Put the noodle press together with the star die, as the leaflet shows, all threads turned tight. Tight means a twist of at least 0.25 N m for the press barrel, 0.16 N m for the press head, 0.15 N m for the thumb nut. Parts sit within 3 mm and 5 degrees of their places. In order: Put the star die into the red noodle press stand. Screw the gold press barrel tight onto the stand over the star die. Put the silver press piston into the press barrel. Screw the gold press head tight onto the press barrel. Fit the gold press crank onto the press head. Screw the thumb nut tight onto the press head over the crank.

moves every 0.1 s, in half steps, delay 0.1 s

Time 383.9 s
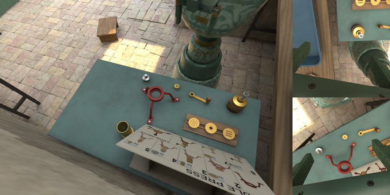C562 R531600371500600500580500440110e465538397 L601590309500600501420500560110e668544332

hold
B502497499
B506487497
B511475495
B516464492
R493500504 L493498504 B520455490
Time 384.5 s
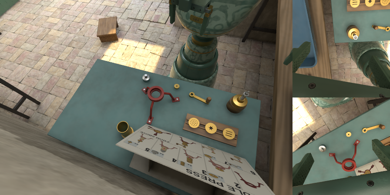C562 R517600375500600500578500438110e454538401 L585590311500600501421500561110e656544333

B523448489
B524444488
L498498501 B525442487
B524444487
B522450489
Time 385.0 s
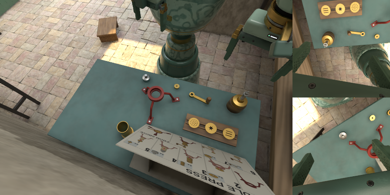C562 R486600384500600500576500435110e421538414 L551590318501600501424500565110e620544337

B519458491
B515468493
B509479495
hold
hold
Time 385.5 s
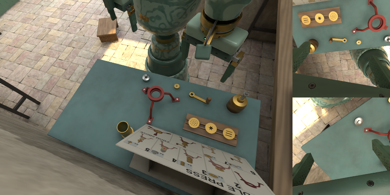C562 R465601385502600503574500432110e405538420 L528591318502600502425500566110e605539342

L544494536
L548500527
L529508512503496503500
L514512501
hold
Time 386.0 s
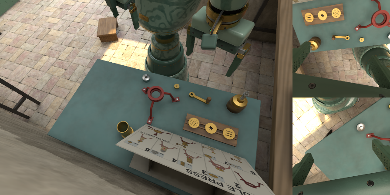C562 R470600388504600506572501431110e406539420 L534589321503600500426502567110e607533345

hold
L516504512
L518506508
R498504504498500501500 L517512501500504503460 B500500500
R487510503494500502500 L523532493498516504460
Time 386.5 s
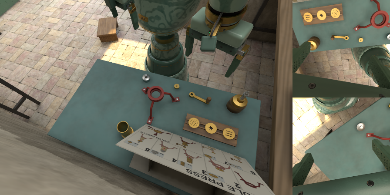C562 R469600389506599509572502431110e406539420 L534590321503600500427502568103e607533345

R476516497485498507500 L531558484498528507465
R472520495485498510500 L539586472500544506500
R469524495489498509500 L548608461498556501500
R475520495 L548618458497560500500
R483514499497500503500 L545620461497560500500
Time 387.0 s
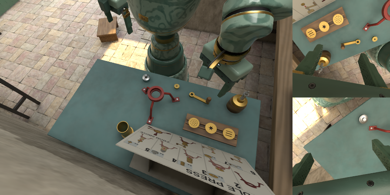C562 R460605387500600501573500431110e402539425 L543616311499600500464500593068e608531347

L542622463497560500500
L539624466497560500500
R504502502 L535626467496560501500
L529624472496558501500
L522616483497554500500
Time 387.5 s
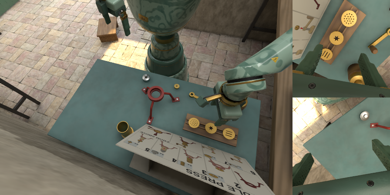C562 R460605387500600500572500431110e401539425 L550645302498600500513500599068e604547341

L516604488497546500500
L510580496497530500500
L505554503497516500500
L503528503
hold
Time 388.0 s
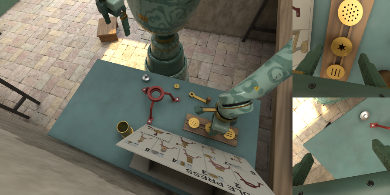C562 R460605387500600500572500431110e401539425 L552663300499600500537500593068e601561340

hold
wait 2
L505502503
R508502506 L507502505
hold
hold
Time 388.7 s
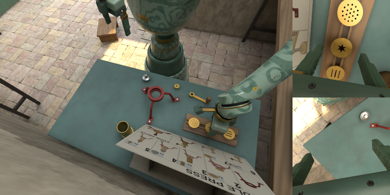C562 R460605388500600500573500431110e401540425 L552663301499600500537501593068e601560340

hold
L507520502
L510538502
L508538503
L507526502
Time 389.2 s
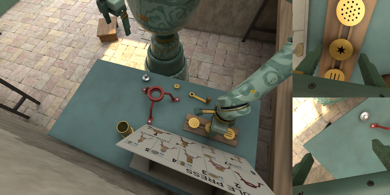C562 R460605388500600500572500431110e401540425 L553669301499600500537500593068e600565340

L504518502
L503510503
L503506503
hold
hold
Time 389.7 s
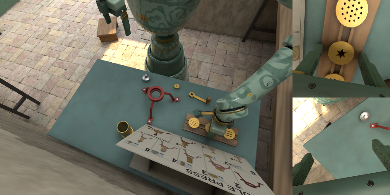C562 R460605388500600500572500431110e401540425 L553671301499600500537501593068e599567340

L504500502500500500475
hold
hold
hold
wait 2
L504480505
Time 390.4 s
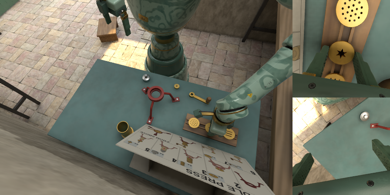C562 R460605388500600500572500431110e401540425 L553671300499600500538500593047e599567340

L497460508
R504502505 L470444523
L439438543
L420440554
L411444559499502498500
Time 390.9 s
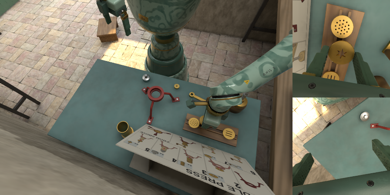C562 R460606388500600500572500431110e401540425 L541657308498600500537501593047e600560339

L406448563
L403452563
L402456564
L402460564500502503500
L399466564
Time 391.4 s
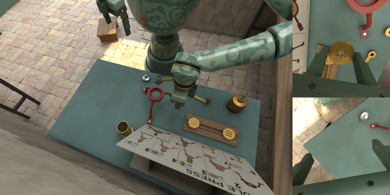C562 R460606388500600500572500431110e401540425 L514643324498600500539501592047e590571335

L403472563
L427486547
L455504531
L479518516500500500500
L495522507
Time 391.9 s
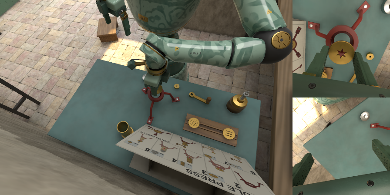C562 R460606388500600500572500431110e401540425 L496641334498600500540501592047e574581332

L503516503500500500500
hold
hold
hold
L500514500
L497526500
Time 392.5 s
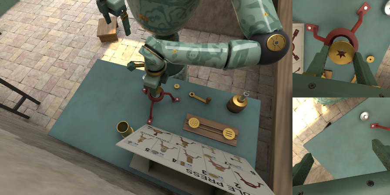C562 R460606388500600500572500431110e401540425 L496643335498600500540501592047e573583332

L498526501
L500520503
L503514503
L503510503
hold
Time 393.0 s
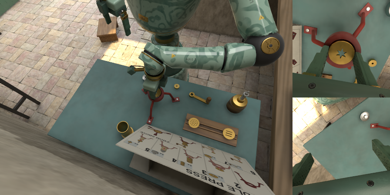C562 R460606388500600500572500431110e401540425 L496648334498600500540501592047e573585333

hold
hold
L501502502500500500510
L503502503500500500507
hold
hold
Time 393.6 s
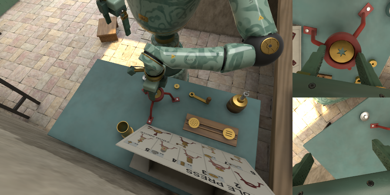C562 R460606388500600500572500431110e401540425 L496649335498600500540501592054e572585333

hold
hold
L503486500
L498468494
L479462476
L458466455500500500522
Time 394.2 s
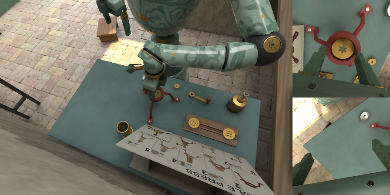C562 R460606388500600500572500431110e401540425 L492642331498600500540501592054e571583332

L439472436
L429478427
L426484424
L426490421
L426498421
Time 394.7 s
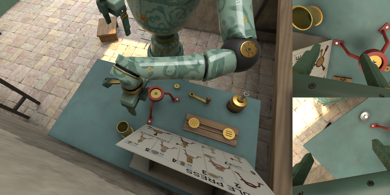C562 R460606388500600500572500431110e401540425 L475638312499600501540500592076e551582328

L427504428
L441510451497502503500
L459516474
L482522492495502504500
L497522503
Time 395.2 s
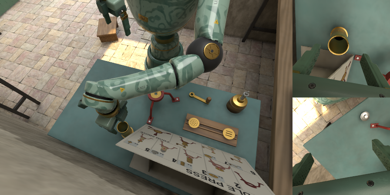C562 R460606388500600500572500431110e401540425 L461642299499600500541500591076e534582329

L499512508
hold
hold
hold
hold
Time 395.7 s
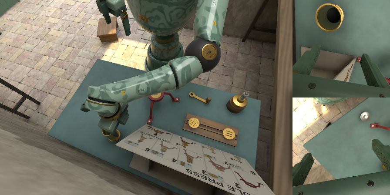C562 R460606388500600500572500431110e401540425 L461645298499600500540501592076e534583330

L510482526500502503500
L526472539
L538464547498502501500
L537460552
L528466547
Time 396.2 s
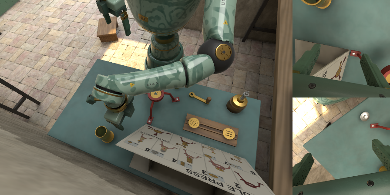C562 R460606388500600500572500431110e401540425 L469639306499600499539501592076e544582328

L519476534
L511486519
hold
hold
L501500502
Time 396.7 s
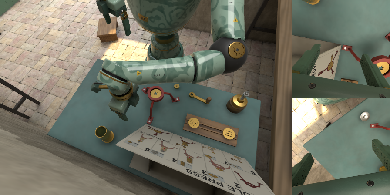C562 R460606388500600500572500431110e401540425 L471636310499600499540501592076e548581327

hold
B500500506
B500500517
B500500530
B501500542
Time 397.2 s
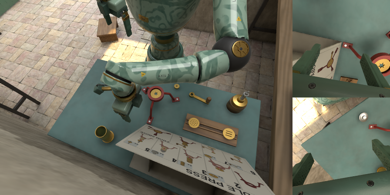C562 R462606385500600500576500435110e402540420 L477636308499600500536501593076e554581329

B501500552
B500500561
B500501568
L496492511 B501501573
L494492511 B501500576
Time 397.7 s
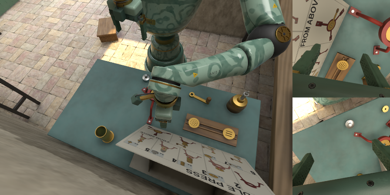C562 R478606375500600500589500454110e411540394 L512636303500600500511500599076e581581342

L491492511498504504500 B501500578
B501500577
L494492511 B500500573
B500500567
L491492508 B501500559
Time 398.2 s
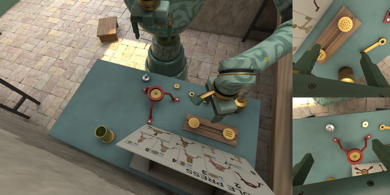C562 R499606368500600501598500480110e430540368 L551636308499600499484500599076e607581364

B501500550
B500500540
B500500528
L490492506497504500500 B500500515
L491496502
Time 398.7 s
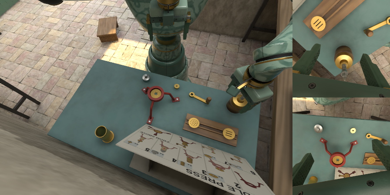C562 R510605368500600500600500493110e440540358 L568635315499600498472501596076e616581377

L496502498
L504504499500498500500
L507502502
L505500503500498500500
L503500503
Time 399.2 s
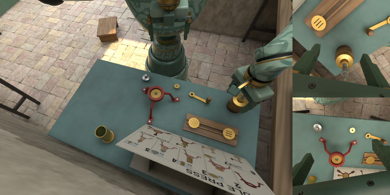C562 R510606367500600500600500493110e440540358 L568636314499600499472501596076e616581377

hold
hold
hold
R481510485500502500466
R462518462500506500500
R444528442500510500500
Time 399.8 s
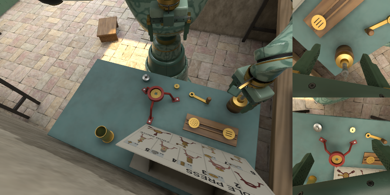C562 R507607364500600500600500492081e435540359 L568636314499600499472501596076e616581377

R434534430500510500500
R429536424498510501500
R427536423498512501500
R427538423498512501500
R427538423500512500500
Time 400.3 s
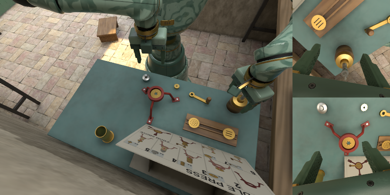C562 R487617341500600500598500481076e418543364 L568636314499600499472501596076e616581377

R429538421500512500500
R427540423498512501500
R427540423498510501500
R429540424497510500500
R433540429498510501500
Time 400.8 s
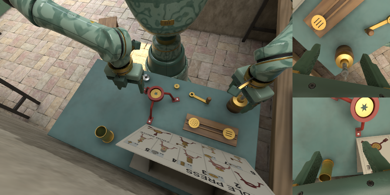C562 R469626321500600501596500472076e412548368 L568636314499600499472501596076e616581377

R437542433500508500500
R446544438499506498500
R454546442499506498500
R473546457502502499500
R494544478
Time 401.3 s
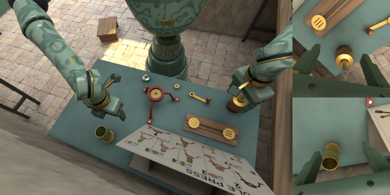C562 R451638301501600501593500464076e418556365 L568636314499600499472501596076e616581377

R517536504500492497500
R532526522
R542514533
hold
hold
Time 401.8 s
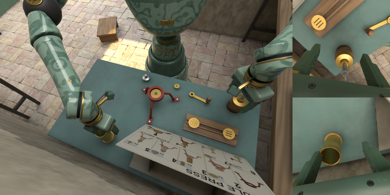C562 R446645296500600500592500460076e421560364 L568636314499600499472501596076e616581377

hold
hold
hold
R546500534
hold
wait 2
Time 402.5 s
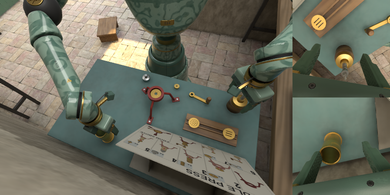C562 R446645295500600500592500460076e421560364 L568636314499600499472501596076e616581377

R534490542505494496500
R520478544505506496500
R508470546503514497500
R507466547503516497500
R511472543503512497500
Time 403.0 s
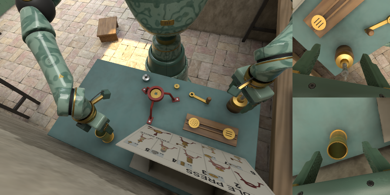C562 R440639297500600500584500446076e414556367 L568636314499600499472501596076e616581377

R519482537503504497500
R526492533505496496500
hold
hold
hold
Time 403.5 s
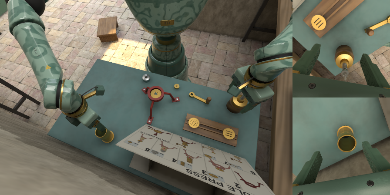C562 R438636299501600500578500437076e411554369 L568636314499600499472501596076e616581377

hold
B500501500
B503508500
B507519501
L505502503 B510528501
R549500535 B510528501
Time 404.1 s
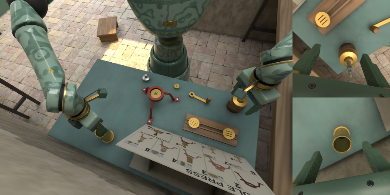C562 R443636294500600500577500436076e418554366 L576637311499600499471500596076e624581374

R550500542503484497500 L494492511 B507520501
R545504543 L482488510
R544504541505482496500 L481488509496506501500
R548504540 L485490507
R554502538505482496500 L492494507
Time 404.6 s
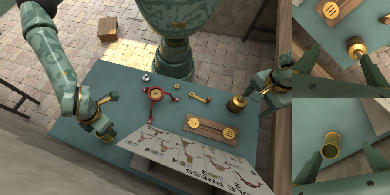C562 R449636294500600500577500436076e422554364 L580636310499600499472501596076e629581373

R554502538
hold
R544504539503482495500 L488492505
hold
L492494507
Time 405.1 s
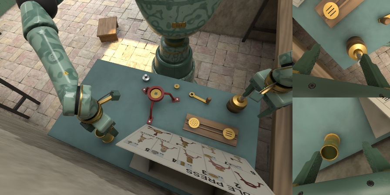C562 R450636294500600500578500437076e422554364 L580636310499600499472501596076e629581373

hold
R536506535
R515518535
R499532535
R496540535505482496500
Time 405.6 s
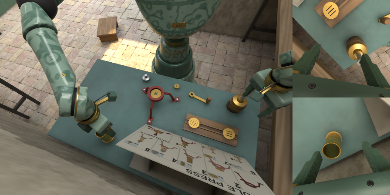C562 R444639294500600500578500437076e421555365 L580636310499600499472501596076e629581373

R509538535
R533526535503482495500
R551516535
hold
hold
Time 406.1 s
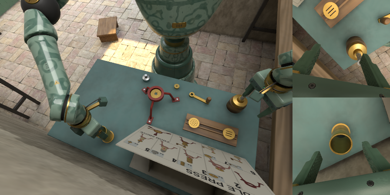C562 R437645294500600500578500437076e421559366 L580636310499600499472501596076e629581373

hold
R565520539505480493500
R568540542
R571554542505480493500
R574554539503480492500
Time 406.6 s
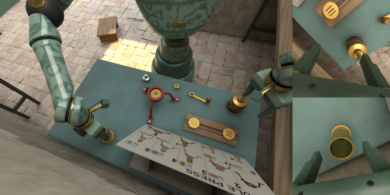C562 R438653294500600500578500438076e423563366 L580636310499600499472501596076e629581373

R574540539
R575524541
R577512539
R578506538505480490500
hold
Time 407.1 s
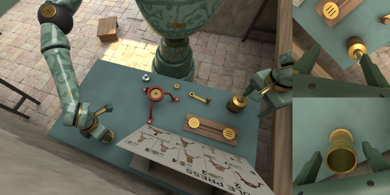C562 R438658294500600500578500438076e427568365 L580636310499600499472501596076e629581373

hold
hold
R581498544503480492462
hold
hold
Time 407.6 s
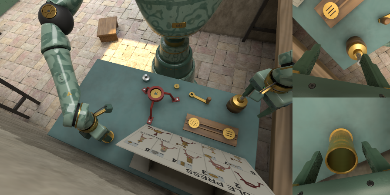C562 R437658294500600500578500438048e426567365 L580636310499600499472501596076e629581373

hold
hold
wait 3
R577478539505476490500
R574454542505468493500
R581436554502458496500
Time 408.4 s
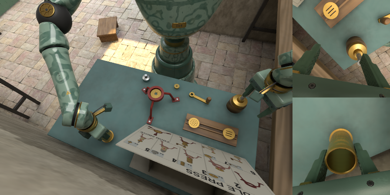C562 R437654294500600500581500441048e424564366 L580636310499600499472501596076e629581373

R596430570502446496500
R605432578503440497500
R610440584506436498500
R610448584504436499500
R605452584504438499500
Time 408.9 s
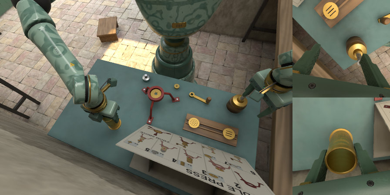C562 R455637306499600498598501480048e416552369 L580636310499600499472501596076e629581373

R603456582504440499500
R599460581503440500500
R598464576501442502500
R598466576503444500500
R598474576503444500500
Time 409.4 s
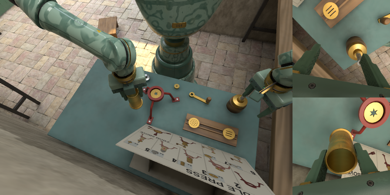C562 R480627324499600499595501531048e420544365 L580636310499600499472501596076e629581373

R594482572500444500500
R571494555500458500500
R544506536501474502500
R520518520501486502500
R506522510
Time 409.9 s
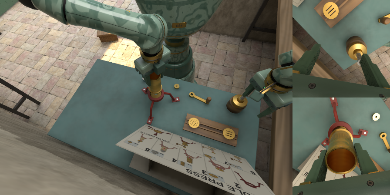C562 R495626335499600499580501560048e430543359 L580636310499600499472501596076e629581373

R501516507
R501506504500500500500
R501500504
hold
hold
R496508501500490500500
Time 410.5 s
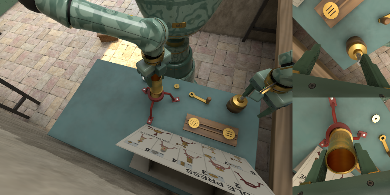C562 R496628335500600499580500561048e431544359 L580636310499600499472501596076e629581373

R492518497500480500500
R493522498498484501500
R498518504
R501510507
R500506506
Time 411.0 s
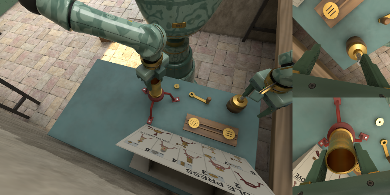C562 R495632334500600499573501568048e431546359 L580636310499600499472501596076e629581373

hold
hold
hold
R500502506501548502500
R501502504500596500500e513546497
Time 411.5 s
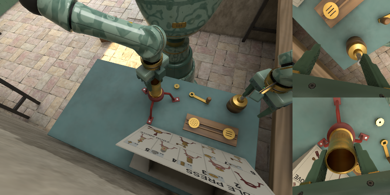C562 R494632334500600499582500558048e430547359 L580636310499600499472501596076e629581373

R501502504500616500500
R501502504500616500500
R501502504500616500500
R501502504500618497500
R501502504500618497500
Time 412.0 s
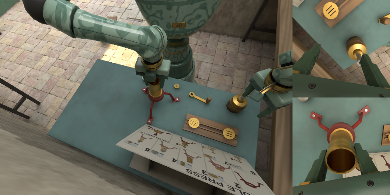C562 R494632334499600499583500445048e428555361 L580636310499600499472501596076e629581373

R503502503500616497500
R503502503499616498500
R503502503499616498500
R501502502499616498500e512548505
R501502502497618497500
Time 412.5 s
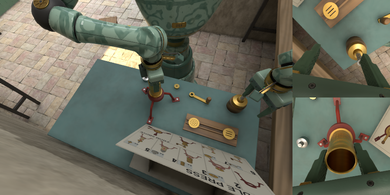C562 R494632334499600500490500401048e427564363 L580636310499600499472501596076e629581373

R501502502497618497500
R501502502497616497500 L493494504
R501502502499616498500
R501502502499618498500
R501502502499618498500e523522499
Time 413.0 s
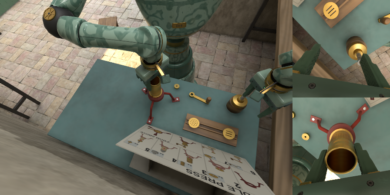C562 R494633334500600500411500454048e427573367 L580636310499600499472501596076e629581373

R500502500499616498500e520508493
R498502501499616498500e521504490
R500502503499616498500e519504491
R500500503499618498500e518506493
R500500503499618498500e519508491
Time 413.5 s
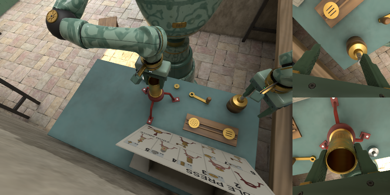C562 R494633334499600500418500558048e427574367 L580636310499600499472501596076e629581373

R500500503499616498500e519504491
R500500503499616498500e518500490
R500500503499616498500e519502491
R500500503499610498500e518508493
R500500503499568498500
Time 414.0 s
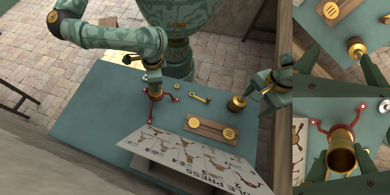C562 R495633334499600500511500599048e427574367 L580636310499600499472501596076e629581373

R500498503499524498500
hold
hold
R500500503497500500512
hold
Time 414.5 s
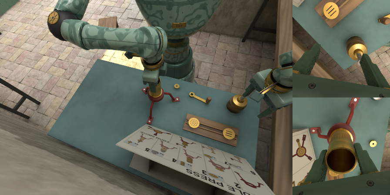C562 R494633334499600499523501597060e427575367 L580636310499600499472501596076e629581373

hold
hold
R501502504500490500500
R501502504500452500500
R500502503500410500500
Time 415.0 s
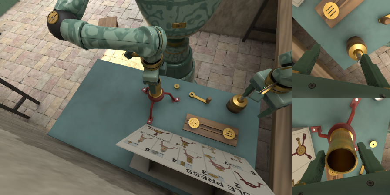C562 R494633334500600499508501600060e427574367 L580636310499600499472501596076e629581373

R498502504500390503500
R500500506500386503500
R502500506500384500500
R501500504500386500500
R500500503498386501500
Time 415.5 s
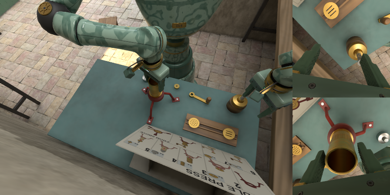C562 R494633334500600499417500556060e426565364 L580636310499600499472501596076e629581373

R501500504498386501500
R501502504500386503500
R500502506500386503500
R500502506501386502500
R501500504500386500500
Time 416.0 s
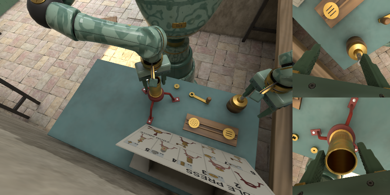C562 R494633334500600500411499454060e428556361 L580636310499600499472501596076e629581373

R501500504500386500500
R500502506500386503500
R500502506500386503500
R500502506500386500500
R500502506500386500500
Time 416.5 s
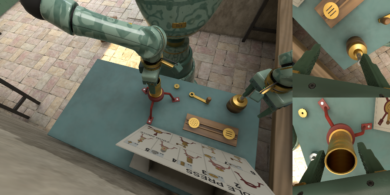C562 R494633334500600499497499400060e430548360 L580636310499600499472501596076e629581373

R500502506500386503500
R500502506500386503500
R501500504501392502500
R500500506501424502500
R500502506498460501478
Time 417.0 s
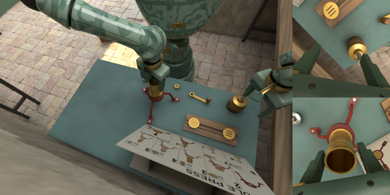C562 R494632334500600500580500440060e433542358 L580636310499600499472501596076e629581373

R500502506498484501500
hold
R500502506500500500500
R500502506500508500500
R500502506500548500500
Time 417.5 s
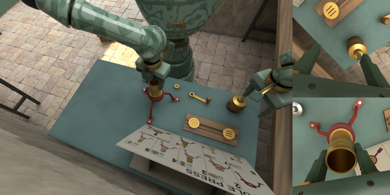C562 R494632334500600499583500444048e433542358 L580636310499600499472501596076e629581373

R500502506500590500500
R501502504500612500500
R501502504499616498500
R501502504499616498500
R501502504499614498500
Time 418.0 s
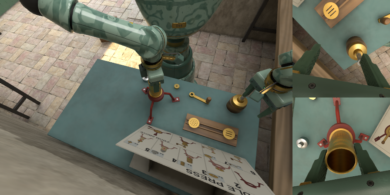C562 R494633334499600500500500400048e430548359 L580636310499600499472501596076e629581373

R501502504499614498500
R501502504499616498500
R503502503499616498500
R501502502499614498500
R501502502499614498500
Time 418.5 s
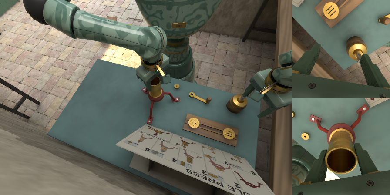C562 R494633334499600500412500452048e428556361 L580636310499600499472501596076e629581373

R501502502499614498500
R501502502499616498500
R501502502499616498500
R501502502499614498500
R501502502499614498500
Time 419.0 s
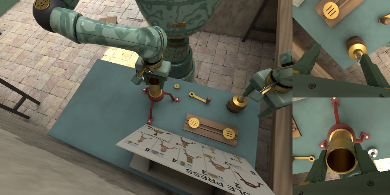C562 R494633334499600500416499554048e427564363 L580636310499600499472501596076e629581373

R500502503499616498500
R500502503499616498500
R500502503499614498500
R501502502499614498500
R501502502499616498500
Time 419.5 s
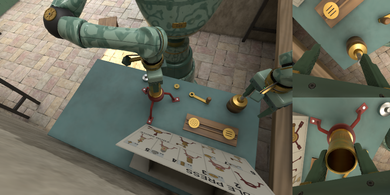C562 R494633334499600500508500600048e427573367 L580636310499600499472501596076e629581373

R500502503497608497500
R500500503499566498500
R500500503497524500500
hold
hold
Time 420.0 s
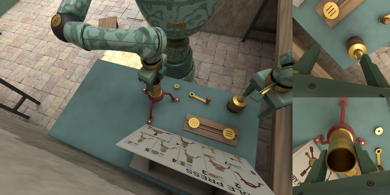C562 R494633334500600500557500582048e428578369 L580636310499600499472501596076e629581373

R500500503498498501512
hold
hold
R501502504
R501502504500492500500
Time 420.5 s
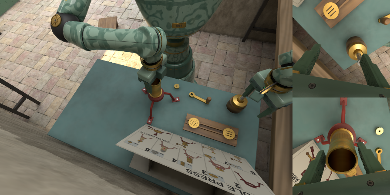C562 R494633334500600499557501582060e428578369 L580636310499600499472501596076e629581373

R501502504500454500500
R500502503498412501500
R501500504498390501500
R501500504501388502500
R501500504501388502500
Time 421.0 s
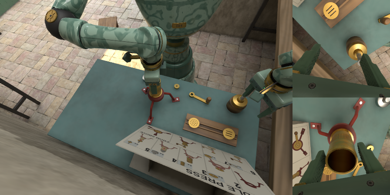C562 R494633334500600500485500599060e427571366 L580636310499600499472501596076e629581373

R501500504498388501500
R501500504498388501500
R500502506498388501500
R501502504500388500500
R501502504501388502500
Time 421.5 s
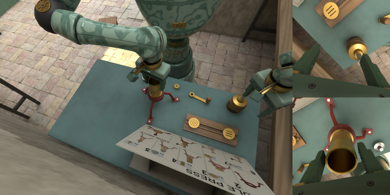C562 R494633334500600499407500536060e427562363 L580636310499600499472501596076e629581373

R500500506500388503500
R500500506498388501500
R500502506500388500500
R501502504501390502500
R501500504500390503500
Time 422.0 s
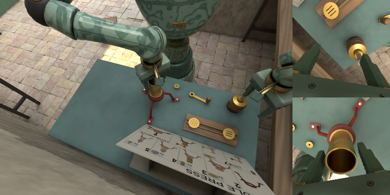C562 R494633334500600500422500437060e428554361 L580636310499600499472501596076e629581373

R500500506498388501500
R500502506500388500500
R500502506501388502500
R500502506500388503500
R500502506500388503500
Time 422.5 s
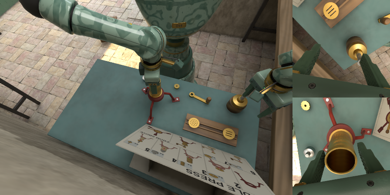C562 R494633334500600499516499401060e431547359 L580636310499600499472501596076e629581373

R500502506501388502500
R500502506500394500500
R500502506498426501500
R500502506500460503478
R500500506501484502500
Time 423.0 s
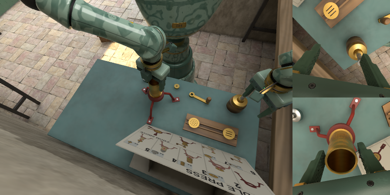C562 R494633334500600499581500442047e433542358 L580636310499600499472501596076e629581373

hold
hold
R500502506500508500500
R501502504500548500500
R501502504500592500500
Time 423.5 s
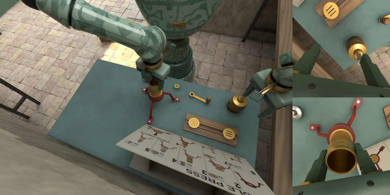C562 R494633334500600500572500431048e432543358 L580636310499600499472501596076e629581373

R501502504500612500500
R501502504500614500500
R501502504499616498500
R501500504499616498500
R501500504499614498500
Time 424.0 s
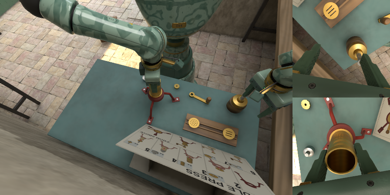C562 R494633334499600500475500403048e430550360 L580636310499600499472501596076e629581373

R501500504499614498500
R500500503499616498500
R500500503499616498500
R500500503500614500500
R500500503500614500500
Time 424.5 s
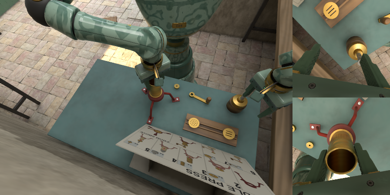C562 R494633334499600499401499487048e428557362 L580636310499600499472501596076e629581373

R500500503499616498500
R500500503499616498500
R500500503499616498500
R500500503500614497500
R500500503500614497500
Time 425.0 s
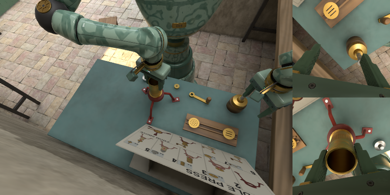C562 R494633334499600500433500574048e427566364 L580636310499600499472501596076e629581373

R501500502499616498500
R501500502499616498500
R501500502499614498500
R501500502499614498500
R501500502499608498500
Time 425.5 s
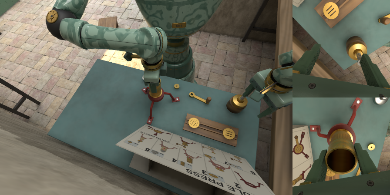C562 R494633334499600500534500594048e427575368 L580636310499600499472501596076e629581373

R501500502499568498500
hold
hold
R500500503497500500500
hold
hold
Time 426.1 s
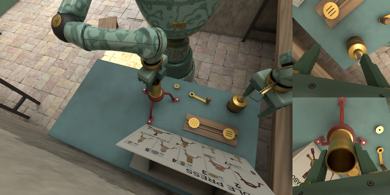C562 R494633334500600500561500579048e428578369 L580636310499600499472501596076e629581373

R500500503497498500512
hold
hold
hold
R501500504500492500500
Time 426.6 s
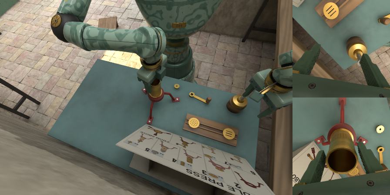C562 R494633334500600499561501580060e427578369 L580636310499600499472501596076e629581373

R501500504501452502500
R500502503500410503500
R503502503498390501500
R501500504500388500500
R501500504501388502500
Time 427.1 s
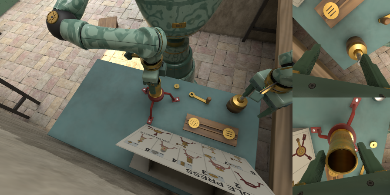C562 R494633334500600499499501600060e427571366 L580636310499600499472501596076e629581373

R501502504498386501500
R501502504498386501500
R500500506500388503500
R501500504501388502500
R501500504500386500500
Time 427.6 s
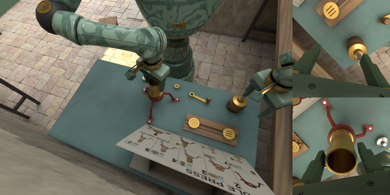C562 R494633334499600499412500548060e427562363 L580636310499600499472501596076e629581373

R500502506498386501500
R500502506498388501500
R501500504501388502500
R501500504501388502500
R500502506498386501500
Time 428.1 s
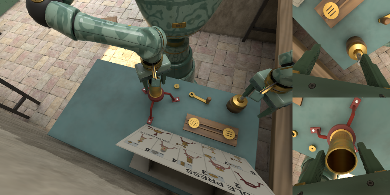C562 R494633334500600500415500447060e428554361 L580636310499600499472501596076e629581373

R500502506498386501500
R500502506500388503500
R500502506501388502500
R500500506501386502500
R500500506500386503500
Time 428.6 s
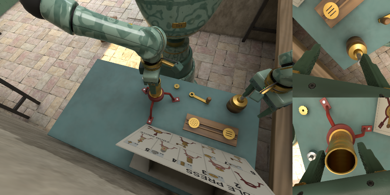C562 R494633334500600500504500400060e431547359 L580636310499600499472501596076e629581373

R500502506500388503500
R500502506501394502500
R500502506500424500500
R500502506500460500478
R500502506501484502500
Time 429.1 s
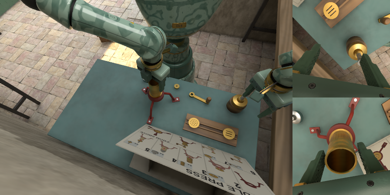C562 R494633334500600499579499439060e433542358 L580636310499600499472501596076e629581373

hold
hold
R500502506498508501500
R500502506498546501500
R500502506500588500500
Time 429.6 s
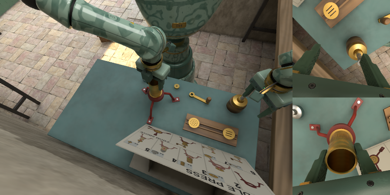C562 R494633334500600500578500437048e433543358 L580636310499600499472501596076e629581373

R501502504500608500500
R501502504499610498500
R501502504499610498500
R501502504499610498500
R501502504499610498500
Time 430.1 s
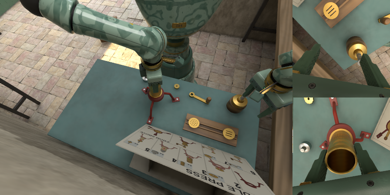C562 R494633334499600500490500401048e430549359 L580636310499600499472501596076e629581373

R501502504499610498500
R501502504499610498500
R500500503499610498500
R500500503499610498500
R500500503500610500500
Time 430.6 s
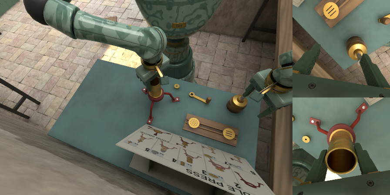C562 R494633334500600499409499458048e428557361 L580636310499600499472501596076e629581373

R500500503500610500500
R500500503500610500500
R500500503499610498500
R500500503499612498500
R500500503499612498500
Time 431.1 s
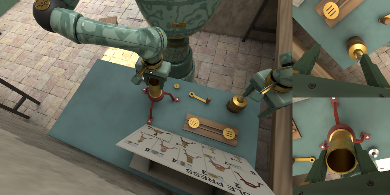C562 R494633334499600499417499556048e427565364 L580636310499600499472501596076e629581373

R500500503500610497500
R501500502500610497500
R501500502499606498500
R501500502499584498500
R501500502499558498500
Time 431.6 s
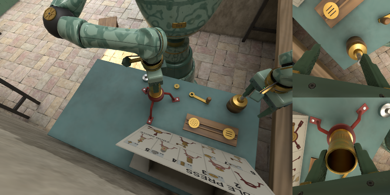C562 R494633334499600500501500600047e427573367 L580636310499600499472501596076e629581373

R501500502497530500500
hold
R501502502497506500500
hold
hold
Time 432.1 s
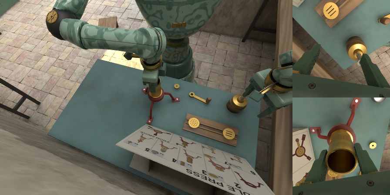C562 R494633334500600500519500598047e427574367 L580636310499600499472501596076e629581373

R504502502497504500512
hold
hold
R501500504
R500500506500500500500
hold
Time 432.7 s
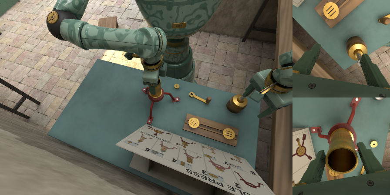C562 R494633334500600499521501598059e427574367 L580636310499600499472501596076e629581373

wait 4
R501502504
hold
hold
R502474506
R501448507
R499438511500494500500
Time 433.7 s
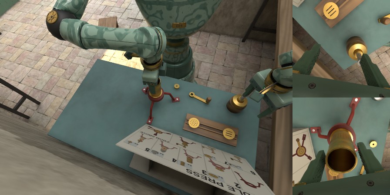C562 R494630334500600499521501598059e426571366 L580636310499600499472501596076e629581373

R494442524500486500500
R482464555501476502500
R470490584500464503486
R465520600500458503500
R466542601501456502500
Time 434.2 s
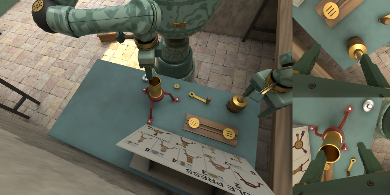C562 R489621350500600498496502600045e418567370 L580636310499600499472501596076e629581373

R468564591501454502500
R472580580501454502500
R477596565501454502500
R484604551501456502500
R489602533500460503500e508530509
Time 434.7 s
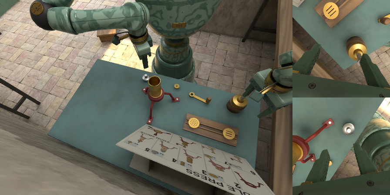C562 R482640367500600499459501591045e411575381 L580636310499600499472501596076e629581373

R493592519498464501500
R496572511498476501500
R498550507500488500500
R500526506
R500510506498498501500
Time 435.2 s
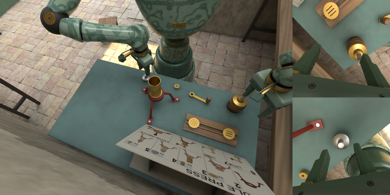C562 R481659370500600500439500579045e412581384 L580636310499600499472501596076e629581373

hold
hold
R504522505
R508542506
R505542506
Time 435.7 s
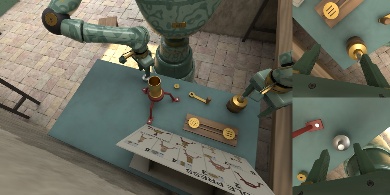C562 R481662370500600499439501579045e414584384 L580636310499600499472501596076e629581373

R501530504
R500520506
R500514506
hold
hold
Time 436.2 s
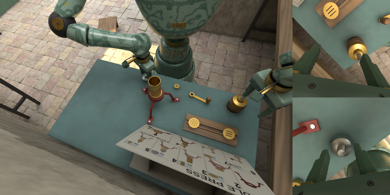C562 R482668371500600499439501579045e415586385 L580636310499600499472501596076e629581373

R498502504500500500462
hold
hold
hold
hold
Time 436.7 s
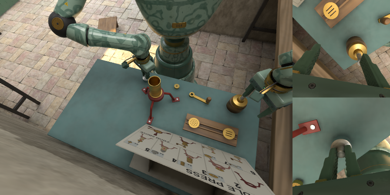C562 R482668370500600499439501579015e415586385 L580636310499600499472501596076e629581373

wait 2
R500474506
R500440506
R501410504
R503390500e497438460
R506382489
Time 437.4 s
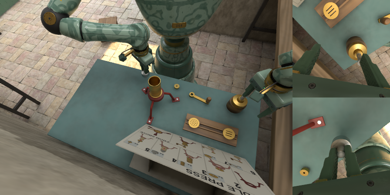C562 R482649370501600499439501579015e412577381 L580636310499600499472501596076e629581373

R510384475
R517390459
R524396445500498503500
R529404430
R533416419
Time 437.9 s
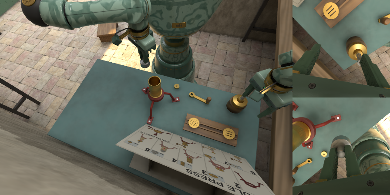C562 R487618354499600499438500579015e415561371 L580636310499600499472501596076e629581373

R538434409
R538452406
R529478427
R519502457
R508520482
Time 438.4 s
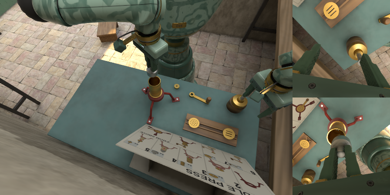C562 R494610335499600500438500579015e425553362 L580636310499600499472501596076e629581373

R503526497
R501518504
R501508507500500500500
R501502507
hold
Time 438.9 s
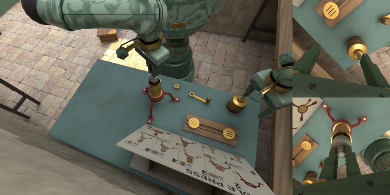C562 R495613334500600499438501579015e425555363 L580636310499600499472501596076e629581373

R501504504
R500518503
R500532503
R501544504
R501550504
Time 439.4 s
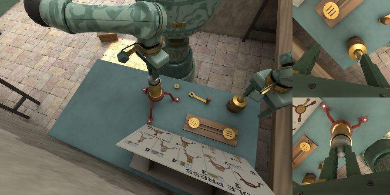C562 R494621334500600499438500579015e426558363 L580636310499600499472501596076e629581373

R501552504
R501550504
R501538504
R501524504
R501514504
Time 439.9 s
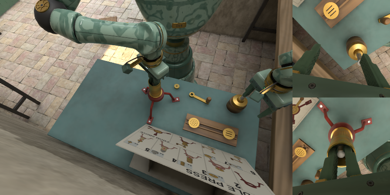C562 R494630334500600499438501579015e426565364 L580636310499600499472501596076e629581373

R500508506
R500504506
hold
hold
R500502503500500500510
R500502503500500500503
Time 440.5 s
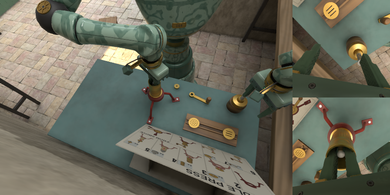C562 R494631334500600499438501579015e426565364 L580636310499600499472501596076e629581373

hold
R501500504
hold
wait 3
R501476504 L501494528500502500508
R500452506 L509492553502502499500
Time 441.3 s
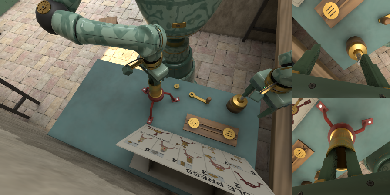C562 R494631334500600499438500579017e426565364 L580636310499600499472501596076e631581374

R494444502 L516490573500500497500
R483458496 L517490583
R453484483 L510498563
R426508466 L505508530
R408524458 L499512508
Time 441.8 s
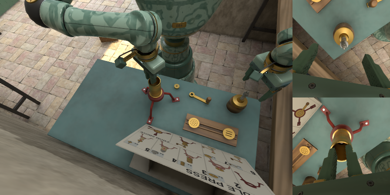C562 R485622330500600499438501579018e419559367 L585635327500600499472501596084e640579382

R402534458 L500510503
R406536462 L501506504
R410536464
R417536466498498501500
R428534469
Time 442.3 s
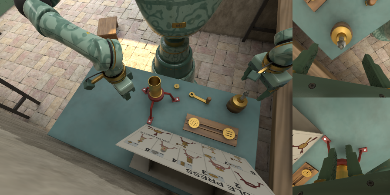C562 R463630319500600500438500579018e410560376 L585636327500600500472500596084e640579382

R448526479500498500500
R467516489
R489508499
hold
hold
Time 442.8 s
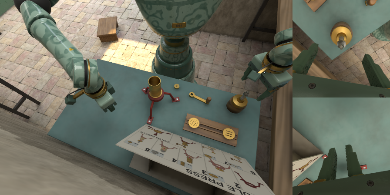C562 R451635313500600500438500579018e408561377 L585636327500600500472500596084e640579382

hold
hold
hold
R512498508
hold
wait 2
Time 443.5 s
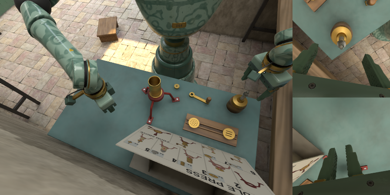C562 R451635313500600500439500579018e409561377 L585636327500600500472500596084e640579382

L500522503
L498546501
L498562501
L500570503
L500572503
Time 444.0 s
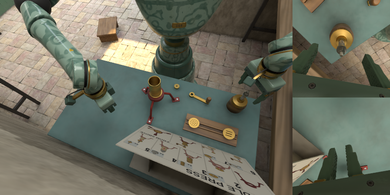C562 R451635313500600500439500579018e409561377 L584646326500600500472500596084e637585384

L500568503
L500550503
L501532504
L501516504
L501508502
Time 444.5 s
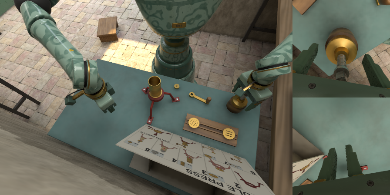C562 R451635313500600500439500579018e409561377 L584660327500600500472500596084e634590385

L501504502
hold
hold
L501500504500500500464
hold
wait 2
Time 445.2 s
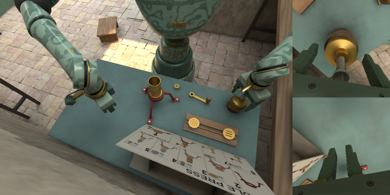C562 R451635313500600500439500579018e409561377 L584661327500600500472500596084e634591385

hold
hold
hold
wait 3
L500472503
L500442503
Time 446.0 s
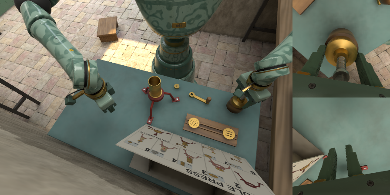C562 R451635313500600500439500579018e409561377 L584660327500600500472500596057e634590385

L491418502500498500500
L478406506500496500500
L448408508500494500500
L421420510500492500500
L401428512500492500500
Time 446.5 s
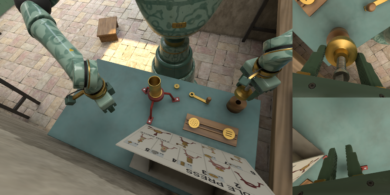C562 R451635313500600500439500579018e409561377 L577638327500600500468500595057e634582377

L391434512500492500500e406490420
L387438513500492500500
L388442515500492500500
L387444513498492501500
L386446515498492501500
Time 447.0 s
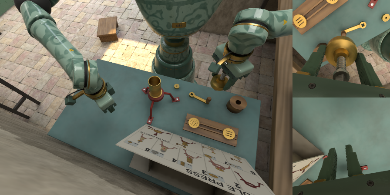C562 R451635313500600500439500579018e409561377 L548622330500600500461500592057e614574359

L384448516501492502500e383476454
L384450516501490502500e379480465
L384454516498490501500
L383458517498492501500
L380462517500492503500
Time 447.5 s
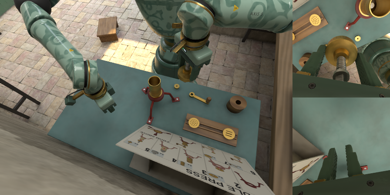C562 R451635313500600500439500579018e409561377 L518610332501600500453501588057e585563350

L387468516498492504500
L415482513498494504500e408506516
L450498509
L480512507498498501500
L495518504
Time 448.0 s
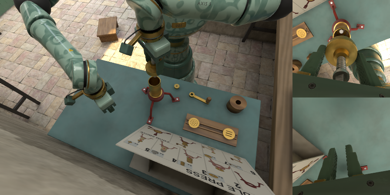C562 R451635313500600500439500579018e409561377 L495606335500600500449500586057e567560351

R513498512 L500510503
hold
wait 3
L500496503
hold
hold
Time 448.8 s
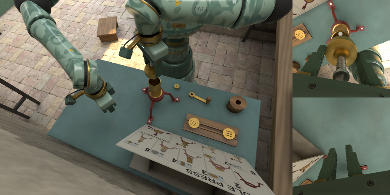C562 R451635313500600500439500579018e409561377 L495609335500600500449500586057e567561352

hold
L501508502
L503522500
L503532503
L501536504
L500538506
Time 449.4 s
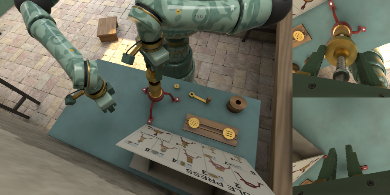C562 R451635313500600500439500579018e409561377 L496616334500600500449500586057e567566353

L498534504
L498526504
L501516504
L501506504
L501500504
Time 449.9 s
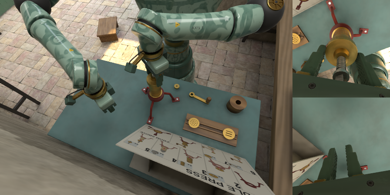C562 R451635313500600500439500579018e409561377 L496623334500600500449500586057e567571354

hold
hold
L503498503498548501500
L503500503497598500500
L503500503497618500500
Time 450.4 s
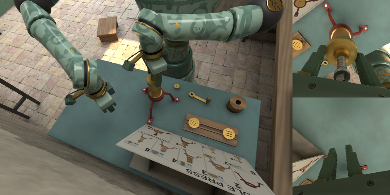C562 R451635313500600500439500579018e409561377 L496623334499600500481500598057e568573355

L503500500496620498500e476524515
L503498500496620498500
L504498502494620500500
L504498502496620501500
L504498502496620501500
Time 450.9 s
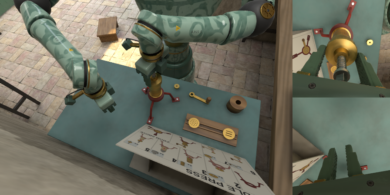C562 R451635313500600500439500579018e409561377 L496623334500600501580499560057e566577357

L503498503496620501500
L503498503496620501500
L503498503496620501500
L505498503496620501500
L505498503498620501500
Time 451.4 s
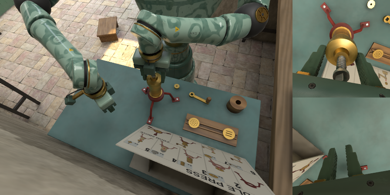C562 R451635313500600500439500579018e409561377 L495623334500600499589500455057e565580359

L505496503498620501500
L505496503497620500500
L505496503497620500500
L507496502497620500500
L507496502496612498500
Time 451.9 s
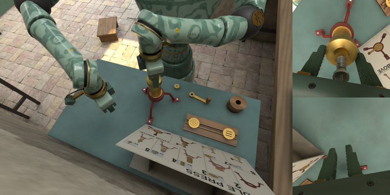C562 R451635313500600500439500579018e409561377 L495623334499600501499501400057e564583361

L507496502496572498500
hold
hold
hold
L507496502497500500512
hold
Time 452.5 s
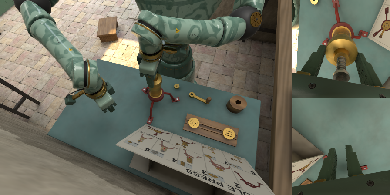C562 R451635313500600500439500579018e409561377 L495623335499600501467500406058e563584361

L507496502
hold
L501494504499474498500e480496504
L501496504500430500500
L502496506500398500500
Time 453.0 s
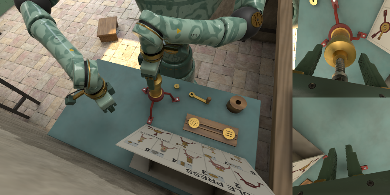C562 R451635313500600500439500579018e409561377 L495623334500600500481500402069e564584361

L504494505500388500500
L502494506501386502500e486488499
L500496506501386502500
L500496506501386502500
L501496504502386499500
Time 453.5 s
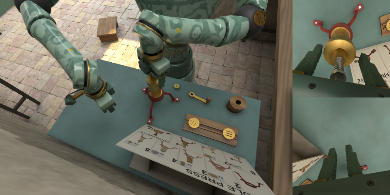C562 R451635313500600500439500579018e409561377 L496623334500600500575500434069e565581360

L502496506502386499500
L501496504500386500500e486490499
L501496504500386500500
L500496506501386502500
L501496504501386502500
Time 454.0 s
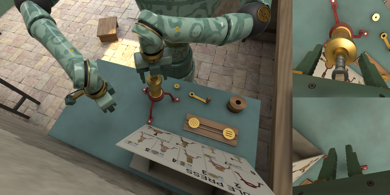C562 R451635313500600500439500579018e409561377 L496623334500600500594500534069e566578357

L501496504501388502500e486490499
L500496506500388500500
L500498506502386499500
L500496506503386500500
L501496504501388502500
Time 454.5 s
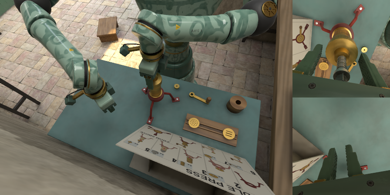C562 R451635313500600500439500579018e409561377 L496623334500600500517500599069e567574356

L500496503500388500500e484492500
L500498506500386500500
L500498506501386502500
L500496503501386502500
L500496506501388502500
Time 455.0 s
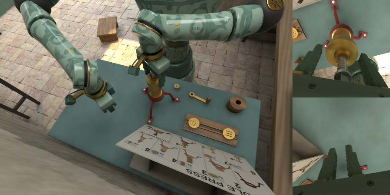C562 R451635313500600500439500579018e409561377 L496623334500600500422500563069e568569354

L500498506502388499500e481494503
L498498504500406500500
L500498506500442500500
L501498504501474502479
hold
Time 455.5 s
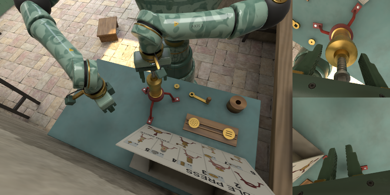C562 R451635313500600500439500579018e409561377 L496623334500600500401500489069e568566353

L500498506500498500500
hold
L501498504497526500500
L501498504497574500500
L501498504497606500500
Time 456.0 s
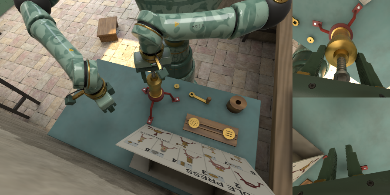C562 R451635313500600500439500579018e409561377 L496623334500600500400500502057e568568353

L501498504497616500500
L503498503497616500500
L503496503497616500500
L503496503496616498500
L503496503496618498500
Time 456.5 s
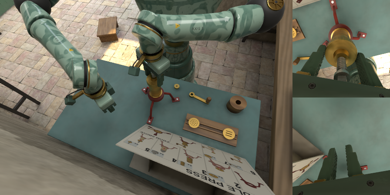C562 R451635313500600500439500579018e409561377 L495623334499600500454499589057e567572355

L504496502496618498500e479522516
L504496502494616500500
L504496502494616500500
L504496502493616501500
L504496502494616502500
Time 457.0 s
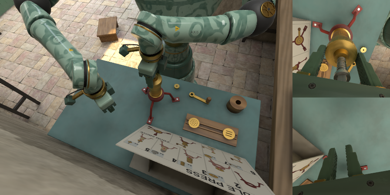C562 R451635313500600500439500579018e409561377 L495623334500600502559498581057e566576357

L504496502494616502500
L506496500494616502500
L506496500494616502500
L506496500497616503500
L506496500497616503500
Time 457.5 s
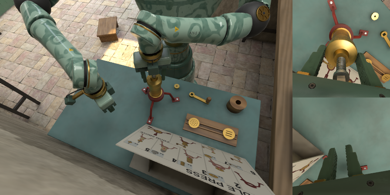C562 R451635313500600500439500579018e409561377 L495623334501600500599499485057e565579359

L506496500497616503500
L506496500498616501500e481514514
L506496500498616501500
L506496500498616501500
L506496500497616500500
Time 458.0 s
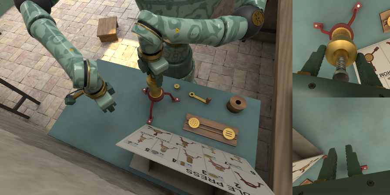C562 R451635313500600500439500579018e409561377 L495623334500600500532500405057e564584361

L506496500497616500500
L506494500497590500500
L507494502496544498500
hold
hold
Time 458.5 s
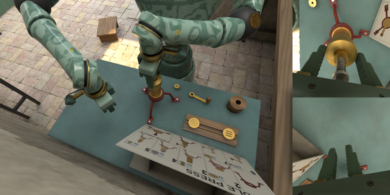C562 R451635313500600500439500579018e409561377 L495623334500600501459501409057e563584362

hold
L506494500497498500512
hold
hold
L502496506
L501496507498472501500
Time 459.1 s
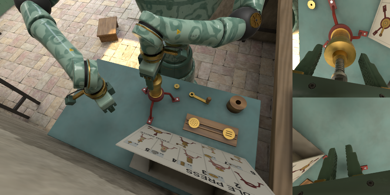C562 R451635313500600500439500579018e409561377 L496623334500600500460500408069e563584362

L501496507500428500500
L502496506500396500500e485488498
L501494504500386500500
L501494504501384502500
L501494504501384502500
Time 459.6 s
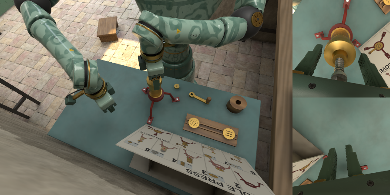C562 R451635313500600500439500579018e409561377 L496623334500600500535500406069e564582360

L502496506500384500500e486490499
L502496506500384500500
L501498507501384502500
L500496506501386502500
L500496506503386500500
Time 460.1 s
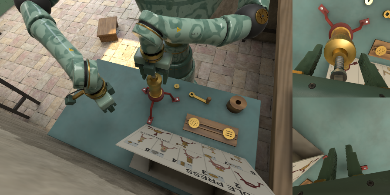C562 R451635313500600500439500579018e409561377 L496623334499600500600500497069e566580358

L501496504502384499500e483488499
L500496503500384500500
L500496506500384500500
L501496504501386502500
L501496504501386502500e486490499
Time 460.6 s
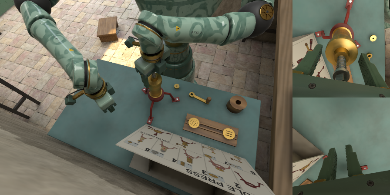C562 R451635313500600500439500579018e409561377 L496623334500600499558500581069e567576356

L500496506503384500500
L500498506503384500500
L500496503500386500500
L500496503500386500500e484490500
L500496506501384502500
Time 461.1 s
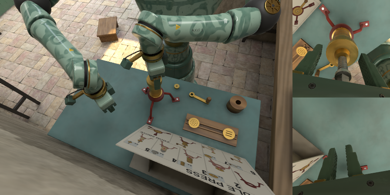C562 R451635313500600500439500579018e409561377 L496623334500600499457501590069e567572355

L500498506501384502500
L500498506502386499500
L500496506503386500500
L500496506501406502500e486498502
L500498503500442500500
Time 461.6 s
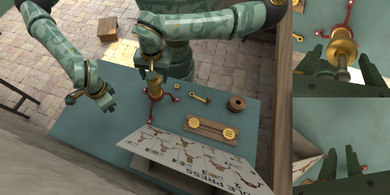C562 R451635313500600500439500579018e409561377 L496623334500600500400500506069e568567353

L500500506500472500479
L500498506
hold
hold
L501496504498526501500
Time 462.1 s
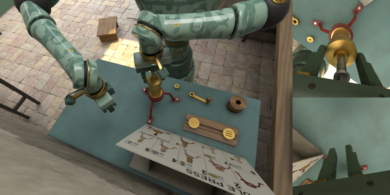C562 R451635313500600500439500579018e409561377 L496623334500600500401500487057e568567353

L501496504497572500500
L501498504497606500500
L501496504497618500500
L503496503497618500500
L503496503497616500500
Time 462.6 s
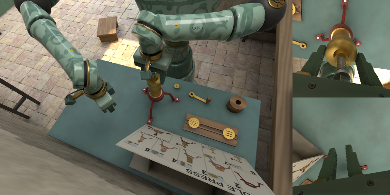C562 R451635313500600500439500579018e409561377 L495623334500600500421500562057e567571354

L503496503497616500500
L503496503497616500500
L504496502496616498500e476522515
L504496502496616498500
L504496502494616500500
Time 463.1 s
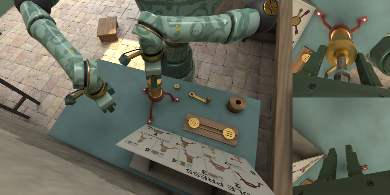C562 R451635313500600500439500579018e409561377 L495624334500600501518499598057e566576356

L504496502494616500500
L504496502493618501500
L504496502494616502500
L504496502494616502500
L506496500496616501500
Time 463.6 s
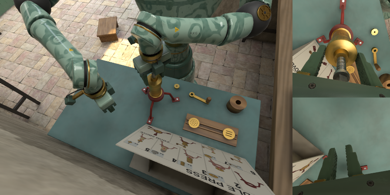C562 R451635313500600500439500579018e409561377 L495624334501600501596499529057e565579358

L506496500497616503500
L506496500497616503500
L506496500496616501500
L506496500497616500500
L506496500497616500500
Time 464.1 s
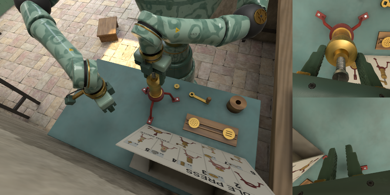C562 R451635313500600500439500579018e409561377 L495624334500600500561500421057e564582360

L506496500497616500500
L506496500497616500500
L506494500497616500500e478506511
L507494502496590498500
L507494502494544500500
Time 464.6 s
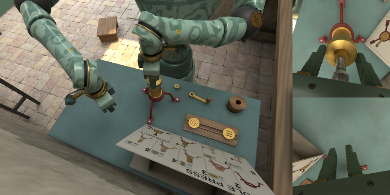C562 R451635313500600500439500579018e409561377 L495624334500600501471501404057e563585362

hold
hold
L506494500497498500512
hold
hold
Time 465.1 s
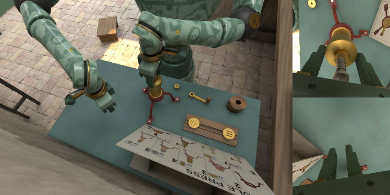C562 R451635313500600500439500579018e409561377 L496624334500600501460500408069e563585362

hold
L501496507497490500500
L501496507500452500500
L502496506500410500500
L502496506500388500500
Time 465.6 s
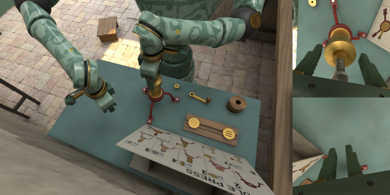C562 R451635313500600500439500579018e409561377 L496624334500600500483500401069e564584361

L501494504501384502500e486488499
L501494504501384502500
L501496507501384502500
L502496506500384500500
L501496504500384500500e485488498
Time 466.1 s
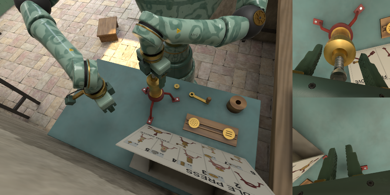C562 R451635313500600500439500579018e409561377 L496624334500600500585500447069e565581359

L501496504503386500500
L500496506503386500500
L501496504500384500500
L500496506500384500500e486488499
L500496506501386502500
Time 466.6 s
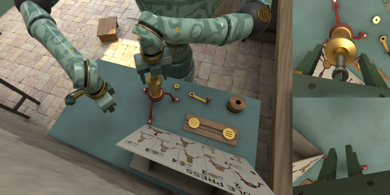C562 R451635313500600500439500579018e409561377 L496624334500600499592500540069e566578358

L500496506501386502500
L501496504502384499500
L501496504502384499500e483490499
L500496506501384502500
L500498506501386502500
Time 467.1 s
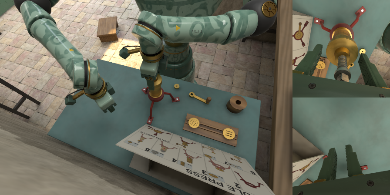C562 R451635313500600500439500579018e409561377 L496624334500600500509500600069e567575356

L501496504500386500500
L501496504502384499500
L498496504501384502500e484492503
L498498504501386502500
L500498506501386502500
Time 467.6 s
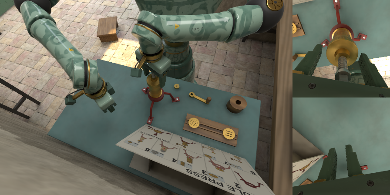C562 R451635313500600500439500579018e409561377 L496624334500600500411500546069e567570354

L501498504501392502500
L501498504500422500500
L500496506500458500479
L498496507500484500500
hold
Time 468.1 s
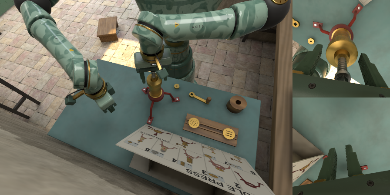C562 R451635313500600500439500579018e409561377 L495624334500600500401500487057e568567353

L501498504
L501498504500508500500
L501498504500548500500
L501498504497590500500
L503498503497608500500
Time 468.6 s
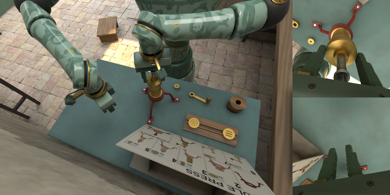C562 R451635313500600500439500579018e409561377 L495624334500600500401500511057e568569353

L503498503497612500500e481528514
L503498503497612500500
L503498503497612500500
L503498503497612500500
L504498502497612500500
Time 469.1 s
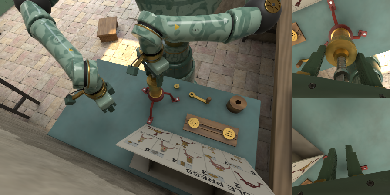C562 R451635313500600500439500579018e409561377 L495624334499600500460499592057e567574355

L504498502496612498500
L504498502494612500500
L504498502494612500500
L504498502494612500500
L504498502496612501500e482518513
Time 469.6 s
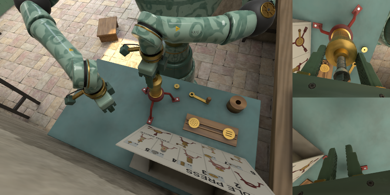C562 R451635313500600500439500579018e409561377 L495624334500600501560499580057e566577357

L506498500496612501500
L506498500496612501500
L506498500496612501500
L506496500496612501500
L506496500497612503500
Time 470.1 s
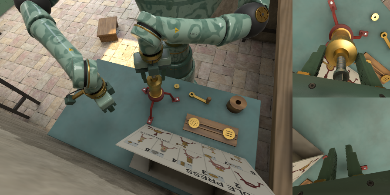C562 R451635313500600500439500579018e409561377 L495624334501600501599499487057e565580359

L506496500497610503500
L506496500497610503500
L506496500497612500500
L506496500497608500500
L506496500497586500500
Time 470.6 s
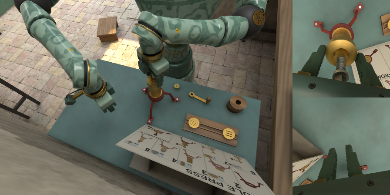C562 R451635313500600500439500579018e409561377 L495624334500600500539500408057e564583361

L506496500497560500500
L506496500497532500500
L504496502
hold
L504496502499502498500
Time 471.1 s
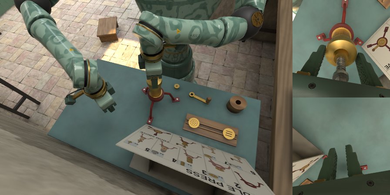C562 R451635313500600500439500579018e409561377 L495624334499600500504500400057e564584361

hold
hold
L504496502497500500512
hold
hold
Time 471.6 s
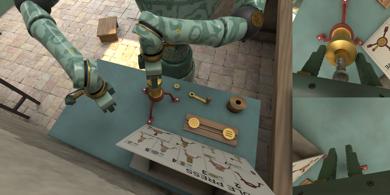C562 R451635313500600500439500579018e409561377 L496624334500600500504500400069e564583361

hold
hold
hold
hold
L501468504
L500436506500496500500
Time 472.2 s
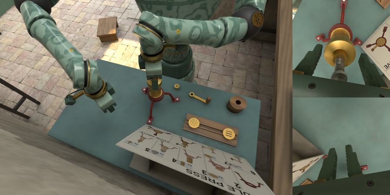C562 R451635313500600500439500579018e409561377 L496623334500600500503500400069e564582360

L500414506500476500500e491430471
L502406509500450500500e495418467
L506414516500422503500e505422472
L511430528501400502471e513432478
L521452543501388502500e522444483
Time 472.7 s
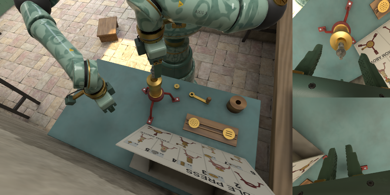C562 R451635313500600500439500579018e409561377 L497603336500600499545499411065e568561351

L529472552501386502500e534458487
L534492555501386502500e539472490
L539508554503386500500e542482493
L541522547503386500500e541492496
L541532541503386500500e546500498
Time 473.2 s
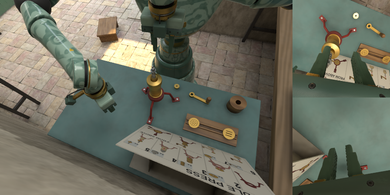C562 R451635313500600500439500579018e409561377 L507600348500600499600500495040e580548348

L543540534503386500500e547508499
L544544526501386502500e545512500
L543548516500386500500e547518502
L542550509502388499500e542522503
L540552503503388500500e544526504
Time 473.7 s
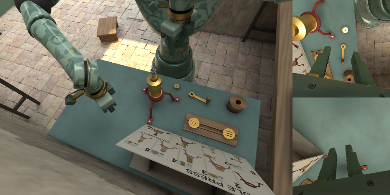C562 R451635313500600500439500579018e409561377 L519611354500600499553501585040e591546348

L540552497503388500500e542528506
L540552491502388499500e539528506
L538554488500388500500e535532507
L534554484500388500500e533534508
L534554481500388500500
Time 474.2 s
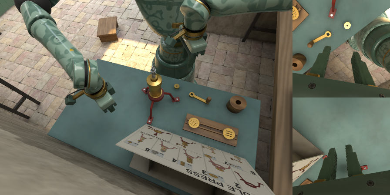C562 R451635313500600500439500579018e409561377 L530626351500600500453500588040e600550349

L533554480500388500500
L531554481500388500500
L530556479500388500500
L528558478500388500500
L525558481500388500500
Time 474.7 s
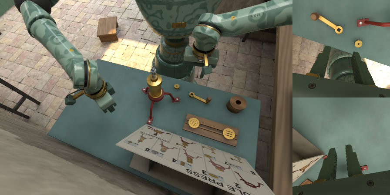C562 R451635313500600500439500579018e409561377 L539640344500600500400500503040e606555351

L522560483500390500500
L518558490500398500500
L512554495500410500500
L506544500500440500500
L503536503500468500500
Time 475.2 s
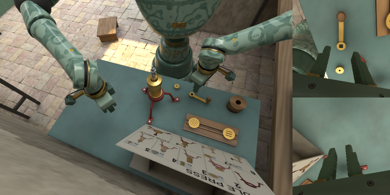C562 R451635313500600500439500579018e409561377 L544656340500600500437500422040e606564353

L500520506
hold
L500500506499500498500
hold
L502502506
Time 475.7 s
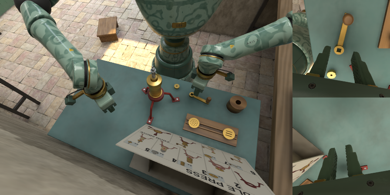C562 R451635313500600500439500579018e409561377 L543659340500600500445500417040e606565354

L502506506
L504522505
L504542505
L504556505
L504560505
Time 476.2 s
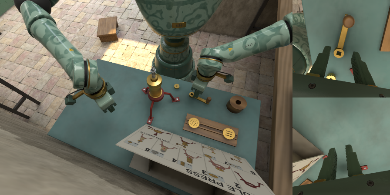C562 R451635313500600500439500579018e409561377 L544665340500600500444500417040e605571355

L505548506
L504532507
L501518504
L501512504
hold
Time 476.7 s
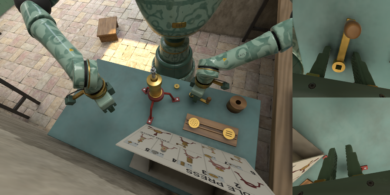C562 R451635313500600500439500579018e409561377 L544675339500600500444500417040e603576357

hold
L501500507500502500467
hold
L502500506499500498500
hold
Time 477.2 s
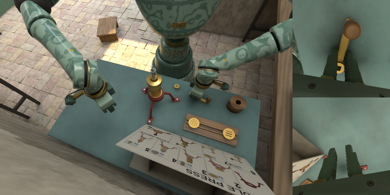C562 R451635313500600500439500579018e409561377 L544675340500600500444500417013e603576357

hold
hold
L500474506500512500500
L497444508499528498500
L489418518499554498500
L480404528500578497500
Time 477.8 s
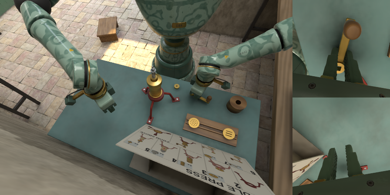C562 R451635313500600500439500579018e409561377 L544667340499600499433499426013e605570355

L466400537500590497500
L456402547500592497500
L445406550500594497500
L440410550499594498500
L433414545499594498500
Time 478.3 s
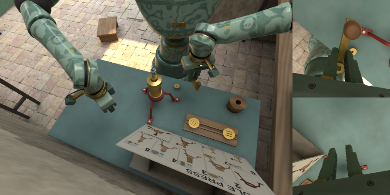C562 R451635313500600500439500579018e409561377 L533641349500600500400500500013e598554350

L428416539499592498500
L421416529499592498500
L418418516499592498500
L416420498499590498500
L416424483498590501500
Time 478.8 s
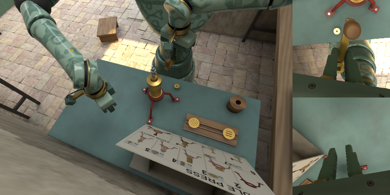C562 R451635313500600500439500579018e409561377 L513618355501600500435501576013e579542348

L419430467498592501500
L422434453498592501500
L425438441498592501500
L431448438498586501500
L455472457497560503500
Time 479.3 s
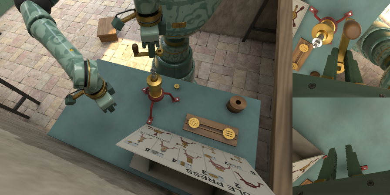C562 R451635313500600500439500579018e409561377 L491600342501600501514499599013e562541351

L480496480497530503500
L495508497
L498508501
hold
L500500503498500501500
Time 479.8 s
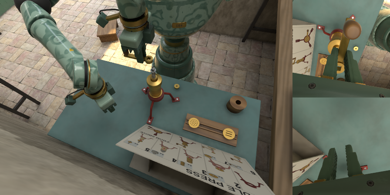C562 R451635313500600500439500579018e409561377 L487599338500600500535500594013e559543352

hold
hold
L508506501500504500500
L516514497500508500500
L515526495498506501500
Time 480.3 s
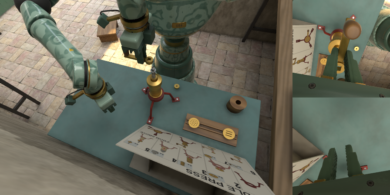C562 R451635313500600500439500579018e409561377 L489601337500600500538500593013e562545351

L507532499
L501528504
L500520506
L500512506
L501508504
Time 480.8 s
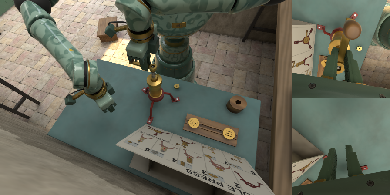C562 R451635313500600500439500579018e409561377 L490608336500600500538500592013e563549351

L500502503
hold
hold
L501498504499502498515
hold
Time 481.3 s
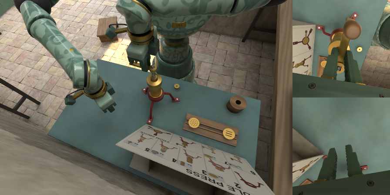C562 R451635313500600500439500579018e409561377 L490608336500600500538500592013e562550351

hold
hold
hold
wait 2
L501476504498496501500
L507456502498492501500
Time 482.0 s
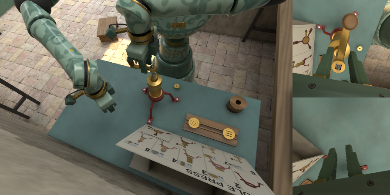C562 R451635313500600500439500579018e409561377 L490608336500600500539500592028e563548351

L529460491500482500500
L555480478500472500520
L581512474500462500500e566530488
L594542480500456500500
L589566499500454500500
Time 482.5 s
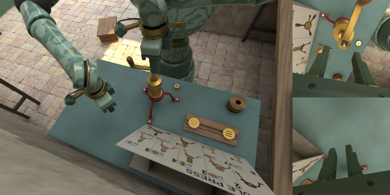C562 R451635313500600500439500579018e409561377 L504604331500600500515500599048e579547348

L575580522500454500500
L553592546500454500500
L535598562502452499500
L521602569502452499500
L512604572500452500500
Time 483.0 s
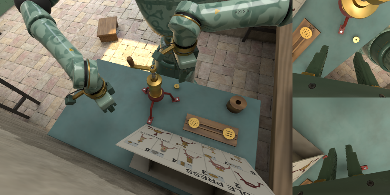C562 R451635313500600500439500579018e409561377 L520628340500600500471500596048e592560349

L505608570500450500500
L501610562502452499500
L500606545502456499500
L499596530500462500500
L500574518500474500500
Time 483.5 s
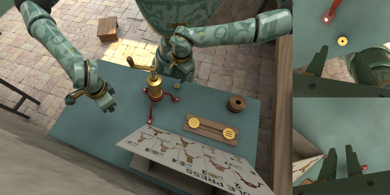C562 R451635313500600500439500579018e409561377 L521656355500600500434500575048e589578355

L502552509500486500500
L501526504
hold
L501500504497500500500
hold
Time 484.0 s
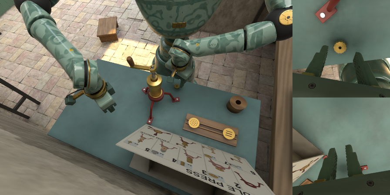C562 R451635313500600500439500579018e409561377 L521666356500600500427500568048e589583358

L501500504
hold
hold
L500500506
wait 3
L501520502
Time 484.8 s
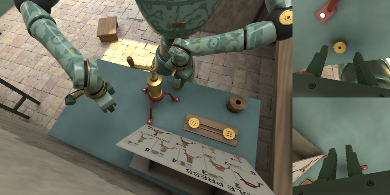C562 R451635313500600500439500579018e409561377 L521666356500600499427500568048e589583358

L503540500
L504540502
L504530505
L501518507500500500500
L500512506
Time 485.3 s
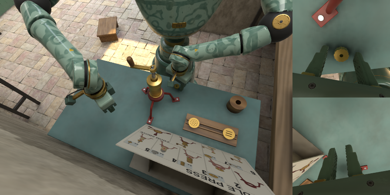C562 R451635313500600500439500579018e409561377 L521674355500600500427500568048e588587360

hold
hold
L502500506500500500466
hold
hold
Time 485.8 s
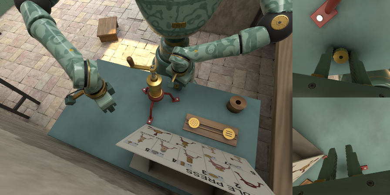C562 R451635313500600500439500579018e409561377 L521675355499600500427500568025e588588361

L501500504
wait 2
L501472504
L501438504499498498500
L501406504500484497500
L498386504500468497500
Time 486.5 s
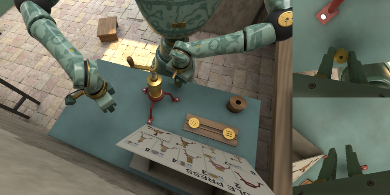C562 R451635313500600500439500579018e409561377 L522659355499600499421500561025e590581357

L494376500502452499500
L489376496502442499500
L482378489502436499500
L476378484502434499500
L466382476502434499500
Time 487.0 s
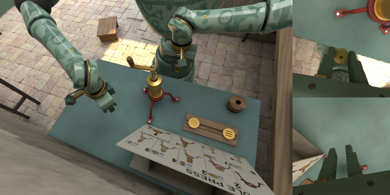C562 R451635313500600500439500579018e409561377 L518630352500600499401500516025e589558349

L460386469502434499500
L450392461502434499500
L442400452500434500500
L435412443500434503500e440466507
L433426441500438503500
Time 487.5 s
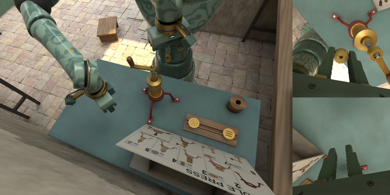C562 R451635313500600500439500579018e409561377 L505602339500600500410500455025e576534349

L450458458500456500500
L470488478498476501500
L488504492498490501500
L497508500
hold
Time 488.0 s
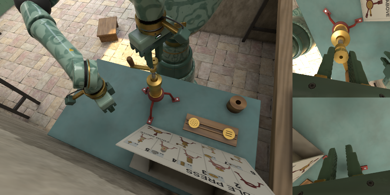C562 R451635313500600500439500579018e409561377 L497598331500600500423500436025e569531351

hold
hold
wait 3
L495506510498492501500
L491512514498484501500
L491518514500484500500
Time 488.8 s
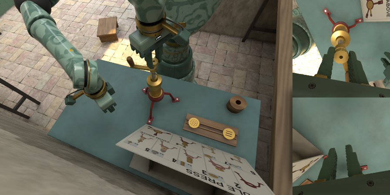C562 R451635313500600500439500579018e409561377 L497599332500600500425500433025e568531351

L492520512500490500500
L497518508
L500514506498498501500
L500510506
L500506506
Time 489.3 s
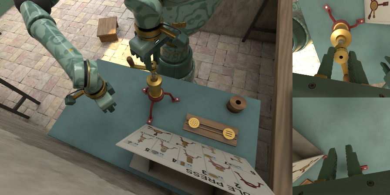C562 R451635313500600500439500579018e409561377 L496604333500600500430500428025e567533351

hold
hold
L498502504499548498500
L498502504499598498500
L498502504498616501500
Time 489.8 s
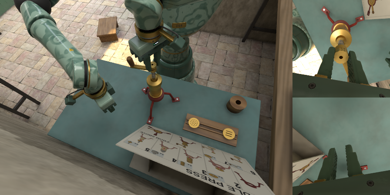C562 R451635313500600500439500579018e409561377 L496604333500600500410500457024e567537350

L498502504498618501500
L498502504497618500500
L500502503497618500500
L500502503498618501500
L501502504497618503500
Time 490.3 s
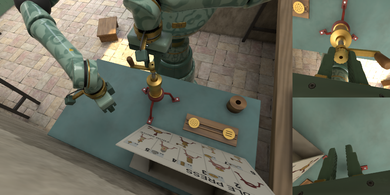C562 R451635313500600500439500579018e409561377 L495604334500600500427500569024e568546350

L501502504497618503500
L503502503497618500500e484558509
L503502503497618500500
L503500503497618500500
L504500502496618501500
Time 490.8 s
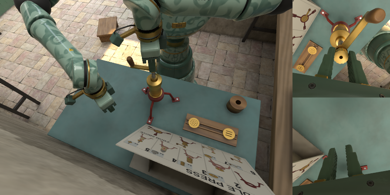C562 R451635313500600500439500579018e409561377 L495604334500600501517499599024e567556351

L503500500496618501500
L504500499496616501500
L504500499496616501500e480548517
L504500499493618501500
L506500498494618502500
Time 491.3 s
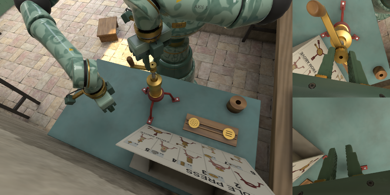C562 R451635313500600500439500579018e409561377 L495604335500600501595500530024e565564353

L505500496494618502500e483530514
L505500496494618502500e487518509
L503498497496616501500e485514507
L503498497496616501500e487512506
L503498497494618502500e488512508
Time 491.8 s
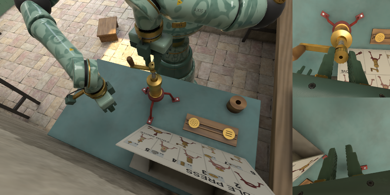C562 R451635313500600500439500579018e409561377 L496604335500600501571501429024e565566353

L503496497494618502500e487514509
L503496497496616501500e485512507
L503496497496608501500
L503496497496570501500
L502496499496526501500
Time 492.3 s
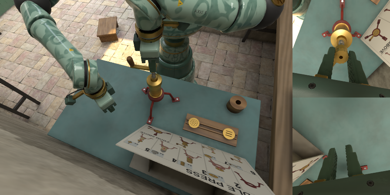C562 R451635313500600500439500579018e409561377 L496605334500600501484501401024e565568354

hold
hold
R512500511 L502496499496500501514
hold
hold
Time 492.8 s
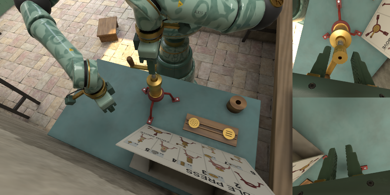C562 R451635313500600500439500579018e409561377 L496605333500600500481500402038e565568354

L498494504498498501500
L498494504498474501500
L498494504498430501500
L498494504501398502500
L497494505501388502500
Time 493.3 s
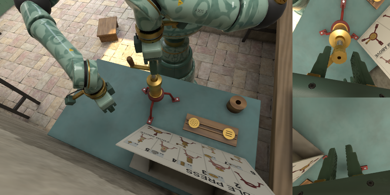C562 R451635313500600500439500579018e409561377 L496605333500600500526500403038e566564353

L497494505501388502500
L497494505501388502500
L500496506500388500500
L501496504500388500500e490488501
L498496504500388500500
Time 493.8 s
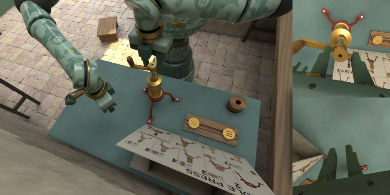C562 R451635313500600500439500579018e409561377 L496604334500600500597500474038e568556350

L498498504501388502500
L498498504501388502500
L500496506500388500500
L498496507500388500500
L497496505501388502500
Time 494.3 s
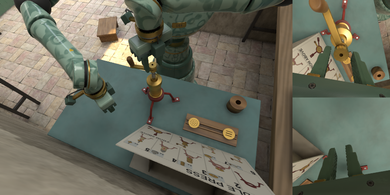C562 R451635313500600500439500579018e409561377 L496604334500600499570500571038e568547350

L498498504501388502500
L498498504502388499500
L500498506502388499500
L498496507501388502500
L498498507501388502500
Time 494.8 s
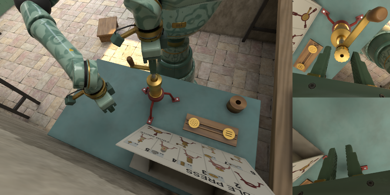C562 R451635313500600500439500579018e409561377 L496604334500600500473500596038e567537350

L500498506500388500500
L498498504500388500500
L497498505501388502500
L498498504501408502500
L500498506500444500500
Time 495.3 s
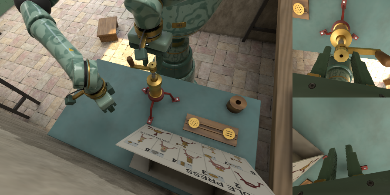C562 R451635313500600500439500579018e409561377 L496604333500600500403500525038e565527352

L500500506500474500476
L500500506
L500500506500498500500
hold
L500500506500526500500
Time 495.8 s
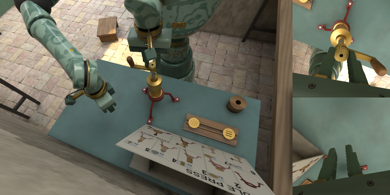C562 R451635313500600500439500579018e409561377 L496604334500600500402500518024e565526353

L501500504498572501500
L500498503498602501500
L500498503497612500500
L500498503498612501500
L500498503498612501500
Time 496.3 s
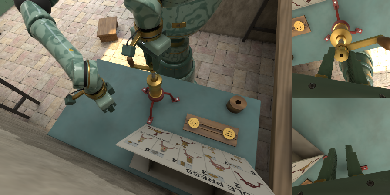C562 R451635313500600500439500579018e409561377 L496604334500600500450500587024e567535350

L500498503497614500500
L500498503497614500500
L500498503497614503500
L500498503497614503500
L500498503496612501500
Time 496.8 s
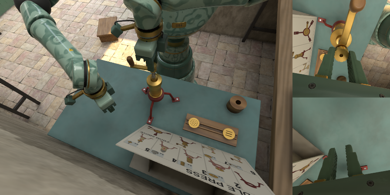C562 R451635313500600500439500579018e409561377 L496604334500600501552499585024e568546350

L500498503496612501500
L501496502496614501500
L501496502497614503500
L501496502497614503500
L501496502496614501500
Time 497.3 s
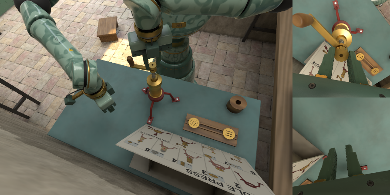C562 R450635313500600500439500579018e409561377 L495604334500600501600500496024e567555350

L501496502496612501500
L501496502497612503500
L503496500497614503500
L503496500496614501500
L503496500496612501500
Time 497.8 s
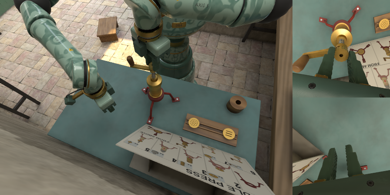C562 R450635313500600500439500579018e409561377 L495604334500600500545500411024e566562352

L504494499496612501500
L504494499496614501500
L504494499496614501500
L504494499496586501500
L504494499496542501500
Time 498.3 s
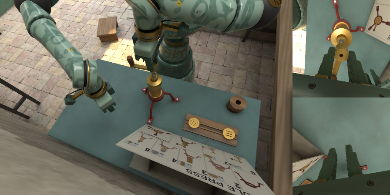C562 R450635313500600500439500579018e409561377 L495604334500600501451501413024e564569355

hold
hold
L504494499496498501514
hold
L504494499
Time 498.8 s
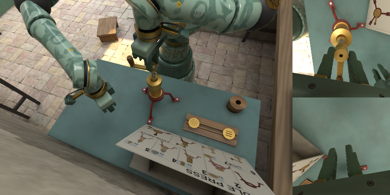C562 R451635313500600500439500579018e409561377 L496604334500600501446500416038e564569355

hold
L497492505498492501500e478514511
L497494505498454501500
L500496506498412501500
L498494504498392501500
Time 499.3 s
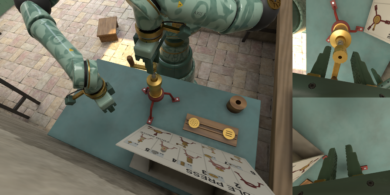C562 R451635313500600500439500579018e409561377 L496604334500600500477500403038e565568354

L498492504501388502500
L498494504501388502500e492486499
L498496504500388503500
L497496505501388502500
L498496504501390502500
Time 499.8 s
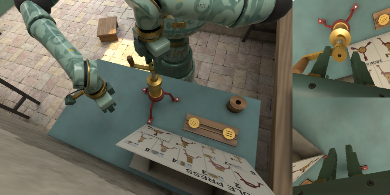C562 R451635313500600500439500579018e409561377 L496604334500600500579500439038e567560351

L498496504500390500500
L498496504500388500500
L498496507501388502500
L500498506501390502500e487492501
L498498504501390502500
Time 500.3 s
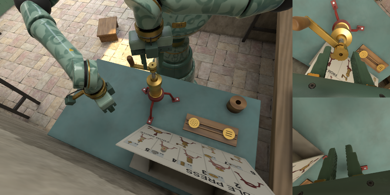C562 R451635313500600500439500579018e409561377 L496604334500600500596500527038e568551350

L498498504500388500500
L500498506502388499500
L498498507503390500500
L497498505501390502500
L498498504500390500500
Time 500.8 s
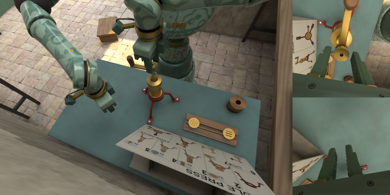C562 R451635313500600500439500579018e409561377 L496604333500600500525500597038e568542350

L500498506500390500500
L498498507500388500500
L498498507501388502500
L498500504501390502500
L500500503500390500500
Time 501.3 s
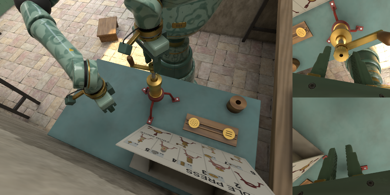C562 R451635313500600500439500579018e409561377 L496604334500600500429500570038e567532351

L500498506502388499500
L498498507501390502500
L498500507501396502500
L500500506500426500500
L498498504500460500476
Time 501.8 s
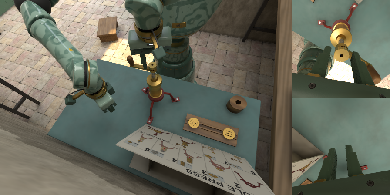C562 R451635313500600500439500579018e409561377 L496604334500600500401500485038e564523354

L498500504500484500500
hold
hold
L500500506500508500500
L501500504498548501500
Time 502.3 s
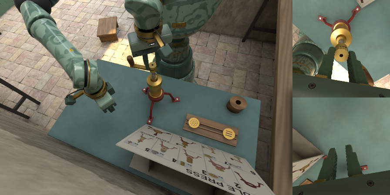C562 R451635313500600500439500579018e409561377 L496604334500600500402500480024e563523354

L501500504498590501500
L500500503498610501500
L500500503498612501500
L500500503498612501500
L500498503498614501500
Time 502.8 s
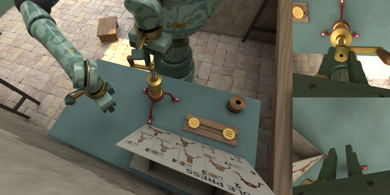C562 R451635313500600500439500579018e409561377 L496604334500600500435500576024e567533351

L500498503497614503500
L500498503497612503500
L500498503497612500500
L500498503497614500500
L500498503496614501500
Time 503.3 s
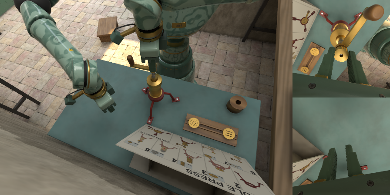C562 R451635313500600500439500579018e409561377 L496604334501600501524499597024e568544350

L500498503497614503500
L500498503497614503500
L500498503496612501500
L500498503496612501500
L501496502497614503500
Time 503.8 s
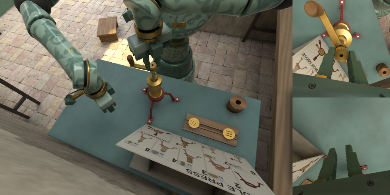C562 R451635313500600500439500579018e409561377 L495604334501600500599499516024e567553350

L501496502497614503500
L501496502497614503500
L501496502497614503500
L503496500496612501500
L503496500496612501500
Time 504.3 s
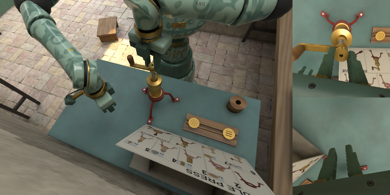C562 R450635313500600500439500579018e409561377 L495604334500600500562500421024e566561352

L503496500496612501500
L503496500496614501500
L504494499496614501500
L504494499496612501500
L504494499496604501500
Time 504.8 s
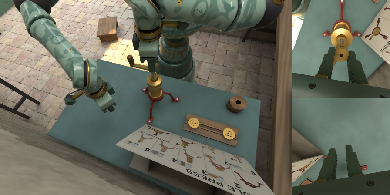C562 R450635313500600500439500579018e409561377 L495604334500600501471501404024e564568354

L506494498496566501500
L506494498496524501500
hold
hold
L506494498496498501514
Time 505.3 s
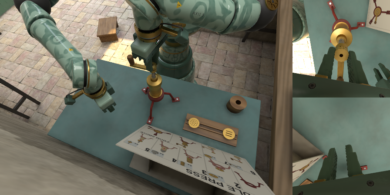C562 R450635313500600500439500579018e409561377 L495604334500600501444501417024e563570355

hold
hold
L497492505
L495492507498490501500
L497494505498452501500
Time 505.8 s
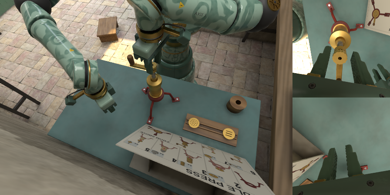C562 R451635313500600500439500579018e409561377 L496604334500600500446500416038e564570355

L498496504498412501500e489494502
L498494504500392503500
L500494506501390502500
L498494504501390502500
L498496504501388502500
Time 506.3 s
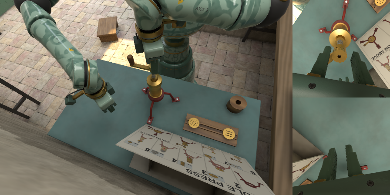C562 R451635313500600500439500579018e409561377 L496604334500600500536500407038e566563352

L498496504501388502500e492488499
L500496506501388502500
L500496506500390500500
L498496504500390500500
L497498505501388502500
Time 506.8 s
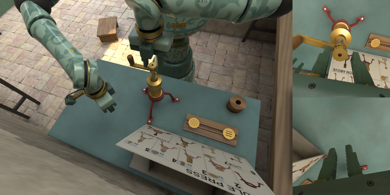C562 R451635313500600500439500579018e409561377 L496604334500600499599500484038e568555350

L497498505501388502500
L498498504500390500500
L500498506502390499500
L500498506503390500500e487494503
L498498504501388502500
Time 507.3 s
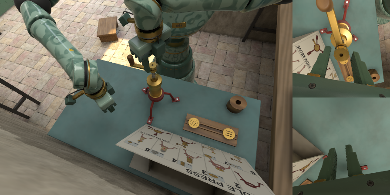C562 R451635313500600500439500579018e409561377 L496604334500600500564500577038e568546350

L500498506500388500500
L498498507500390500500
L497498505501390502500
L498498504501390502500
L500498506502390499500
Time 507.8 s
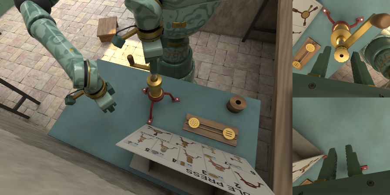C562 R451635313500600500439500579018e409561377 L496604333500600500466500594038e568537350

L498498507502388499500
L497498505500388500500
L498500504501390502500
L500500506501390502500
L500500506500396500500
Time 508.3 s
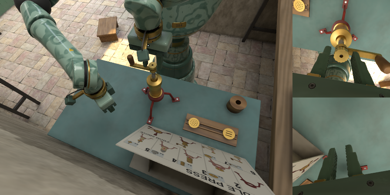C562 R451635313500600500439500579018e409561377 L496604333500600500402500518038e565527353

L500498506500426500500
L500498506500460500476
L500500506500484500500
hold
hold
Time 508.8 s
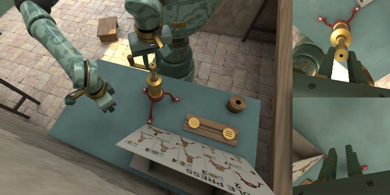C562 R451635313500600500439500579018e409561377 L496604334500600500402500480024e563523354

L500500506500508500500
L501500504498546501500
L501500504498590501500
L500500503498610501500
L500500503498612501500
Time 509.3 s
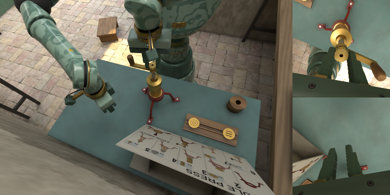C562 R451635313500600500439500579018e409561377 L496604334500600500406500535024e565529352

L500500503498612501500
L500498503498612501500
L500498503497612503500
L500498503497614503500
L500498503498614501500
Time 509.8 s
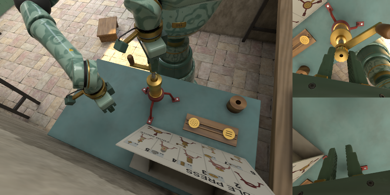C562 R451635313500600500439500579018e409561377 L496604334500600500484500599024e568540350

L500498503498612501500
L500498503497612503500
L500498503496614501500
L500498503496614501500
L500498503496612501500
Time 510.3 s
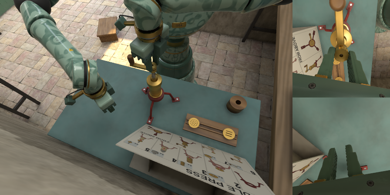C562 R451635313500600500439500579018e409561377 L496605334500600500579499562024e568550350

L500496503497612503500
L501496502497612503500
L501496502497612503500
L501496502497614503500
L501496502497614503500
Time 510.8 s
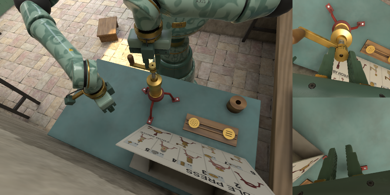C562 R450635313500600500439500579018e409561377 L495605334500600501593500462024e567558351

L503496500496612501500
L503496500496612501500
L503496500496612501500
L504496499496612501500
L504494499496612501500
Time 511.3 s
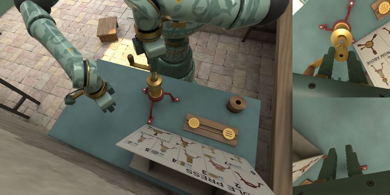C562 R450635313500600500439500579018e409561377 L495605334500600500513500401024e565566353

L504494499496612501500
L504494499496606501500
L506494498496566501500
L506494498496524501500
hold
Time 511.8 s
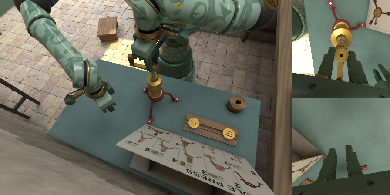C562 R450635313500600500439500579018e409561377 L495605334500600501444501417024e564570355

hold
L506494498496498501514
hold
hold
hold
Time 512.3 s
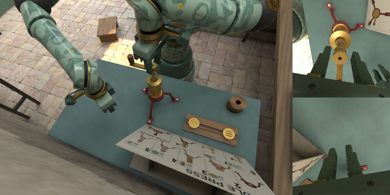C562 R451635312500600500439500579018e409561377 L496605333500600500444500417038e564570355

L495492507498490501500
L497494505498452501500
L498494504498410501500e487492501
L498494504501392502500
L498494504501388502500
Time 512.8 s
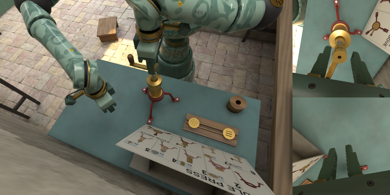C562 R451635313500600500439500579018e409561377 L496605334500600500495500400038e565567354

L498494504501388502500
L498494507500388503500
L500496506500388500500e492488499
L498496504500386500500
L497496505501386502500
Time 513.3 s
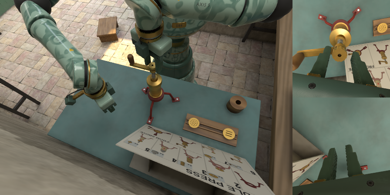C562 R451635313500600500439500579018e409561377 L496605334500600500590499456038e567559351

L498496504501388502500
L500498506501388502500
L498498504500388500500
L498498504500388500500
L497498505501388502500
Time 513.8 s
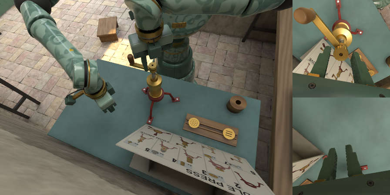C562 R451635313500600500439500579018e409561377 L496605333500600499588500547038e568549350

L500498506501388502500
L500498506503388500500
L500498506503388500500
L498498504500388500500e484496503
L497498505500390500500
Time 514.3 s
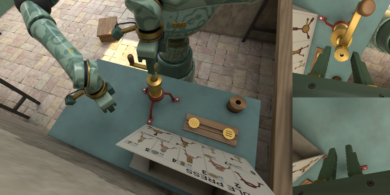C562 R451635313500600500439500579018e409561377 L496604333500600500503500600038e568540350

L498498507502390499500
L500498506502388499500
L500498506501394502500
L498498504500424503500
L498498504500460500476
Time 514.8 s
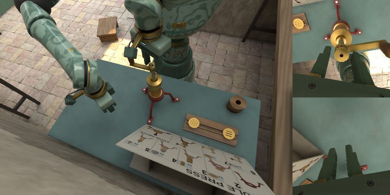C562 R451635313500600500439500579018e409561377 L496604333500600500421500562038e567532351

L500500506500484500500
hold
hold
L501500504500508500500
L500500503500550500500
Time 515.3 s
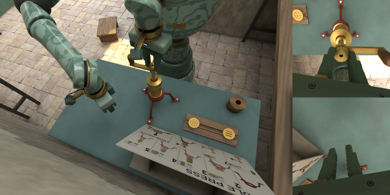C562 R451635313500600500439500579018e409561377 L496604334500600500418500557024e566531351

L500500503497594500500
L500500503497612500500
L500498503498616501500
L500498503498618501500
L500498503497618500500
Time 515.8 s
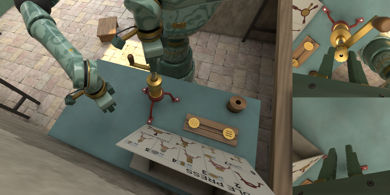C562 R451635313500600500439500579018e409561377 L496604334500600501503499600024e568541350

L500498503496616501500
L500498503497616503500
L501498502497618503500
L501498502496618501500
L501498502496618501500
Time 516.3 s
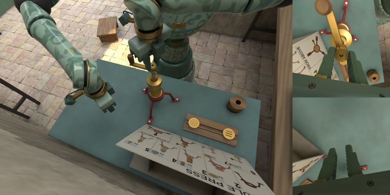C562 R451635313500600500439500579018e408561377 L495604334500600500591499543024e568551350

L501498502497616503500
L501496502497616503500
L501496502496618501500
L503496500496618501500
L503496500497616503500
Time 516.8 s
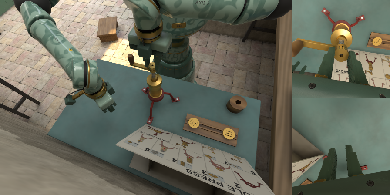C562 R451635313500600500439500579018e409561377 L495605334500600500579500439024e567560351

L503496500496616501500
L503496500496612501500
L503496500496588501500
L504496499496560501500
L504496499497532500500
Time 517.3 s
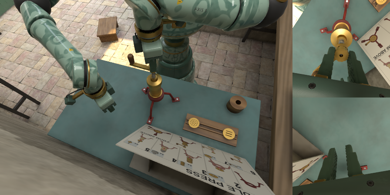C562 R451635313500600500439500579018e409561377 L495605334500600500505500400025e565566353

hold
hold
L502496499497502500521
hold
hold
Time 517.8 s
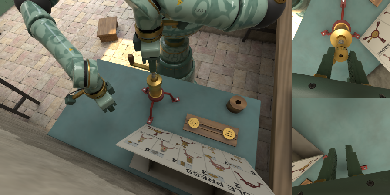C562 R451635313500600500439500579018e409561377 L496605333500600500499500400046e565566353

hold
L498490507
L498474507
L504460507
L524454522
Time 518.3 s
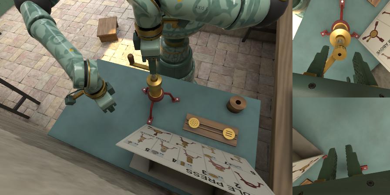C562 R451635313500600500439500579018e409561377 L496601334500600500499500400046e566563352

L547458539
L567468553
L579476564e576502493
L586480568e580506497
L586484568
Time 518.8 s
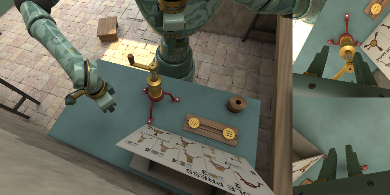C562 R451635313500600500439500579018e409561377 L515593347499600499499499400046e585556349

L579490564
L570492559
L552494548
L535496534
L514498519
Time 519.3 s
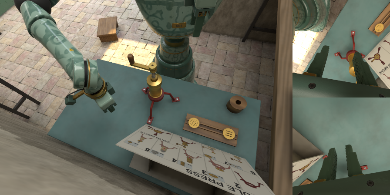C562 R451635313500600500439500579018e409561377 L533591360499600499499499400046e600552350

hold
L497500505
hold
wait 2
L495498507
L492496507
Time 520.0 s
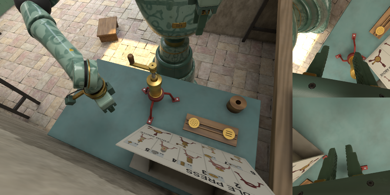C562 R451635313500600500439500579018e409561377 L533592360500600500499500400046e601552350

hold
hold
hold
hold
hold
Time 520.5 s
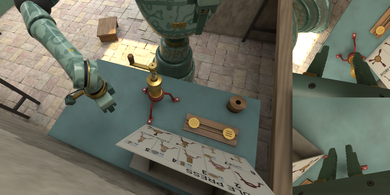C562 R451635313500600500439500579018e409561377 L532591360500600500499500400046e600552350

hold
hold
hold
hold
hold
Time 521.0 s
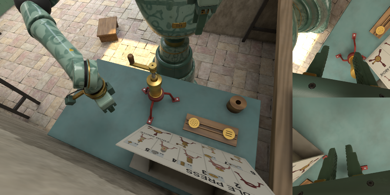C562 R451635313500600500439500579018e409561377 L532591360500600500499500400046e600552350

done
